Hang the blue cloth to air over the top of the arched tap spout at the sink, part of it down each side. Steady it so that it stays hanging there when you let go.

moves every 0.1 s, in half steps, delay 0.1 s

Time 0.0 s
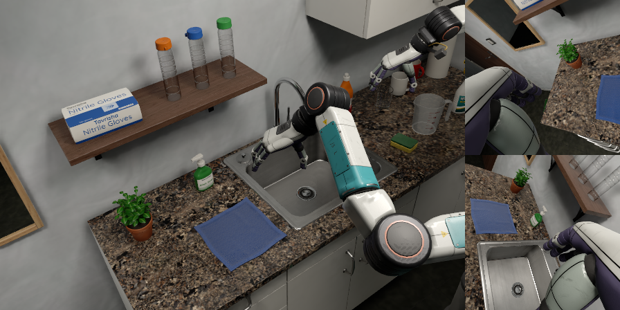C538 R601673537500600500402500519093t515490622i521603619m504605623r487605619l472601598e703631560 L512671456500600500598500481093t515510622i521397619m504395623r487394619l472398598e559657378

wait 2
Ri501500500r500493502l500498501
Ri502500500m501500500r500464501l501481507
Rm502500500r501442485l504457503
Rm502500500r503441464l509441481
Ri501500500r504464462l509453467
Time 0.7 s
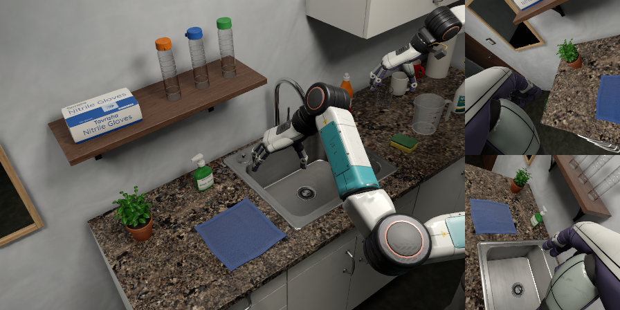C538 R601673537500600500402500519093t515490622i523603619m505605623r487568620l473580605e703631560 L512671455500600500598500481093t515510622i521397619m504395623r487394619l472398598e559657378

Rr503486473
Rr501498490l503494489
Rr500499495l502499498
R500502500r500499497l501499498 L500502500
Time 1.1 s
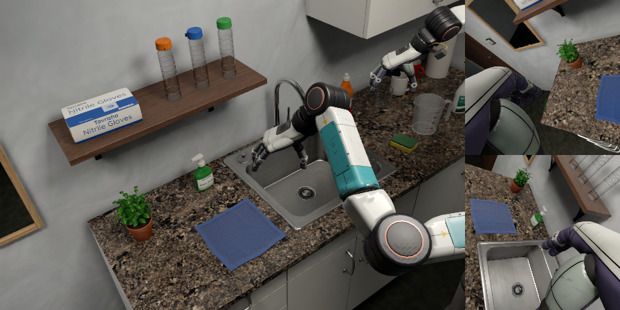C538 R601673537500600500402500519093t515490622i524603619m506605623r491533581l481533574e703631560 L512671455500600500598500481093t515510622i521397619m504395623r487394619l472398598e559657378

R500508500e501504498 L500508500e499516504
R502516499e503510495 L502516499e500530506
R502522499l501500499e503518497 L502522499e500538506
R500528500e501524498 L500528500e500544506
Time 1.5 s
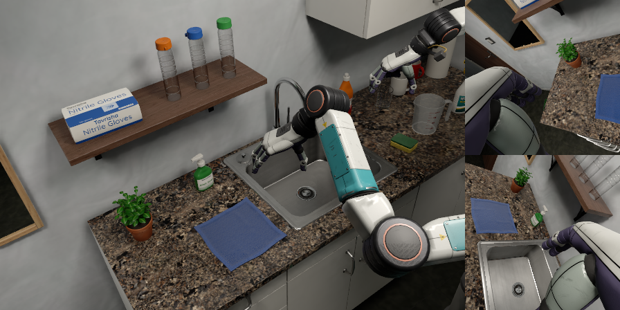C538 R601675537500600500402500519093t515490622i524603619m506605623r491532579l481532572e704632560 L512673455500600500598500481093t515510622i521397619m504395623r487394619l472398598e559660379

R500538500e501530496 L500538500e500552506
R500544500l501501499e501536498 L500544500e500556506
R500548500e501534498 L502550499e499558504
R502546499e501534498 L502548499e501554504
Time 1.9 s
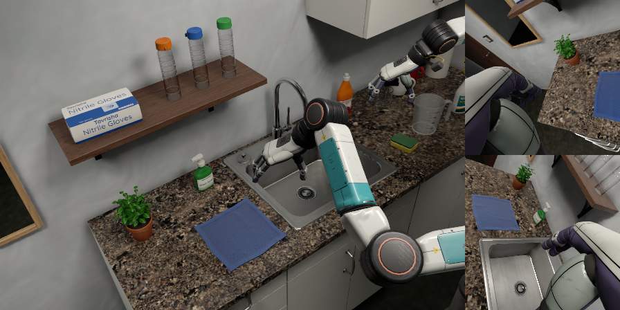C538 R601684537500600500402500519093t515490622i524603619m506605623r491532578l481532571e704638559 L512681455500600500598500481093t515510622i521397619m504395623r487394619l472398598e559672380

R502538499e501530496 L500538500e499544504
R500534500e500528494 L500534500e499542504
R500540500e502528493 L502540499e499548504
R500540500e502528493 L502540499e499548504
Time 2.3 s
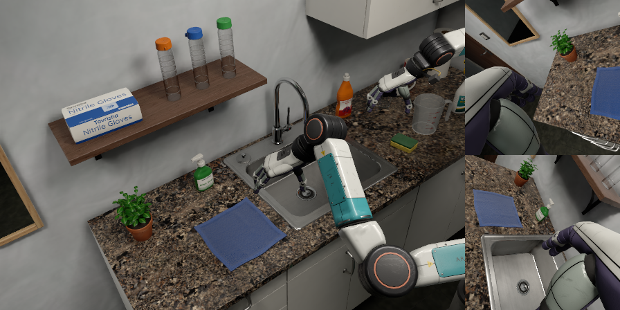C538 R601693537500600500402500519093t515490622i524603619m506605623r491532578l482533570e704645558 L512691455500600500598500481093t515510622i521397619m504395623r487394619l472398598e559682381

R500540500e500528494 L500538500e499546504
R502538499e501530496 L500536500e499544504
R502536499e501530496 L502536499e499542502
R500534500e499530496 L502536499e499542502
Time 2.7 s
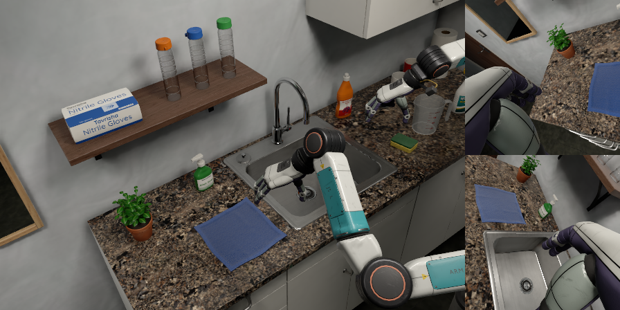C538 R601703537500600500402500519093t515490622i524603619m506605623r491532578l482533570e704652557 L512700455500600500598500481093t515510622i521397619m504395623r487394619l472398598e558693382

R500536500e498532499 L500538500e499542504
R500534500e498530499 L500534500e499538502
R500532500499500498500e498530499 L500530500e499536502
R500534500e496536499 L502532499e497540503
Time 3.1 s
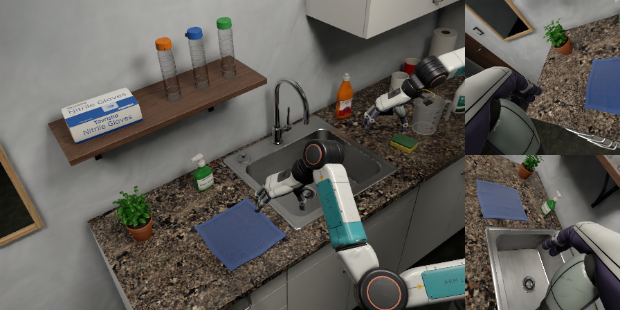C538 R601711537500600500402500519093t515490622i524603619m506605623r491532578l482533570e704658556 L512708456500600500598500481093t515510622i521397619m504395623r487394619l472398598e558702383

R498542499e496540501 L500540500e497546505
R498542501e496540501 L500540500e497546505
R498540501e496538501 L500538500e497544503
R498538501499500498500e494536502 L502536499e497542503
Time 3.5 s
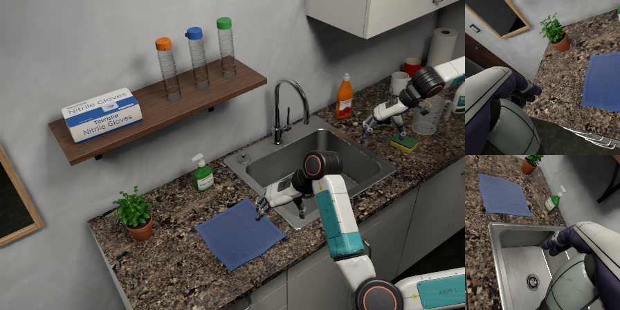C538 R601719537501600500402501519093t515490622i524603619m506605623r491532578l482533570e703667556 L512717456500600500598500481093t515510622i521397619m504395623r487394619l472398598e558712383

R498542499e494536502 L502538499e497544503
R498542501e494538502 L500538500e497544505
R498538501e496536501 L500534500e497542505
R498536501499500498500e494534500 L502532499e497540503
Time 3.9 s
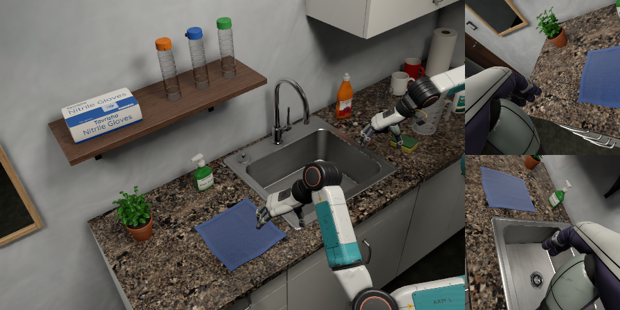C538 R600729537502600499402502519093t515490622i524603619m506605623r491532578l482533570e702675557 L512725455500600500598500481093t515510622i521397619m504395623r487394619l472398598e557722384

R498542499e492536500 L502538499e497544503
R496544499499500498500e494538502 L500540500e495546506
R496546501499500498500e492540502 L500542500e495548506
R498544501e492540502 L500540500e495548506
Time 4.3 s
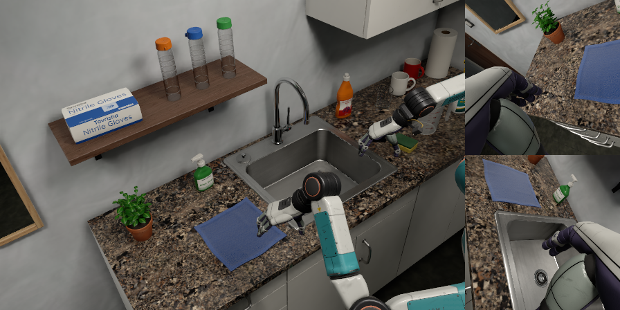C538 R599738537504600499402504519093t515490622i524603619m506605623r491532578l482533570e701683557 L512733455500600500598500481093t515510622i521397619m504395623r487394619l472398598e556731385

R498540501499500498500e494536502 L500536500e495544506
R496542501e492534500 L502534499e495544506
R496542501499500498500e490536501 L502536499e496546507
R498538499e492536500 L500534500e494546508
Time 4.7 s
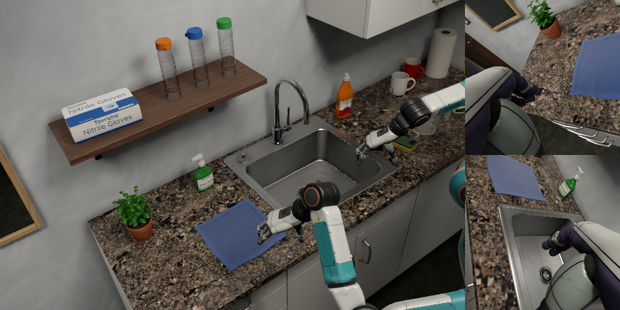C538 R598748538505600498402505519093t515490622i524603619m506605623r491532578l482533570e699691557 L512742456500600500598500481093t515510622i521397619m504395623r487394619l472398598e556742386

R498530501499500498500e494536500 L500526500e493540511
R498522501e496528499 L502516499e495530510
R498512501e496514499 Le498518507
R500502500
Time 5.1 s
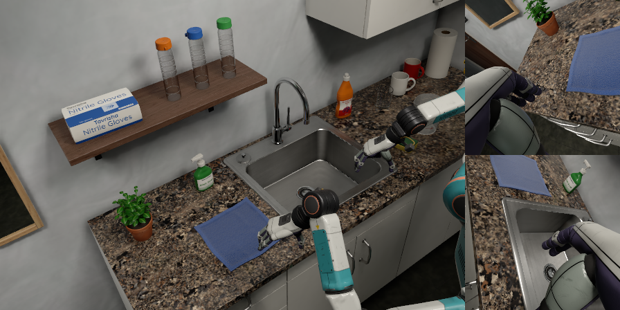C538 R598755538506600498402507519093t515490622i524603619m506605623r491532578l482533570e698699557 L512748456500600500598500481093t515510622i521397619m504395623r487394619l472398598e554751388

hold
hold
hold
hold
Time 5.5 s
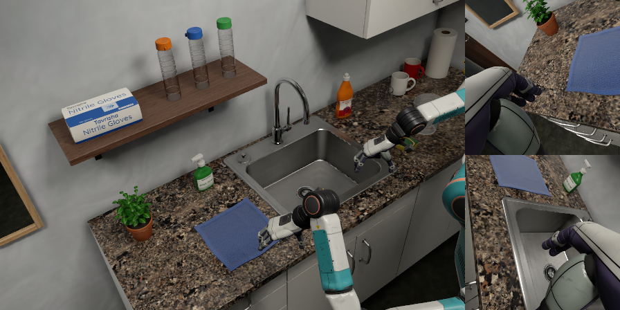C538 R598755538506600498402507519093t515490622i524603619m506605623r491532578l482533570e698699557 L512748456500600500598500481093t515510622i521397619m504395623r487394619l472398598e554751388

Re497510505
Re497534518
Re493556527 L500500500
Re491558526 L501502502
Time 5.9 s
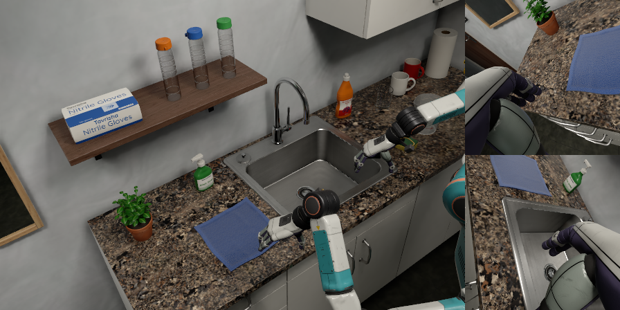C538 R598755538506600498402506519093t515490622i524603619m506605623r491532578l482533570e698703559 L512748455500600500598500481093t515510622i521397619m504395623r487394619l472398598e554751388

Re488552522
Re485550521
Re485548519
Re486546517 L499500498
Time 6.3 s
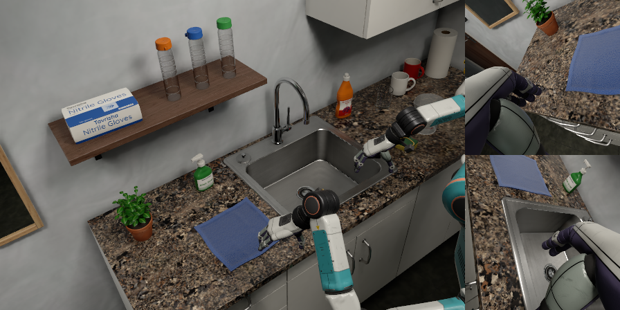C538 R598755538506600498402506519093t515490622i524603619m506605623r491532578l482533570e696715564 L512748456500600500598500481093t515510622i521397619m504395623r487394619l472398598e554751388

Re483540513
Re484534511
Re486534510
Re486530508
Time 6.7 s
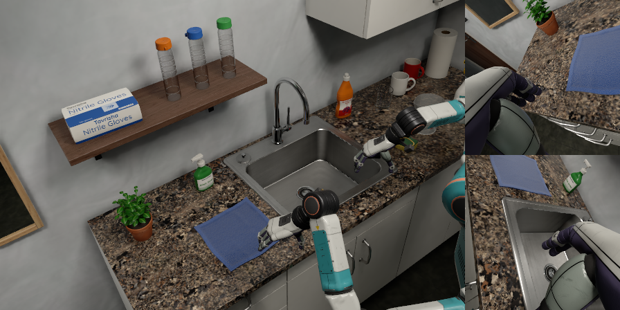C538 R598755538506600498402507519093t515490622i524603619m506605623r491532578l482533570e693724567 L512748455500600500598500481093t515510622i521397619m504395623r487394619l472398598e554751388

Re486530508
Re485526507
Re487524506
R486500496502504499500t500504500i500497501m500496500
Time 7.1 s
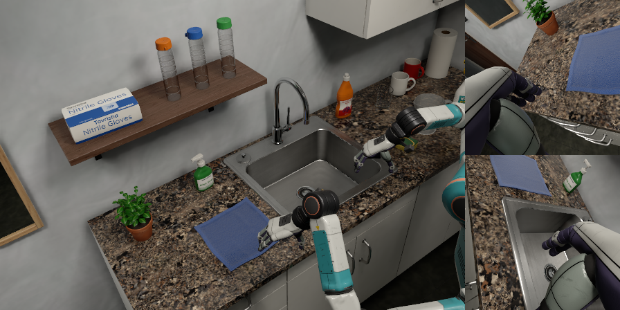C538 R598755538506600498402507519093t515490622i524603619m506605623r491532578l482533570e690730569 L512748455500600500598500481093t515510622i521397619m504395623r487394619l472398598e554751388

R464500490502510499500t500507500i500494502m500493500
R439500485501514502500t500510500i500491503m500490500
R421500482501518502500t500511500i500492502m500489500
R410500479502522501500t500511500i500492502m500489500
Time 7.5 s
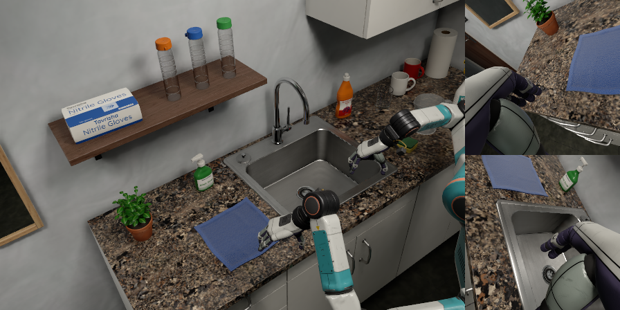C538 R590755536506600498403506525086t515497622i524597621m506598623r491532578l482533570e678731573 L512748455500600500598500481093t515510622i521397619m504395623r487394619l472398598e554751388

R403500477503524503500t500509500i500491501m500495500
R399502476501524504500t500503500m500495500e368496498
R399504476501522504500i500496500m500496500e378492489
R401504476503522503500t500501500
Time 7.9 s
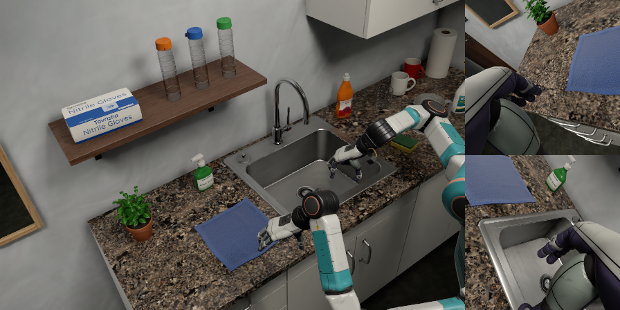C538 R568756531504600498409505542064t515508622i524586623m506588623r491532578l482533570e649729575 L512748455500600500598500481093t515510622i521397619m504395623r487394619l472398598e554751388

R401506476503522503500t500502500
R399510476503520503500t500502500i500498500m500498500
R401512477502518501500t500508499i500495500m500495499r500499497l501499498
R401516477501518502500t500501500i500501500m500501500r500499500l501500500
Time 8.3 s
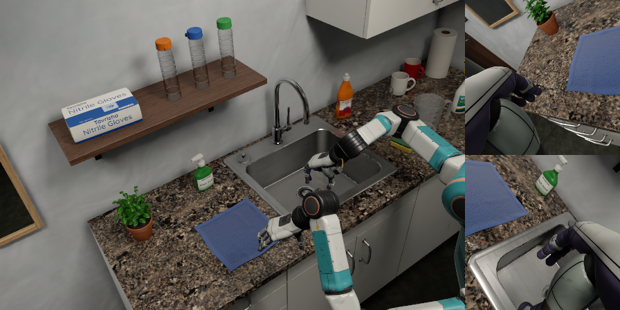C538 R546757526503600499417503556060t515510622i524585623m506585623r491532578l482533570e623729568 L512748455500600500598500481093t515510622i521397619m504395623r487394619l472398598e554751388

R401520477501518504500t500499500i500502500m500502500e416500448
R403524477501516504500r500500501e423498446
R404526479501516504500t500498500l500500501
R404534479503514503500
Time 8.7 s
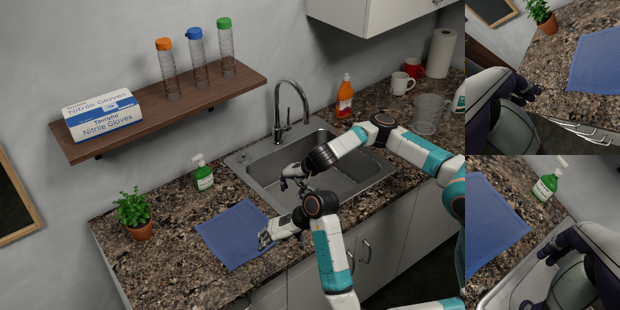C538 R524762520502600500426502567059t515511622i524585623m506585623r492531578l482532570e604729557 L512748455500600500598500481093t515510622i521397619m504395623r487394619l472398598e554751388

R406540480503514503500
R409544481501512502500
R413548482501512502500
R418556483501510504500
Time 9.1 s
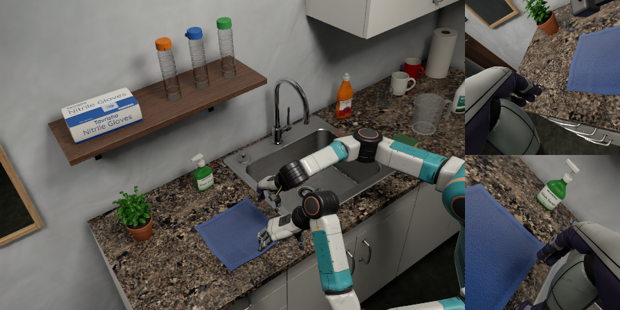C538 R503770516501600501434500575060t515510622i524585623m506585623r492531578l482532571e588732541 L512748455500600500598500481093t515510622i521397619m504395623r487394619l472398598e554751388

R422558484501508504500
R433554487501506502500
R447548489501504502500
R458540494501504504500
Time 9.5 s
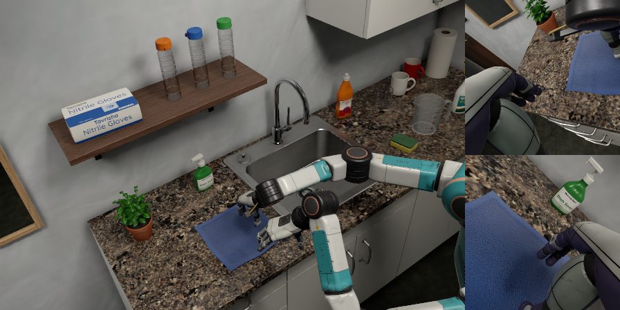C538 R486782512501600501439500579060t515510622i524585623m506585623r492531578l482532571e578738523 L512748456500600500598500481093t515510622i521397619m504395623r487394619l472398598e555751388

R468532497 L500500500
R479518498 L500500500
R491506498
hold
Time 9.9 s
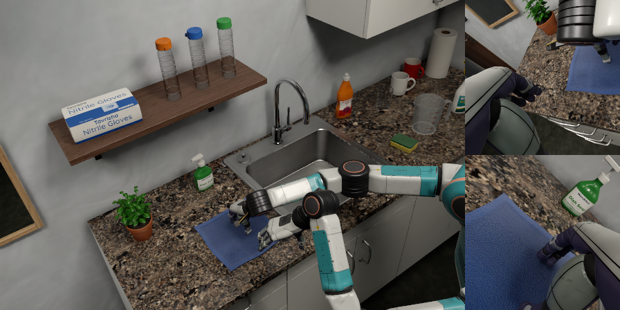C538 R478789510500600502441499581060t515510622i524585623m506585623r492531578l482532571e574740511 L512748455500600500598500481093t515510622i521397619m504395623r487394619l472398598e555751388

R503500503 L502498501
hold
hold
hold
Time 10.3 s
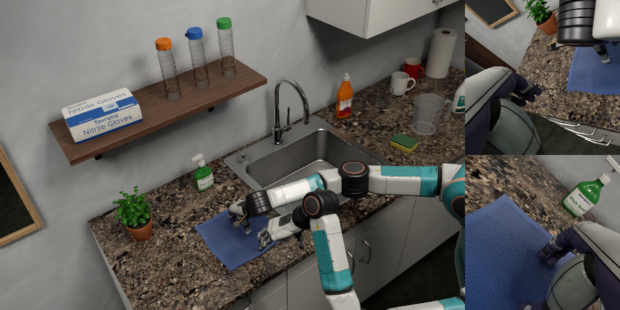C538 R478790510499600502441498581060t515510622i524585623m506585623r492531578l482532571e574740511 L512748456500600500598500481093t515510622i521397619m504395623r487394619l472398598e554751388

R500498500
L500500500
R502504499
R502508499
R502510499 L502498499
R502510499 L502498499
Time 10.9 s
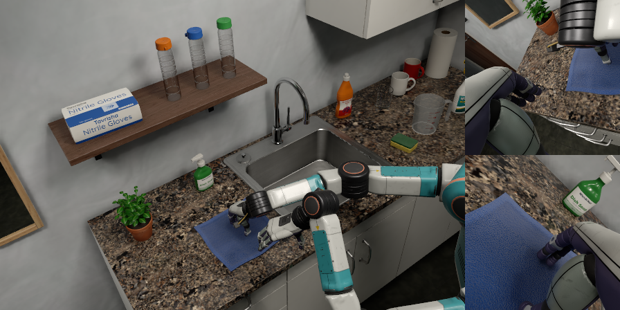C538 R478791510499600502441498581060t515510622i524585623m506585623r492531578l482532571e574741511 L512748455500600500598500481093t515510622i521397619m504395623r487394619l472398598e554751388

R502510499
R502508499
R500508500
R500510500
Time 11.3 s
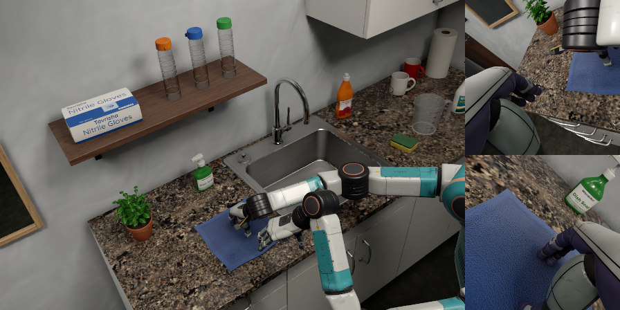C538 R478793510499600502441498581060t515510622i524585623m506585623r492531578l482532571e574742511 L512748455500600500598500481093t515510622i521397619m504395623r487394619l472398598e554751388

R502510499
R502512499
R500516500
R500500500
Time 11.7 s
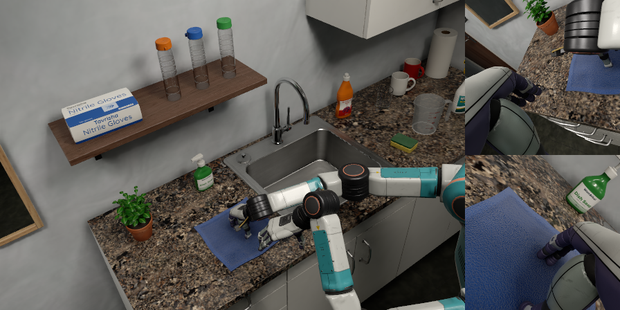C538 R478794510499600501441498580060t515510622i524585623m506585623r492531578l482532571e574743510 L512748455500600500598500481093t515510622i521397619m504395623r487394619l472398598e554751388

Rm501500500
hold
R502500501
hold
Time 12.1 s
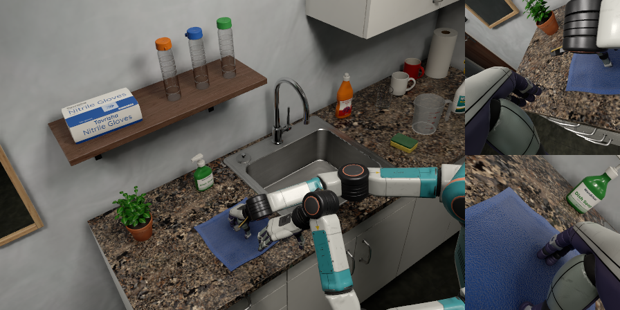C538 R478794510499600501441499580060t515510622i524585623m507585623r492531578l482532571e574743510 L512748455500600500598500481093t515510622i521397619m504395623r487394619l472398598e554751388

hold
R502504499t500499500m499500500
R502508499
hold
R501508502
hold
Rt500499501
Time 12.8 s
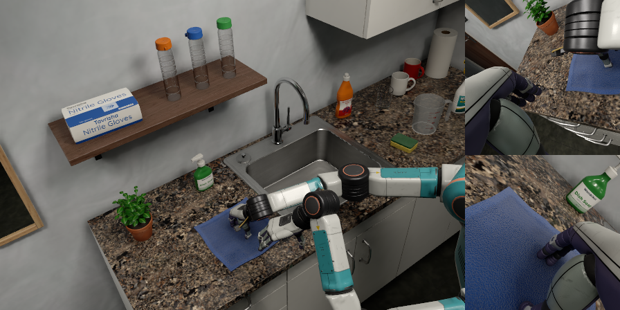C538 R478794510499600501441498580060t515510622i524585623m506585623r492531578l482532571e574743510 L512748455500600500598500481093t515510622i521397619m504395623r487394619l472398598e554751388

Rt500500501i500497500m500498500
Rt500504500i500494500m500495500
R502508499t500505500i500494500
Ri500494500m500495500
Ri500494500m500495500
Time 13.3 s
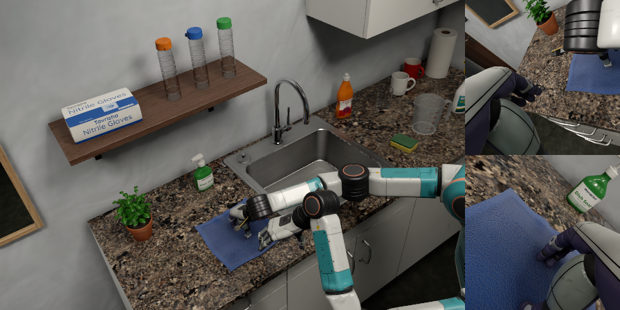C538 R478794510499600501441499580054t515511622i524580623m506581623r492531578l482532571e574743510 L512748455500600500598500481093t515510622i521397619m504395623r487394619l472398598e554751388

Rt500504500m500495500
Rt500505500i500495500m500495500
Rt500505500i500495500m500495500
Rt500505500m500496500
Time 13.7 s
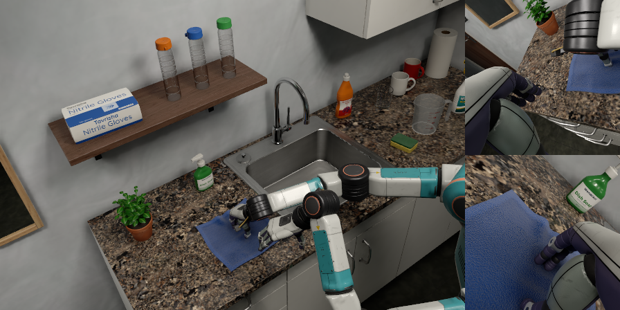C538 R478794510499600501441499580045t515514622i524574623m506575623r492531578l482532571e574743510 L512748455500600500598500481093t515510622i521397619m504395623r487394619l472398598e554751388

Rt500505500i500495500m500496500
Rt500505500i500495500m500496500
Rt500505500i500495500m500496500
Rt500506500i500495500m500496500
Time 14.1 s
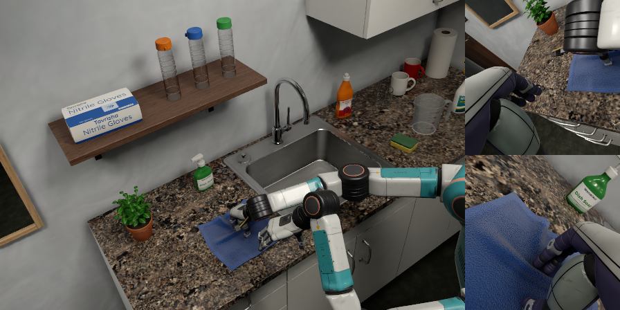C538 R478794510499600501441499580037t515517622i524568623m506570623r492531578l482532571e574743510 L512748455500600500598500481093t515510622i521397619m504395623r487394619l472398598e554751388

Ri500495500m500496500
Rt500506500i500494499m500496500
Rt501506500i500494499m500496500
Rt501506500m500496500
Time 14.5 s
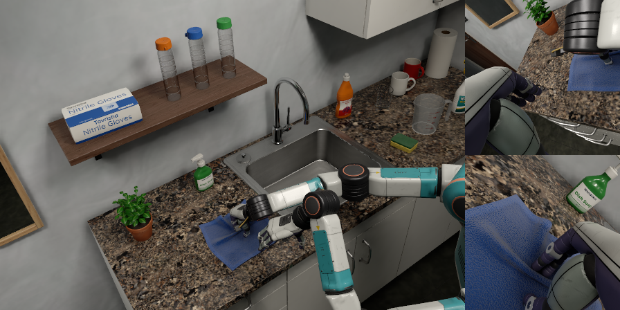C538 R478794510499600501441498580028t514520622i524562623m506565622r492531578l482532571e574743510 L512748455500600500598500481093t515510622i521397619m504395623r487394619l472398598e554751388

Rt501506500m500496501
Rt501506500i500497499m500496500
Rt501506500i500495499m500495500
Rt501506500i500497499m500495500
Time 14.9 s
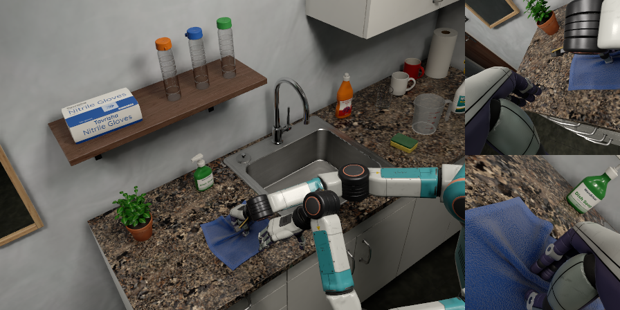C538 R478794510499600501440498580018t514525622i524558622m506560623r492531578l482532571e574743510 L512748455500600500598500481093t515510622i521397619m504395623r487394619l472398598e555751388

Rt500506500i500501500m500496500
Rt500506500i500499500m500495500
Rt500506500i500496499m500495500
Rt500506500i500495499m500495500
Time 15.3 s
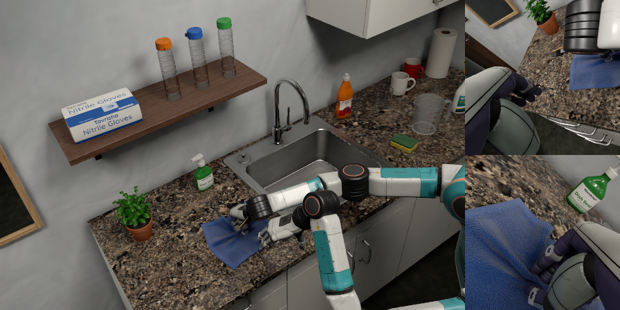C538 R478794510499600501441498580010t515531622i524556621m506554623r492531578l482532571e574743510 L512748455500600500598500481093t515510622i521397619m504395623r487394619l472398598e554751388

R501508502t500502500i500495499m500494500 L500500500
Rt500504499m500497499
Rt502519493i497492497m499491495r500500497l501500499
Rt504532486i495487494m498485491r500499496l502499496
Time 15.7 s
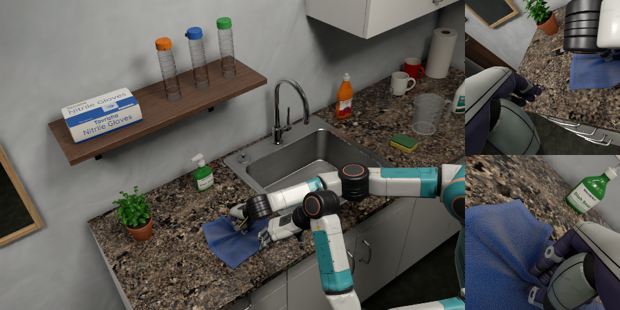C538 R478794510499600502441498580006t515531623i525552620m506552624r492531578l482532570e574743510 L512748455500600500598500481093t515510622i521397619m504395623r487394619l472398598e554751388

Rt506540479i494483492m498481488r500499496
Ri497482491r500499496l502499496
Rr500499496l502499496
Ri495483492r500499496l501499496
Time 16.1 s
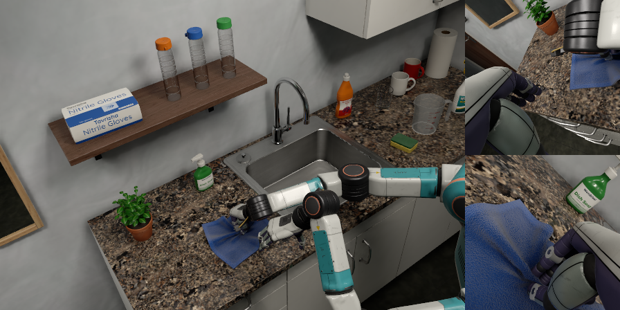C538 R478794510499600502441498580002t515534622i523550620m506551623r492530574l483531565e574743510 L512748455500600500598500481093t515510622i521397619m504395623r487394619l472398598e554751388

Rm498480488r500499496l501499496
Rr500499496
Rt506539479r500499496l501500498
Rm498479488r500499496l500501498 L501498502
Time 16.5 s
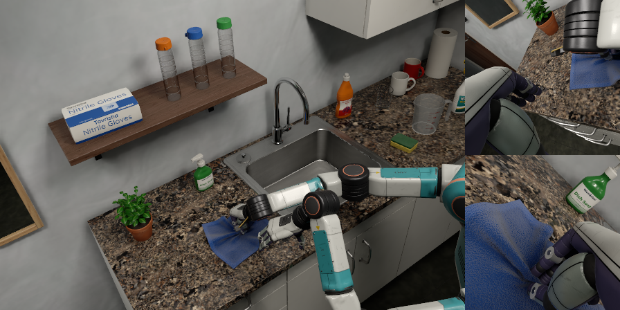C538 R478794510499600502441498581002t515534622i524550620m506551623r492529570l484529561e574743510 L512748455500600500598500481093t515510622i521397619m504395623r487394619l472398598e554751388

R502510501r500499496
R500508500r500500496l500501499 L498500499
Ri494483491l500501499
Rt506540478m497479487l500501499
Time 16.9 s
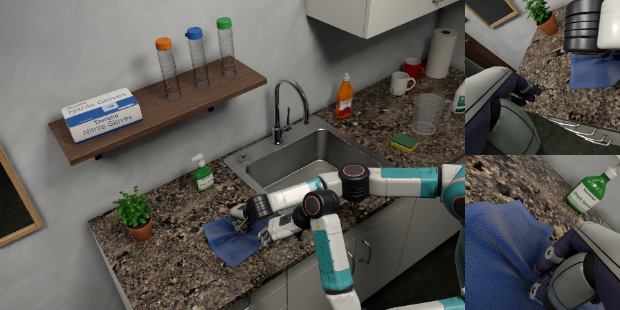C538 R478794510499600502441498580002t515534622i524550620m506551624r492528566l483530558e574743510 L512748455500600500598500481093t515510622i521397619m504395623r487394619l472398598e554751388

Ri494483491r500501498
Rr500501498
R502506501 L501500502
R502492499
R500476500r499500498
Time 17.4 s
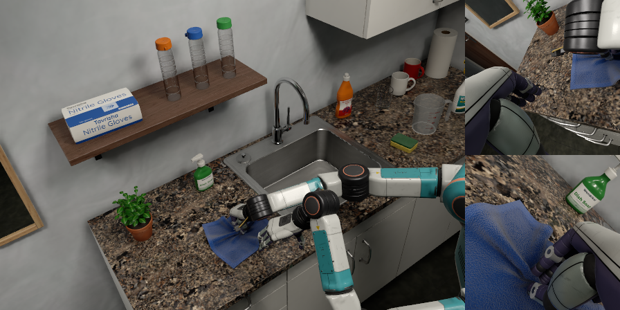C538 R478794510499600502441498580002t515534622i524550620m507551624r492529564l483531557e574743510 L512748455500600500598500481093t515510622i521397619m504395623r487394619l472398598e554751388

R499454498
R499436498
R500424500
R502414501r500500499
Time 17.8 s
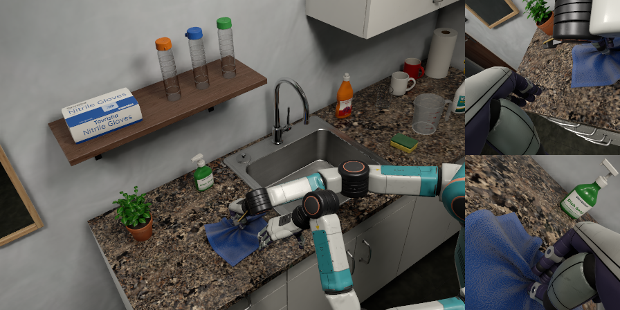C538 R478785510499600502441498581002t515534622i524550620m507551624r492529564l483531556e574739511 L512748456500600500598500481093t515510622i521397619m504395623r487394619l472398598e554751388

R508404506501502502500
R516400512502502501500e506446519
R525400522
R534404531502500501500
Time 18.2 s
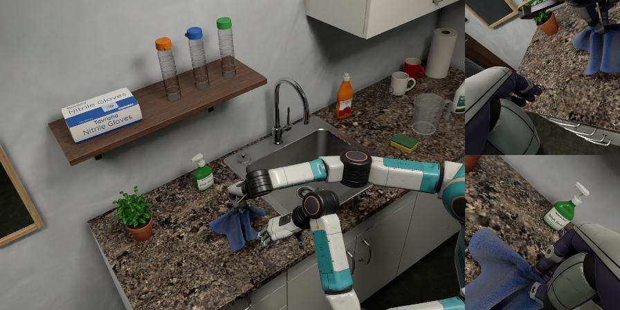C538 R479765511498600502441497581002t515534622i524550620m507551624r492529564l483531556e574729513 L512748456500600500598500481093t515510622i521397619m504395623r487394619l472398598e554751388

R543412537503502503500
R551418543505502503500
R556424548
R560430553502502501500
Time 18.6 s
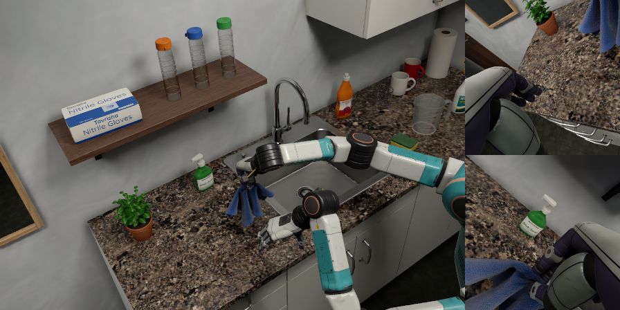C538 R488745520497600505442494581002t515534622i524550620m507551624r492529564l483531556e580720526 L512748456500600500598500481093t515510622i521397619m504395623r487394619l472398598e554751388

R563436556503502503500e544470564
R565440558
R568444559504502501500
R568446561 L502496499
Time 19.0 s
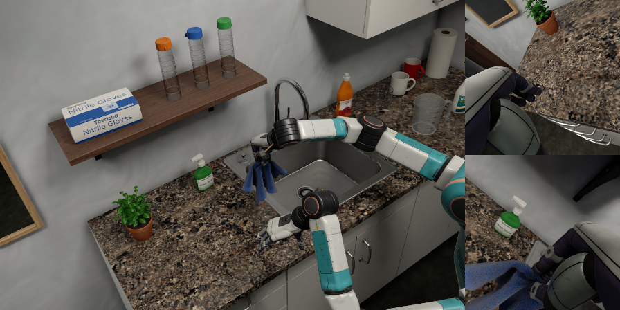C538 R502731532495600507443491582002t515534622i524551620m507551624r492529564l483531556e590715540 L512748455500600500598500481093t515510622i521397619m504395623r487394619l472398598e554752388

R570454565502500501500 L500500500
R570456565502500501500
R565462558
R557468550502502499500
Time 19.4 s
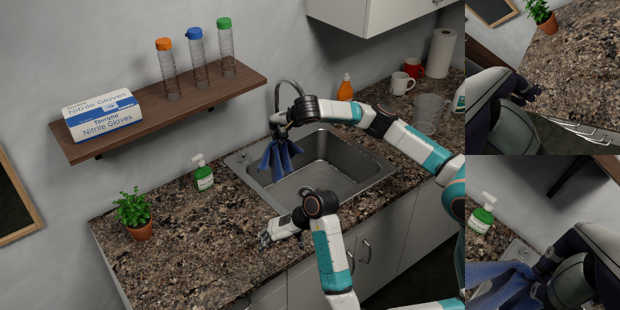C538 R517720546493599510444488582002t515534622i524551620m507552624r492529564l483531556e602713552 L512748455500600500598500481093t515510622i521397619m504395623r487394619l472398598e554752388

R546474541e542492529 L500500500
R539478534
R531482526501500502500 L501498498
R522490518
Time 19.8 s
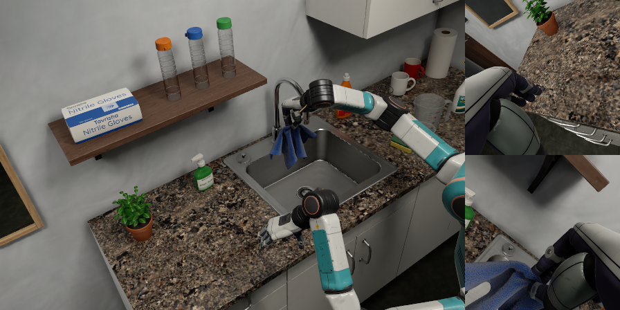C538 R528714556493599511444487582002t515534622i524551620m507552624r492529564l483531556e611711559 L512748456500600500598500481093t515510622i521397619m504395623r487394619l472398598e554751388

hold
R502496501
hold
hold
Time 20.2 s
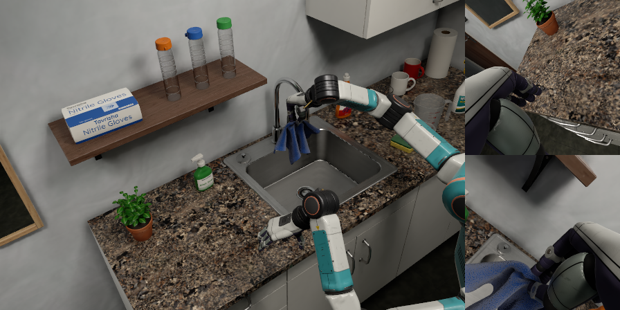C538 R531713558492599511444487582002t515534622i524551620m507552624r492529564l483531556e614712561 L512748455500600500598500481093t515510622i521397619m504395623r487394619l472398598e554751388

R502500499
hold
R502496499 L502496501
R502486499e491502497 L502486501e502494508
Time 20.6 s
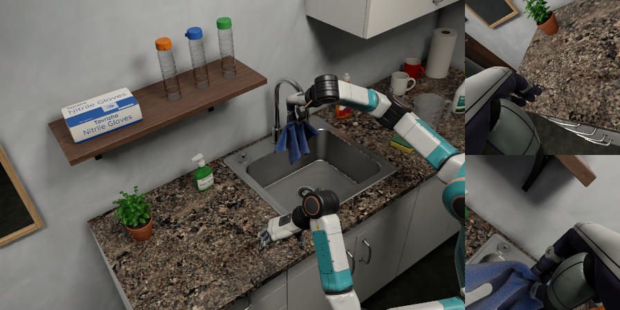C538 R531713558492599511444487582002t515534622i524551620m507552624r492529564l483531556e614712561 L512748455500600500598500481093t515510622i521397619m504395623r487394619l472398598e554751388

R502472499e486498494 L502472499e505484511
R502462499e485488492 L502462499e507474510
R502452499e484480490 L502454499e508466512
R502448499e484472488 L502448499e508460512
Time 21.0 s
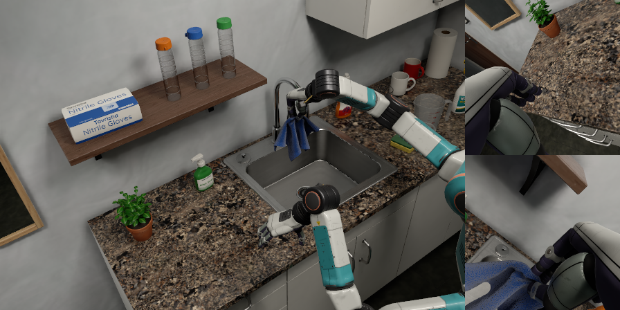C538 R531707558492599511444487582002t515534622i524551620m507552624r492529564l483531556e611710559 L512742455500600500598500481093t515510622i521397619m504395623r487394619l472398598e555748390

R501450498e488470489 L502450499e507460508
R502456499e491470492 L500456500e506462507
R502460499502500501500e494470493 L502460499e506464505
R502462499e496470495 L502462499e505466503
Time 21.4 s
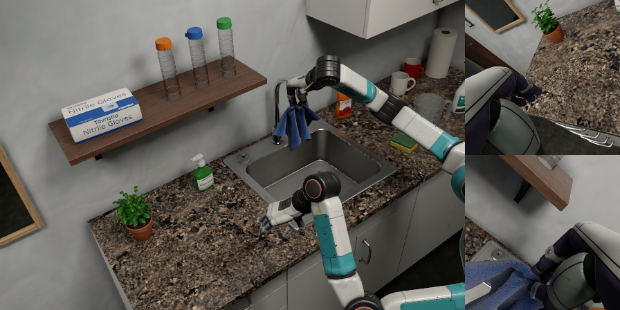C538 R531696558493599511444487582002t515534622i524551620m507552624r492529564l483531556e609704557 L512732456500600500598500481093t515510622i521397619m504395623r487394619l472398598e557738393

R500466500e496470495 L500466500e505468503
R498464499500500500500e496468493 L499464498e506468505
R498460499e496464493 L499460498e506466505
R499460498e498462494 L499460498e506466505
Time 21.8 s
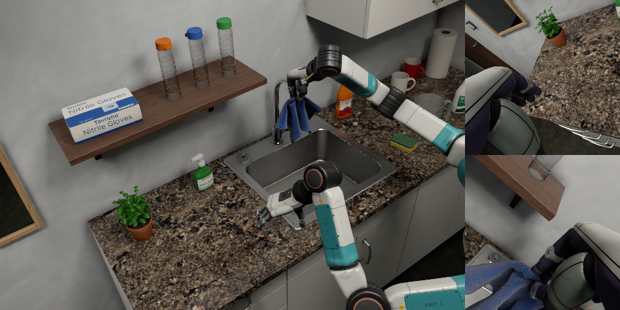C538 R531688559492599511444486582002t515534622i524551620m507552624r492529564l483531556e608697556 L512724455500600500598500481093t515510622i521397619m504395623r487394619l472398598e558731394

R502462499e499464498 L502464499e506468505
R502462501e499464498 L502462501e506466507
R502458501e499460498 L501456502e505462509
R502458499e499460498 L501458502e505466509
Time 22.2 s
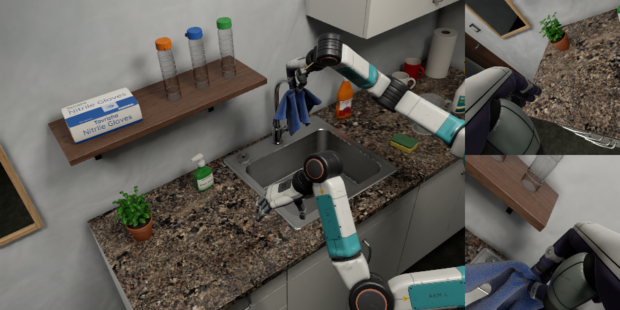C538 R531680558492599511444486582002t515534622i524551620m507552624r492529564l483531556e608689555 L512715455500600500598500481093t515510622i521397619m504395623r487394619l472398598e559723395

R500468500e502466499 L502470499e506474507
R500482500e502478501 L502482499e508486506
Le504496507
hold
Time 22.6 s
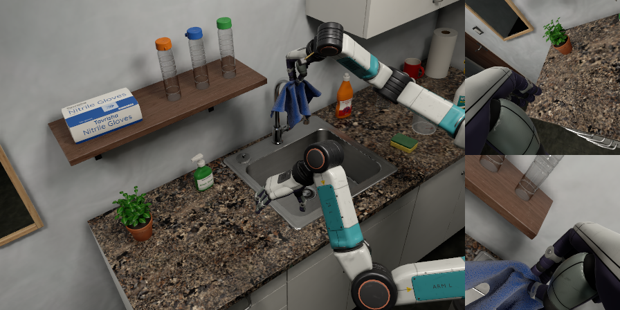C538 R531673558492599511444486582002t515534622i524551620m507552624r492529564l483531556e608682555 L512708455500600500598500481093t515510622i521397619m504395623r487394619l472398598e560717396

hold
R499496498500500500500 L499496498
hold
hold
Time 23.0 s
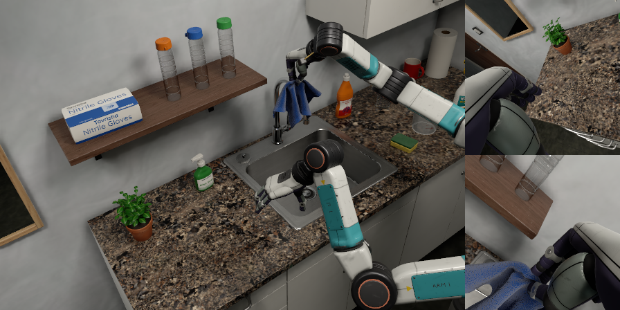C538 R531673558492599511444486582002t515534622i524551620m507552624r492529564l483531556e608682555 L512708456500600500598500481093t515510622i521397619m504395623r487394619l472398598e560718397

hold
hold
R502498499
hold
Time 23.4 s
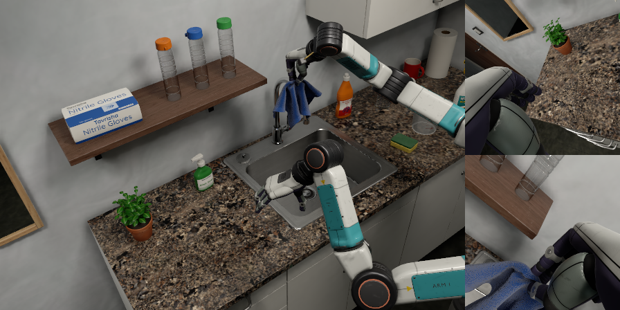C538 R531673558492599511444486582002t515534622i524551620m507552624r492529564l483531556e608682555 L512708456500600500598500481093t515510622i521397619m504395623r487394619l472398598e560718397

hold
hold
hold
hold
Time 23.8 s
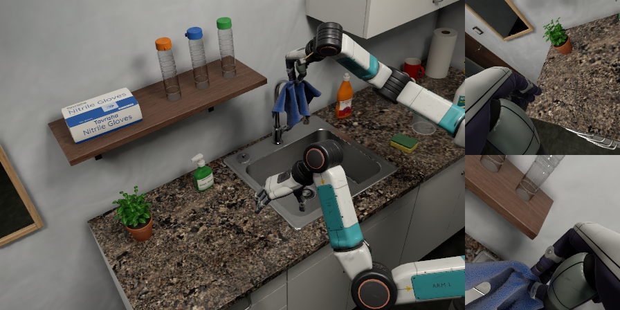C538 R531673558492599511444486582002t515534622i524551620m507552624r492529564l483531556e608682555 L512708455500600500598500481093t515510622i521397619m504395623r487394619l472398598e561717397

hold
hold
hold
hold
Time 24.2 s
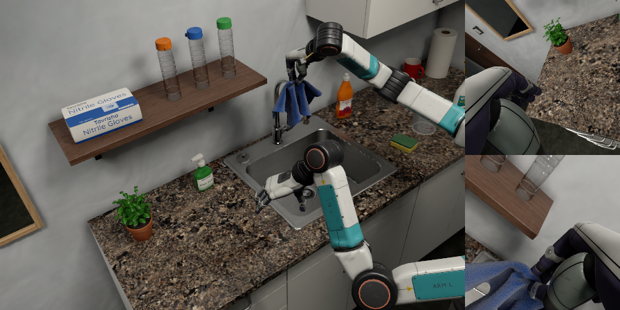C538 R531673558492599511444486582002t515534622i524551620m507552624r492529564l483531556e608682555 L512708455500600500598500481093t515510622i521397619m504395623r487394619l472398598e561717397

hold
hold
R502498499
hold
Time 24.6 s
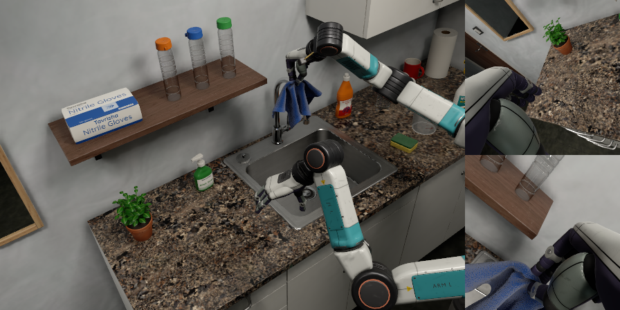C538 R531673558492599511444486582002t515534622i524551620m507552624r492529564l483531556e608682555 L512708455500600500598500481093t515510622i521397619m504395623r487394619l472398598e560717397

hold
hold
hold
hold
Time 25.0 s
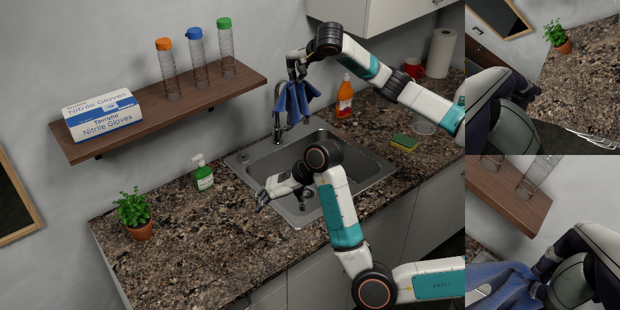C538 R531673558492599511444486582002t515534622i524551620m507552624r492529564l483531556e608682555 L512708456500600500598500481093t515510622i521397619m504395623r487394619l472398598e560717397

hold
hold
hold
hold
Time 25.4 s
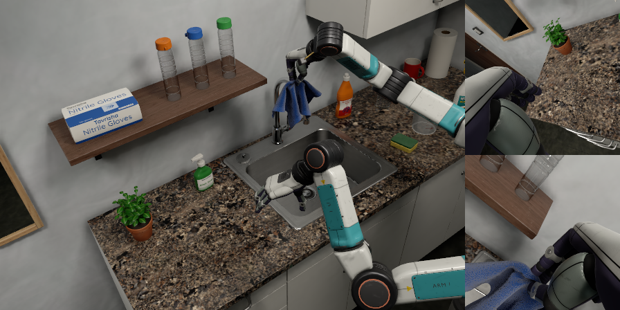C538 R531673558492599511444486582002t515534622i524551620m507552624r492529564l483531556e608682555 L512708456500600500598500481093t515510622i521397619m504395623r487394619l472398598e560717397

hold
hold
hold
hold
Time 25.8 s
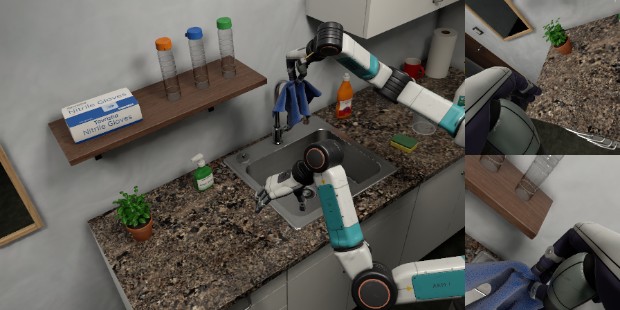C538 R531673558492599511444486582002t515534622i524551620m507552624r492529564l483531556e608682555 L512708456500600500598500481093t515510622i521397619m504395623r487394619l472398598e560717397

hold
R502498499
L504498499
R500498500
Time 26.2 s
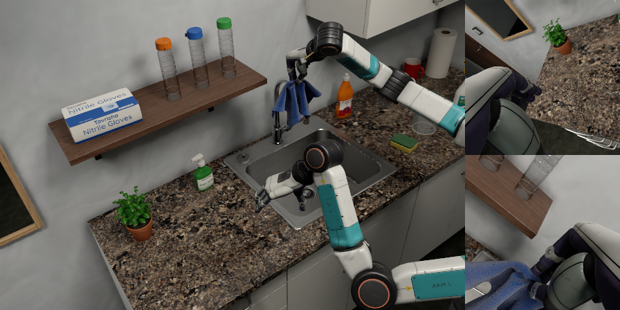C538 R531673559492599511445486582002t515534622i524551620m507552624r492529564l483531556e608682555 L512708456500600500598500481093t515510622i521397619m504395623r487394619l472398598e561717397

R498500499 L497500497
hold
hold
hold
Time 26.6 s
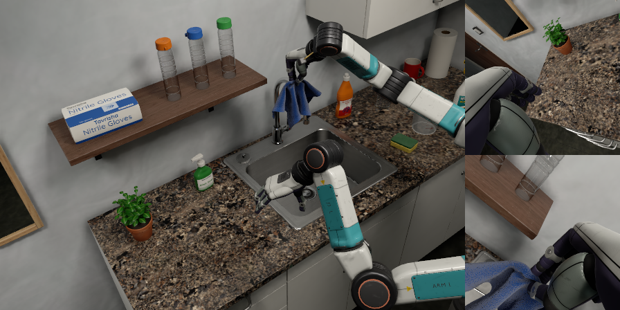C538 R531673558492599511444486582002t515534622i524551620m507552624r492529564l483531556e608682555 L512708455500600500598500481093t515510622i521397619m504395623r487394619l472398598e561717397

hold
hold
hold
hold
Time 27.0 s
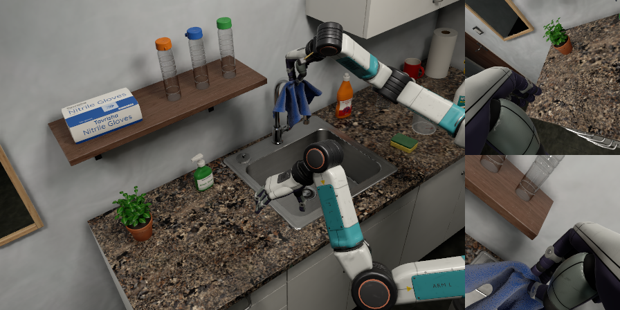C538 R530673558492599511444486582002t515534622i524551620m507552624r492529564l483531556e608682555 L512708455500600500598500481093t515510622i521397619m504395623r487394619l472398598e560717397

hold
hold
hold
hold
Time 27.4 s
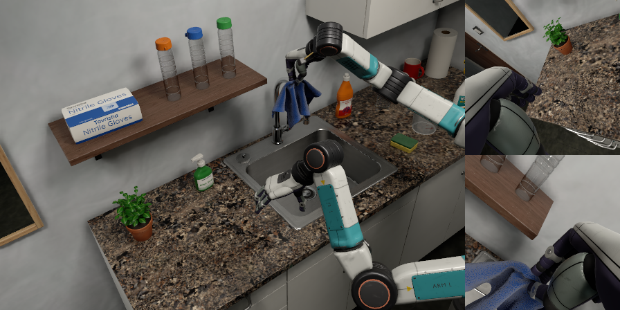C538 R531673558492599511444486582002t515534622i524551620m507552624r492529564l483531556e608682555 L512708455500600500598500481093t515510622i521397619m504395623r487394619l472398598e560717397

hold
hold
hold
hold
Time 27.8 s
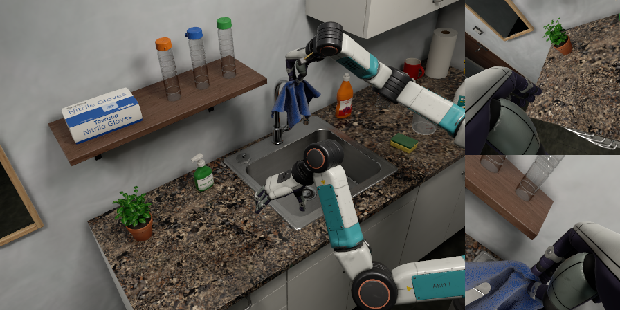C538 R531673558492599511444486582002t515534622i524551620m507552624r492529564l483531556e608682555 L512708455500600500598500481093t515510622i521397619m504395623r487394619l472398598e560717397

hold
hold
hold
L504498501
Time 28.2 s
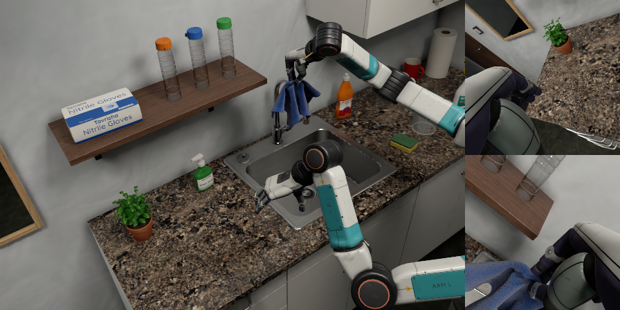C538 R530673558492599511444486582002t515534622i524551620m507552624r492529564l483531556e607682555 L512708455500600500598500481093t515510622i521397619m504395623r487394619l472398598e561717397

L501500504
hold
hold
hold
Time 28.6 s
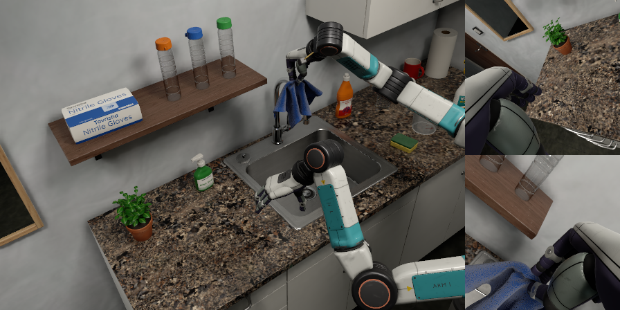C538 R531673559492599511444486582002t515534622i524551620m507552624r492529564l483531556e608682555 L512708456500600500598500481093t515510622i521397619m504395623r487394619l472398598e561717397

hold
hold
R499498498 L501498498
hold
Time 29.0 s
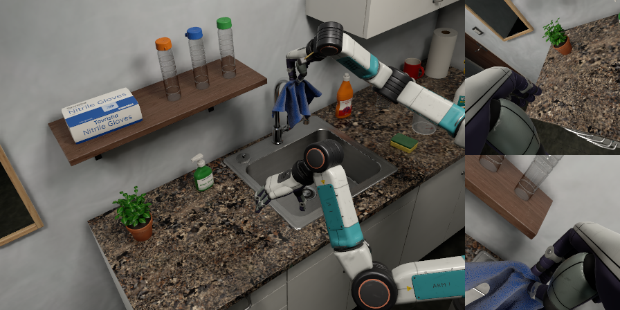C538 R531673559492599511445486582002t515534622i524551620m507552624r492529564l483531556e608682555 L512708456500600500598500481093t515510622i521397619m504395623r487394619l472398598e560717397

R505496511
R511492528
R516488541
R519486549
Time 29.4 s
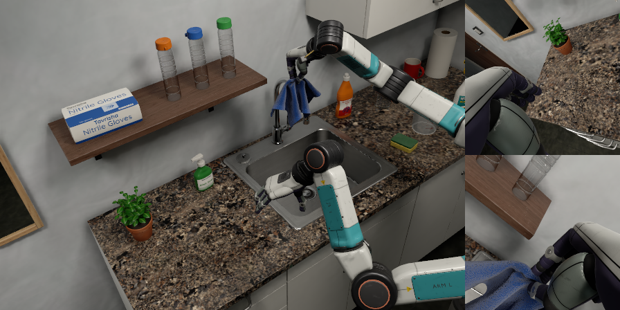C538 R532672561492599511444486582002t515534622i524551620m507552624r492529564l483531556e609682556 L512708455500600500598500481093t515510622i521397619m504395623r487394619l472398598e560717397

R520486559
R519484570502500501500
R517482578
R516482583502500501500e525484513
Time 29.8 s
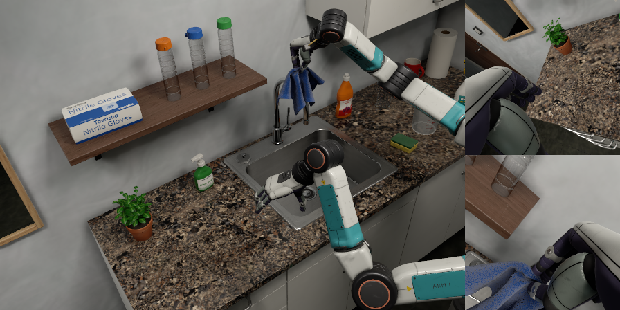C538 R536669574492599512444486582002t515534622i524551620m507552624r492529564l483531556e614681559 L512708455500600500598500481093t515510622i521397619m504395623r487394619l472398598e560717397

R510482583
R506484582503500503500
R501486579505500503500 L502498499
R494488577505500503500
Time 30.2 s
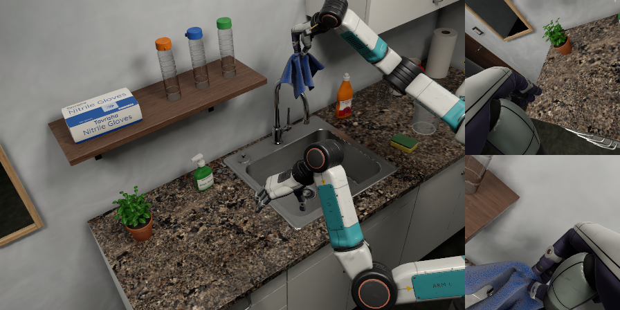C538 R538666593491599513444485582002t515535622i524551620m507552624r492529564l483531556e617677561 L512708456500600500598500481093t515510622i521397619m504395623r487394619l472398598e561717397

R485492569505500503500 L498500499
R484498563505500503500
R486506557505500503500
R486514552
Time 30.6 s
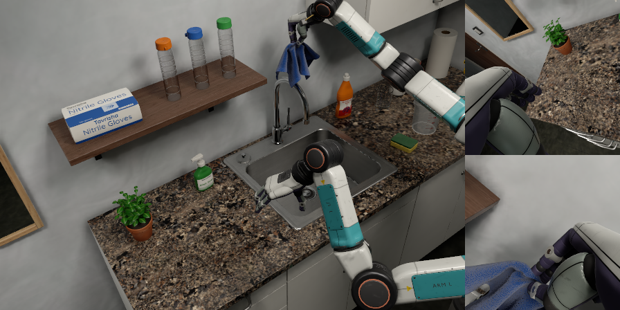C538 R536664609490598515444482581002t515535622i524551620m507552624r492529564l483531556e614672558 L512708455500600500598500481093t515510622i521397619m504395623r487394619l472398598e561717397

R485526542503500503500
R489536533
R492542521
R493546512500500500500
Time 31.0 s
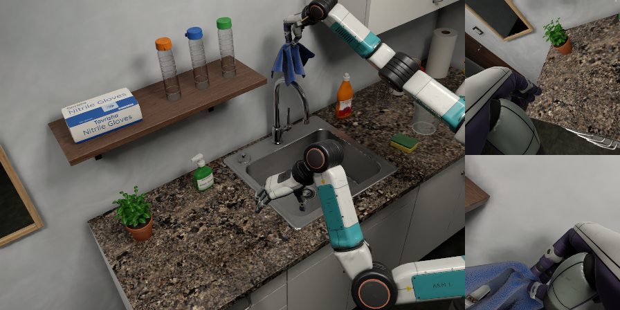C538 R533670619489598517445480581002t515535622i524551620m507552624r492529564l483531556e612671556 L512708455500600500598500481093t515510622i521397619m504395623r487394619l472398598e561717397

R493546506
R497546503498500499500
R501544502
R504544501498500499500
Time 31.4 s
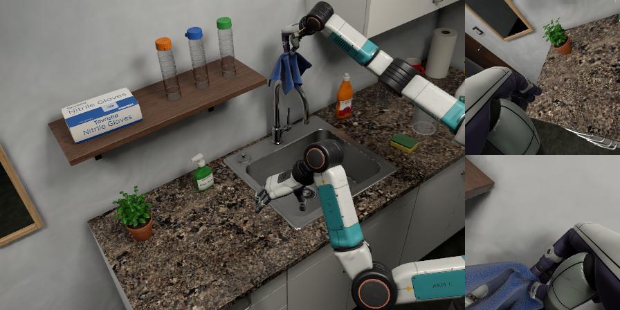C538 R531681621490598516444481581002t515535622i524551620m507552624r492529564l483531556e613678558 L512708456500600500598500481093t515510622i521397619m504395623r487394619l472398598e561717397

R506542500
R508540498495500497500e519520513
R508538498
R508536498495500497500
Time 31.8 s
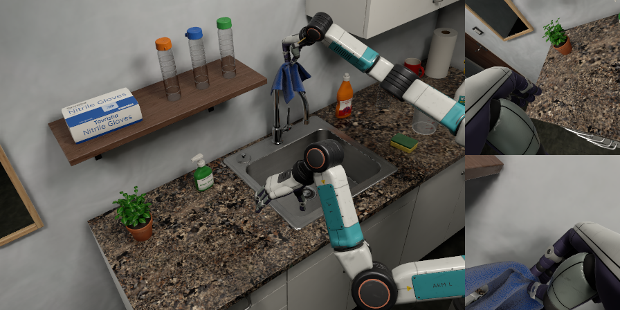C538 R532691621491599513444484582002t515535622i524551620m507552624r492529564l483531556e616684561 L512708456500600500598500481093t515510622i521397619m504395623r487394619l472398598e561717397

R508534498493500496500
R507530496493500496500
R507526496494500495500
R506518498497500497500
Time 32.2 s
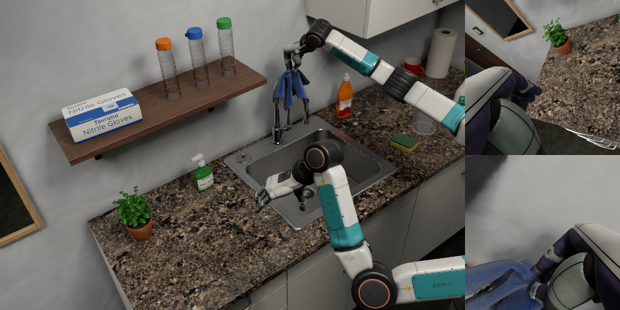C538 R534698621494599509444489582002t515534622i524551620m507552624r492529564l483531556e618687563 L512708456500600500598500481093t515510622i521397619m504395623r487394619l472398598e561717397

R504510499498500499500
hold
hold
hold
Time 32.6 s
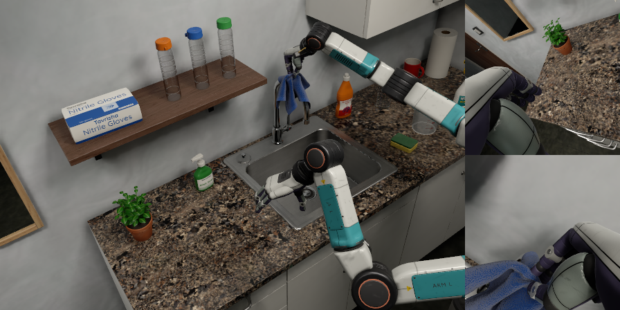C538 R534701620495600507444492582002t515534622i524550620m507552624r492529564l483531556e618689563 L512708456500600500598500481093t515510622i521397619m504395623r487394619l472398598e561717397

hold
hold
R504496499
R504496501
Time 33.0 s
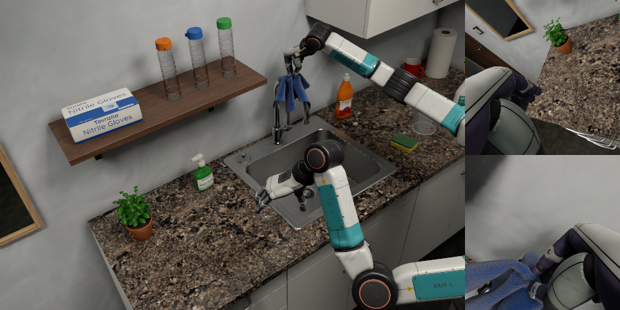C538 R534701620495600507444492582002t515534622i524551620m507552624r492529564l483531556e618689563 L512708455500600500598500481093t515510622i521397619m504395623r487394619l472398598e561717397

hold
hold
hold
hold
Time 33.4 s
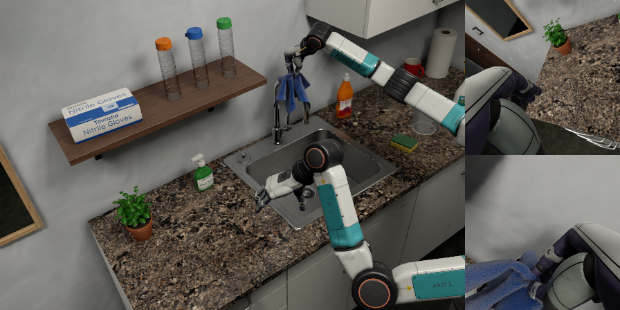C538 R535701620495600507444492582002t515534622i524550620m507552624r492529564l483531556e619689563 L512708456500600500598500481093t515510622i521397619m504395623r487394619l472398598e561717397

hold
R499500498
hold
R499498498
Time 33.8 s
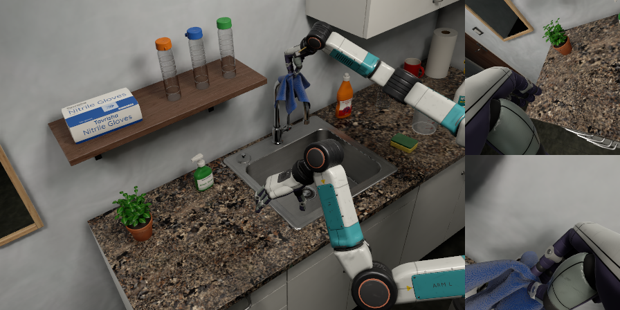C538 R535701620495600507444492582002t515534622i524550620m507552624r492529564l483531556e618689563 L512708456500600500598500481093t515510622i521397619m504395623r487394619l472398598e560717397

hold
hold
hold
hold
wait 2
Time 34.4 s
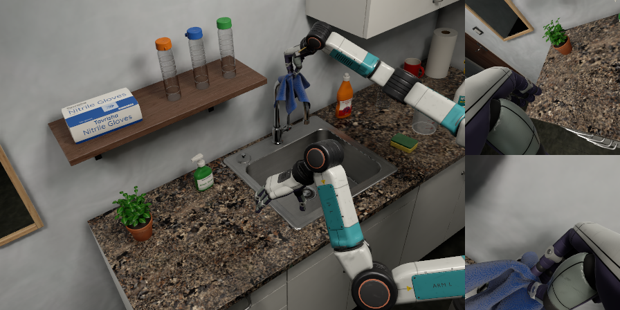C538 R535701620495600507444492582002t515534622i524550620m507552624r492529564l483531556e618689563 L512708456500600500598500481093t515510622i521397619m504395623r487394619l472398598e561717397

hold
hold
R504498499 L502498499
hold
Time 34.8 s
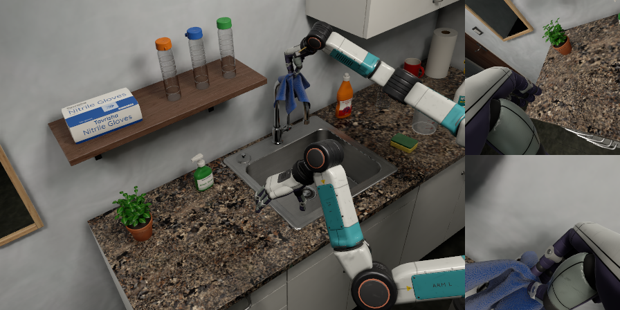C538 R535701620495600507444492582002t515534622i524550620m507552624r492529564l483531556e619689563 L512708456500600500598500481093t515510622i521397619m504395623r487394619l472398598e561717397

L499500498
hold
L501498498
hold
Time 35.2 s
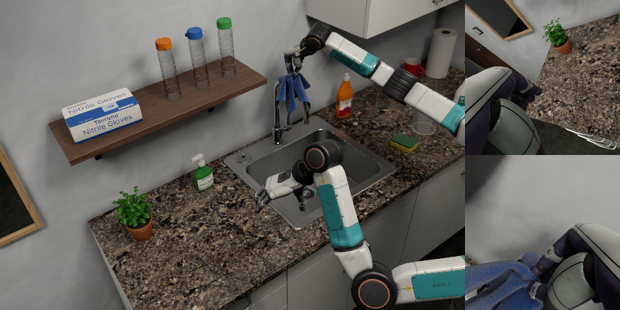C538 R534701620495600507444492582002t515534622i524550620m507552624r492529564l483531556e618688563 L512708456500600500598500481093t515510622i521397619m504395623r487394619l472398598e561717397

hold
hold
hold
hold
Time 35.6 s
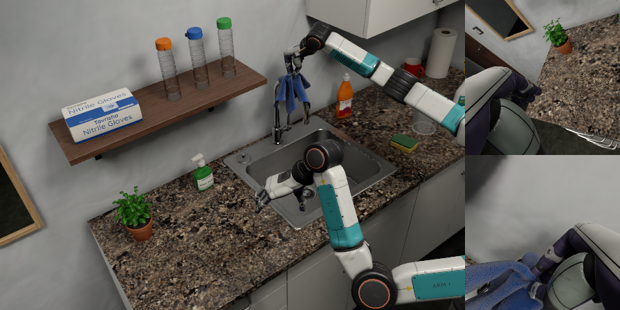C538 R534701620495600507444492582002t515534622i524550620m507552624r492529564l483531556e618688563 L512708455500600500598500481093t515510622i521397619m504395623r487394619l472398598e560717397

hold
hold
hold
hold
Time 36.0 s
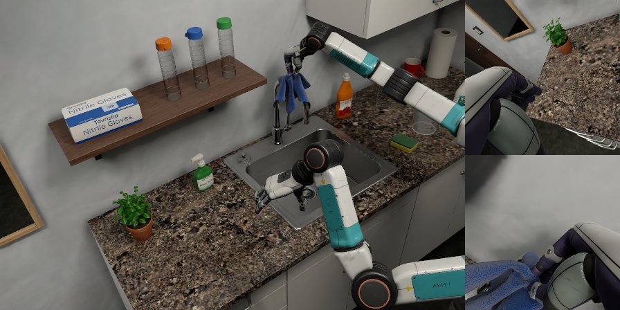C538 R534701620495600507444492582002t515534622i524550620m507552624r492529564l483531556e618688563 L512708455500600500598500481093t515510622i521397619m504395623r487394619l472398598e560717397

hold
hold
hold
hold
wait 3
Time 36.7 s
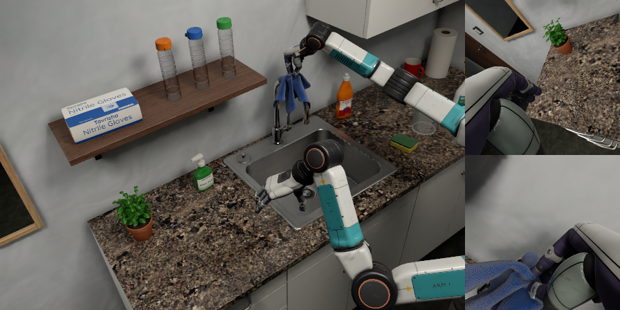C538 R534701620495600507444492582002t515534622i524550620m507552624r492529564l483531556e618688563 L512708455500600500598500481093t515510622i521397619m504395623r487394619l472398598e560717397

hold
hold
hold
hold
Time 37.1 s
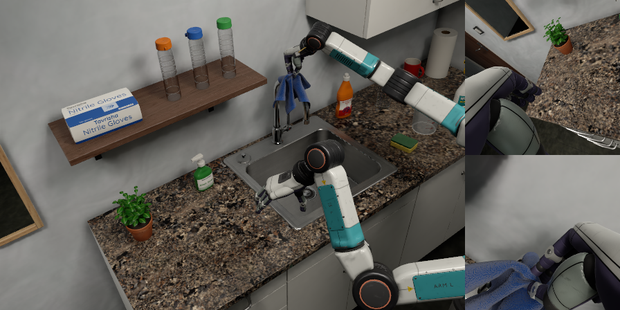C538 R534701620495600507444492582002t515534622i524551620m507552624r492529564l483531556e618688563 L512708455500600500598500481093t515510622i521397619m504395623r487394619l472398598e561717397

hold
hold
hold
R502498501 L500500500
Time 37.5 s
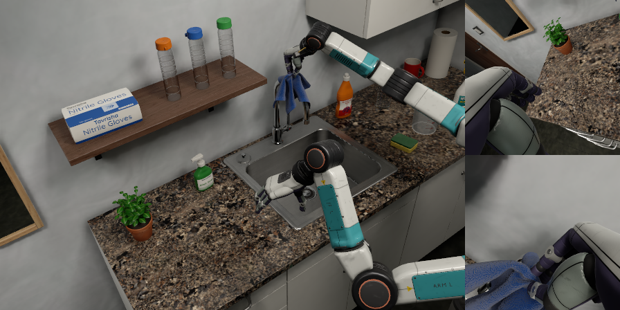C538 R534701620495600507444492582002t515534622i524551620m507552624r492529564l483531556e618688563 L512708455500600500598500481093t515510622i521397619m504395623r487394619l472398598e561717397

R504498501
hold
L502498499
hold
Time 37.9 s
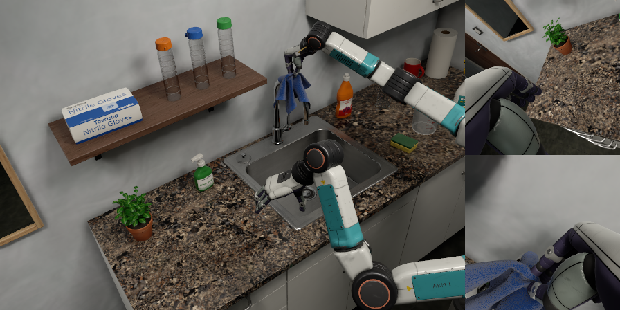C538 R535701620495600507444492582002t515534622i524550620m507552624r492529564l483531556e618689563 L512708455500600500598500481093t515510622i521397619m504395623r487394619l472398598e560717397

hold
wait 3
R497500505502500501500
R495502510
R493504511502500501500
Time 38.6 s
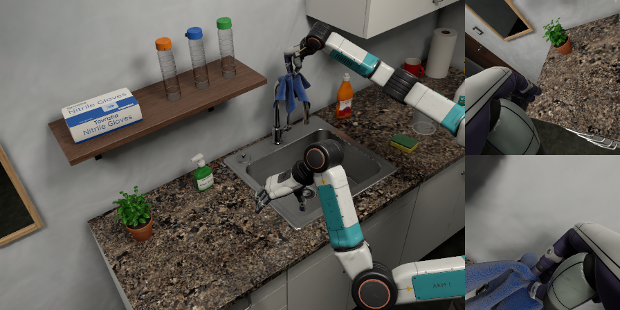C538 R534701621495600508444491582002t515534622i524551620m507552624r492529564l483531556e618689563 L512708455500600500598500481093t515510622i521397619m504395623r487394619l472398598e560717397

R493502511503500503500
R494500508503500503500
R496500507502500501500
hold
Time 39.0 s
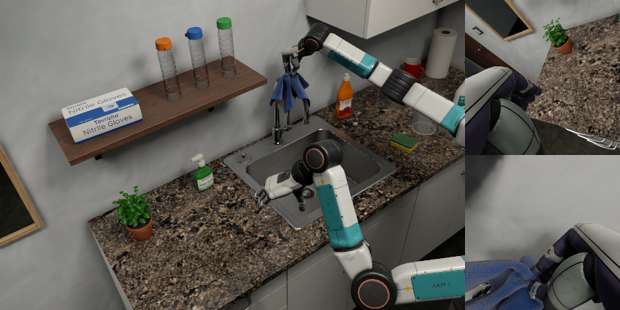C538 R532702623494599510444488582002t515534622i524551620m507552624r492529564l483531556e617688562 L512708456500600500598500481093t515510622i521397619m504395623r487394619l472398598e560717397

hold
R500500500 L500500500
R498500499 L499500498
hold
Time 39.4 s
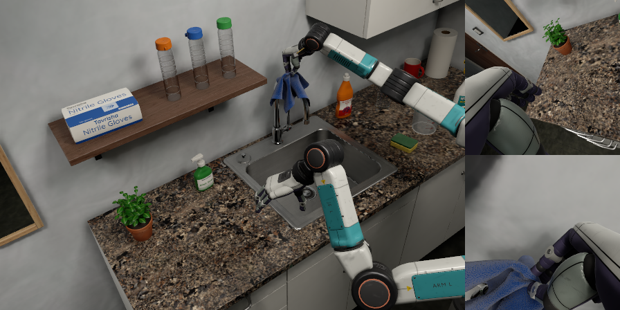C538 R533702624493599510444488582002t515534622i524551620m507552624r492529564l483531556e617688562 L512708456500600500598500481093t515510622i521397619m504395623r487394619l472398598e561717397

hold
hold
hold
hold
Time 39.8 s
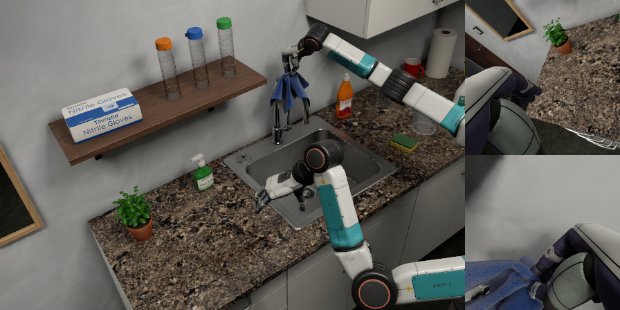C538 R532702624493599510444488582002t515534622i524551620m507552624r492529564l483531556e616688562 L512708455500600500598500481093t515510622i521397619m504395623r487394619l472398598e561717397

hold
hold
hold
hold
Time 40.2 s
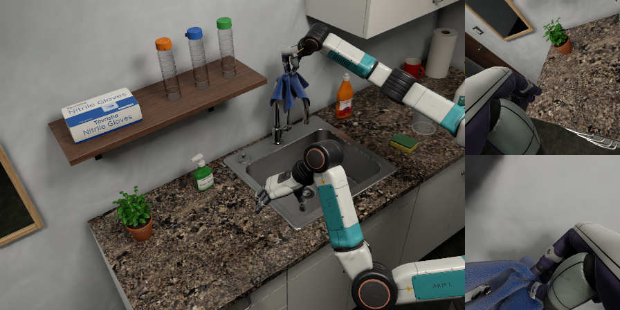C538 R532702624493599510444488582002t515534622i524551620m507552624r492529564l483531556e616688562 L512708455500600500598500481093t515510622i521397619m504395623r487394619l472398598e560717397

hold
hold
hold
hold
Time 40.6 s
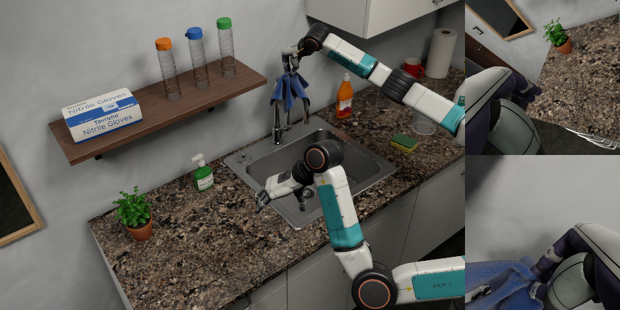C538 R532702624493599510444488582002t515534622i524551620m507552624r492529564l483531556e616688562 L512708455500600500598500481093t515510622i521397619m504395623r487394619l472398598e560717397

hold
hold
hold
Rt505538479
Rt503527487i497492496m498489492r500500502l500500502
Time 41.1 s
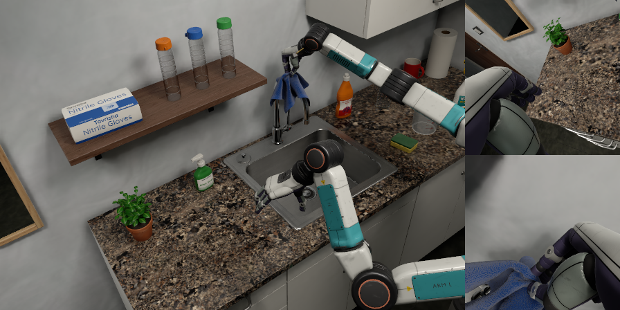C538 R532702624493599510444488582002t515534622i524551620m507552624r492529564l483531556e616688562 L512708455500600500598500481093t515510622i521397619m504395623r487394619l472398598e561717397

Rt501502497i501511502m500512500r500500503l500500508
Rt500484500i501521503m499520500r499501509l500501509
Rt499480500i500524502m499524499l500501511
Ri499518501m499517499 L502498501
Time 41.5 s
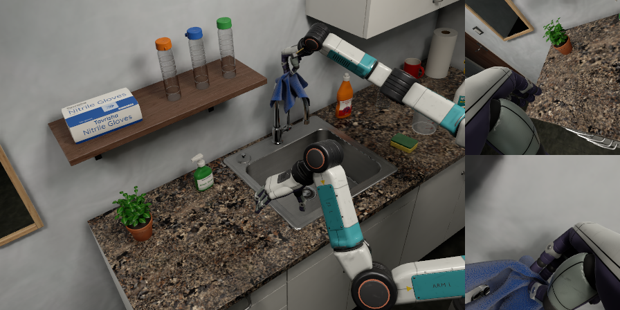C538 R532702624493599510444488582014t516533621i525562622m507562624r492529569l482531562e616688562 L512708455500600500598500481093t515510622i521397619m504395623r487394619l472398598e560717397

Rt500494500i499508500m500507499r500501503
R502498499i499502500r500501503 L502498499
R501500502i500499500l500501502 L498500501
hold
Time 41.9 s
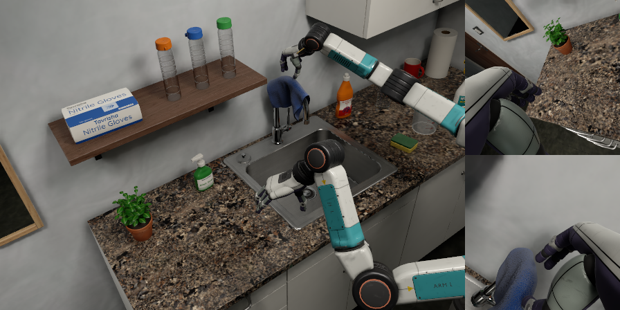C538 R532702623493599510444488582046t515517622i524578623m506578623r491531577l482532569e616688562 L512708455500600500598500481093t515510622i521397619m504395623r487394619l472398598e561717397

R502496499
L502498501
R499496498
R499494498 L501500498
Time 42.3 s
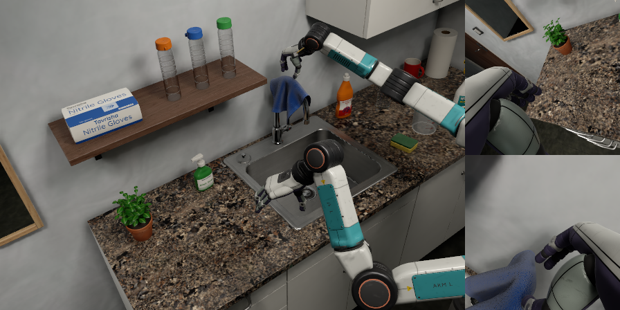C538 R533701624493599510444488582045t515517622i524577623m506578623r491531578l481532570e616688562 L512708456500600500598500481093t515510622i521397619m504395623r487394619l472398598e561717397

R499490498
R501482498
R503474497
R507464494
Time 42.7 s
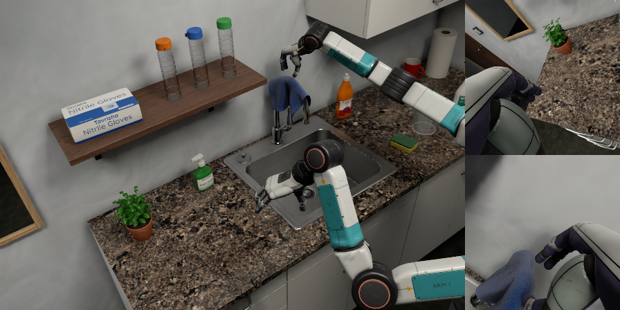C538 R532699624493599510444488582045t515517622i524577623m506578623r491531578l481532570e616687561 L512708455500600500598500481093t515510622i521397619m504395623r487394619l472398598e561718397

R507456489
R511448480
R514446471
R522450456498500499500
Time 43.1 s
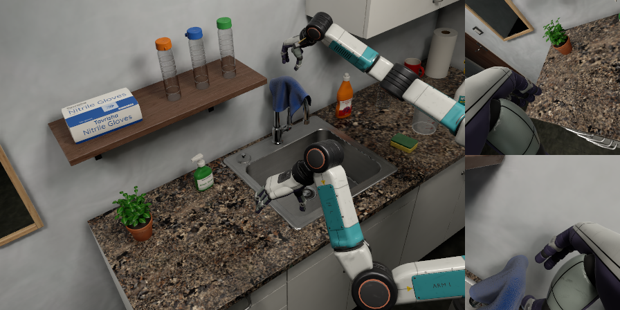C538 R534690621493599510444488582045t515517622i524577623m506578623r491531578l481532570e615683561 L512708455500600500598500481093t515510622i521397619m504395623r487394619l472398598e561718397

R528456441495500497500
R530466433494500495500
R533476428492500494500e521496513
R529484431489500493500e519496509 L502498499
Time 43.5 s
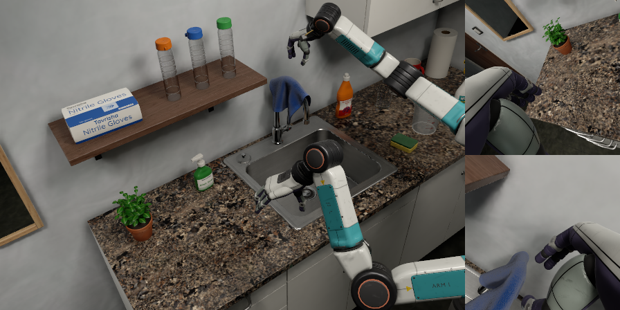C538 R539681609495600508444491582045t515517622i524577623m506578623r491531578l481532570e620683563 L512708456500600500598500481093t515510622i521397619m504395623r487394619l472398598e561718397

R521490439492500494500e506500505
R515494452493500496500 L498500499
R512496465493500496500
R507498481
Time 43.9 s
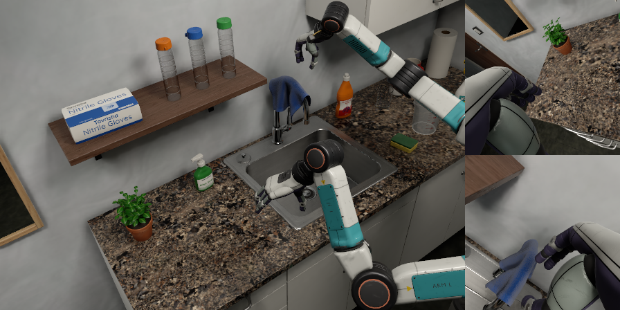C538 R545678596499600502444497583045t515517622i524577623m506578623r491531578l481532570e623683565 L512708455500600500598500481093t515510622i521397619m504395623r487394619l472398598e561718397

R503500495
R502500501
hold
hold
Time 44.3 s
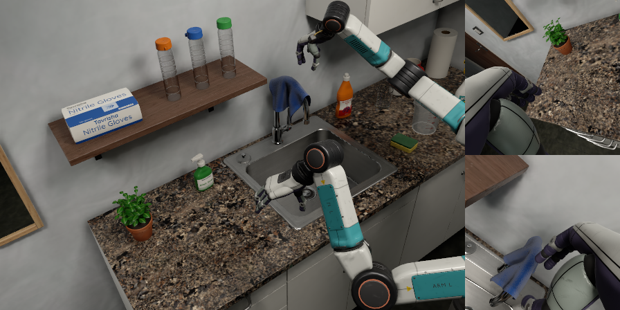C538 R545678593500600500444500583045t515517622i524577623m506578623r491531578l481532570e622683565 L512708455500600500598500481093t515510622i521397619m504395623r487394619l472398598e560718397

hold
hold
hold
hold
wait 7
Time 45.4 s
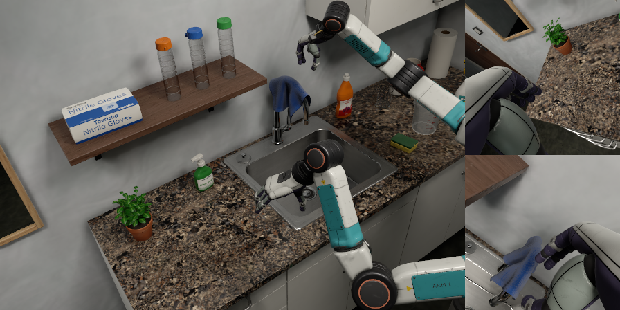C538 R545678594500600500444500583045t515517622i524577623m506578623r491531578l481532570e622683565 L512708455500600500598500481093t515510622i521397619m504395623r487394619l472398598e560718397

hold
hold
R502498499 L502498499
L499500502
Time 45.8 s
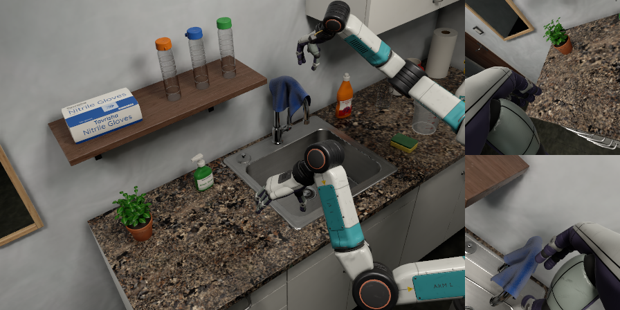C538 R545678593500600500444500583045t515517622i524577623m506578623r491531578l481532570e622683564 L512708455500600500598500481093t515510622i521397619m504395623r487394619l472398598e561718397

R502500501
hold
L502498499
hold
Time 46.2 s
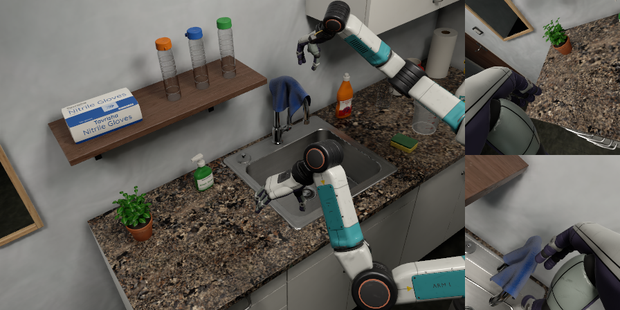C538 R546678594500600500444500583045t515517622i524577623m506578623r491531578l481532570e623683565 L512708456500600500598500481093t515510622i521397619m504395623r487394619l472398598e561718397

R499498498 L501498498
R499498498
hold
hold
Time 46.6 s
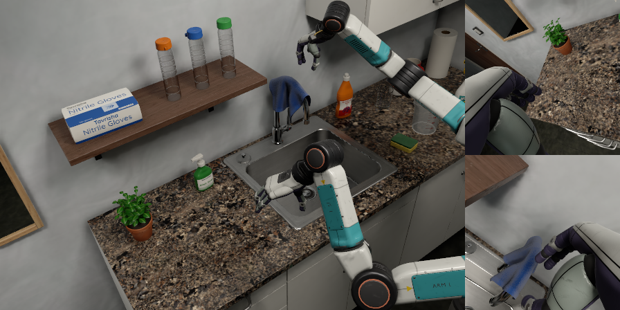C538 R545678593500600500444500583045t515517622i524577623m506578623r491531578l481532570e622683565 L512708455500600500598500481093t515510622i521397619m504395623r487394619l472398598e560718397

hold
hold
hold
hold
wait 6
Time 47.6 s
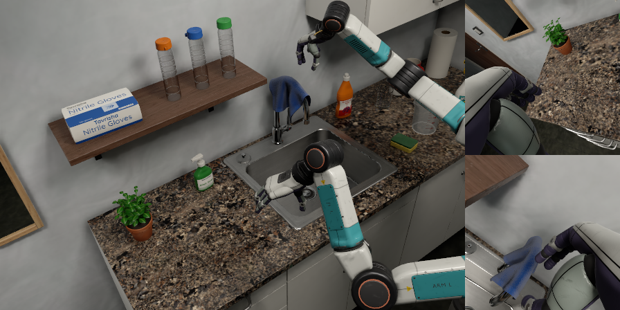C538 R545678593500600500444500583045t515517622i524577623m506578623r491531578l481532570e622683565 L512708455500600500598500481093t515510622i521397619m504395623r487394619l472398598e560718397

hold
hold
R499500498 L500500500
R498500499 L498500499
hold
hold
R502498499
done
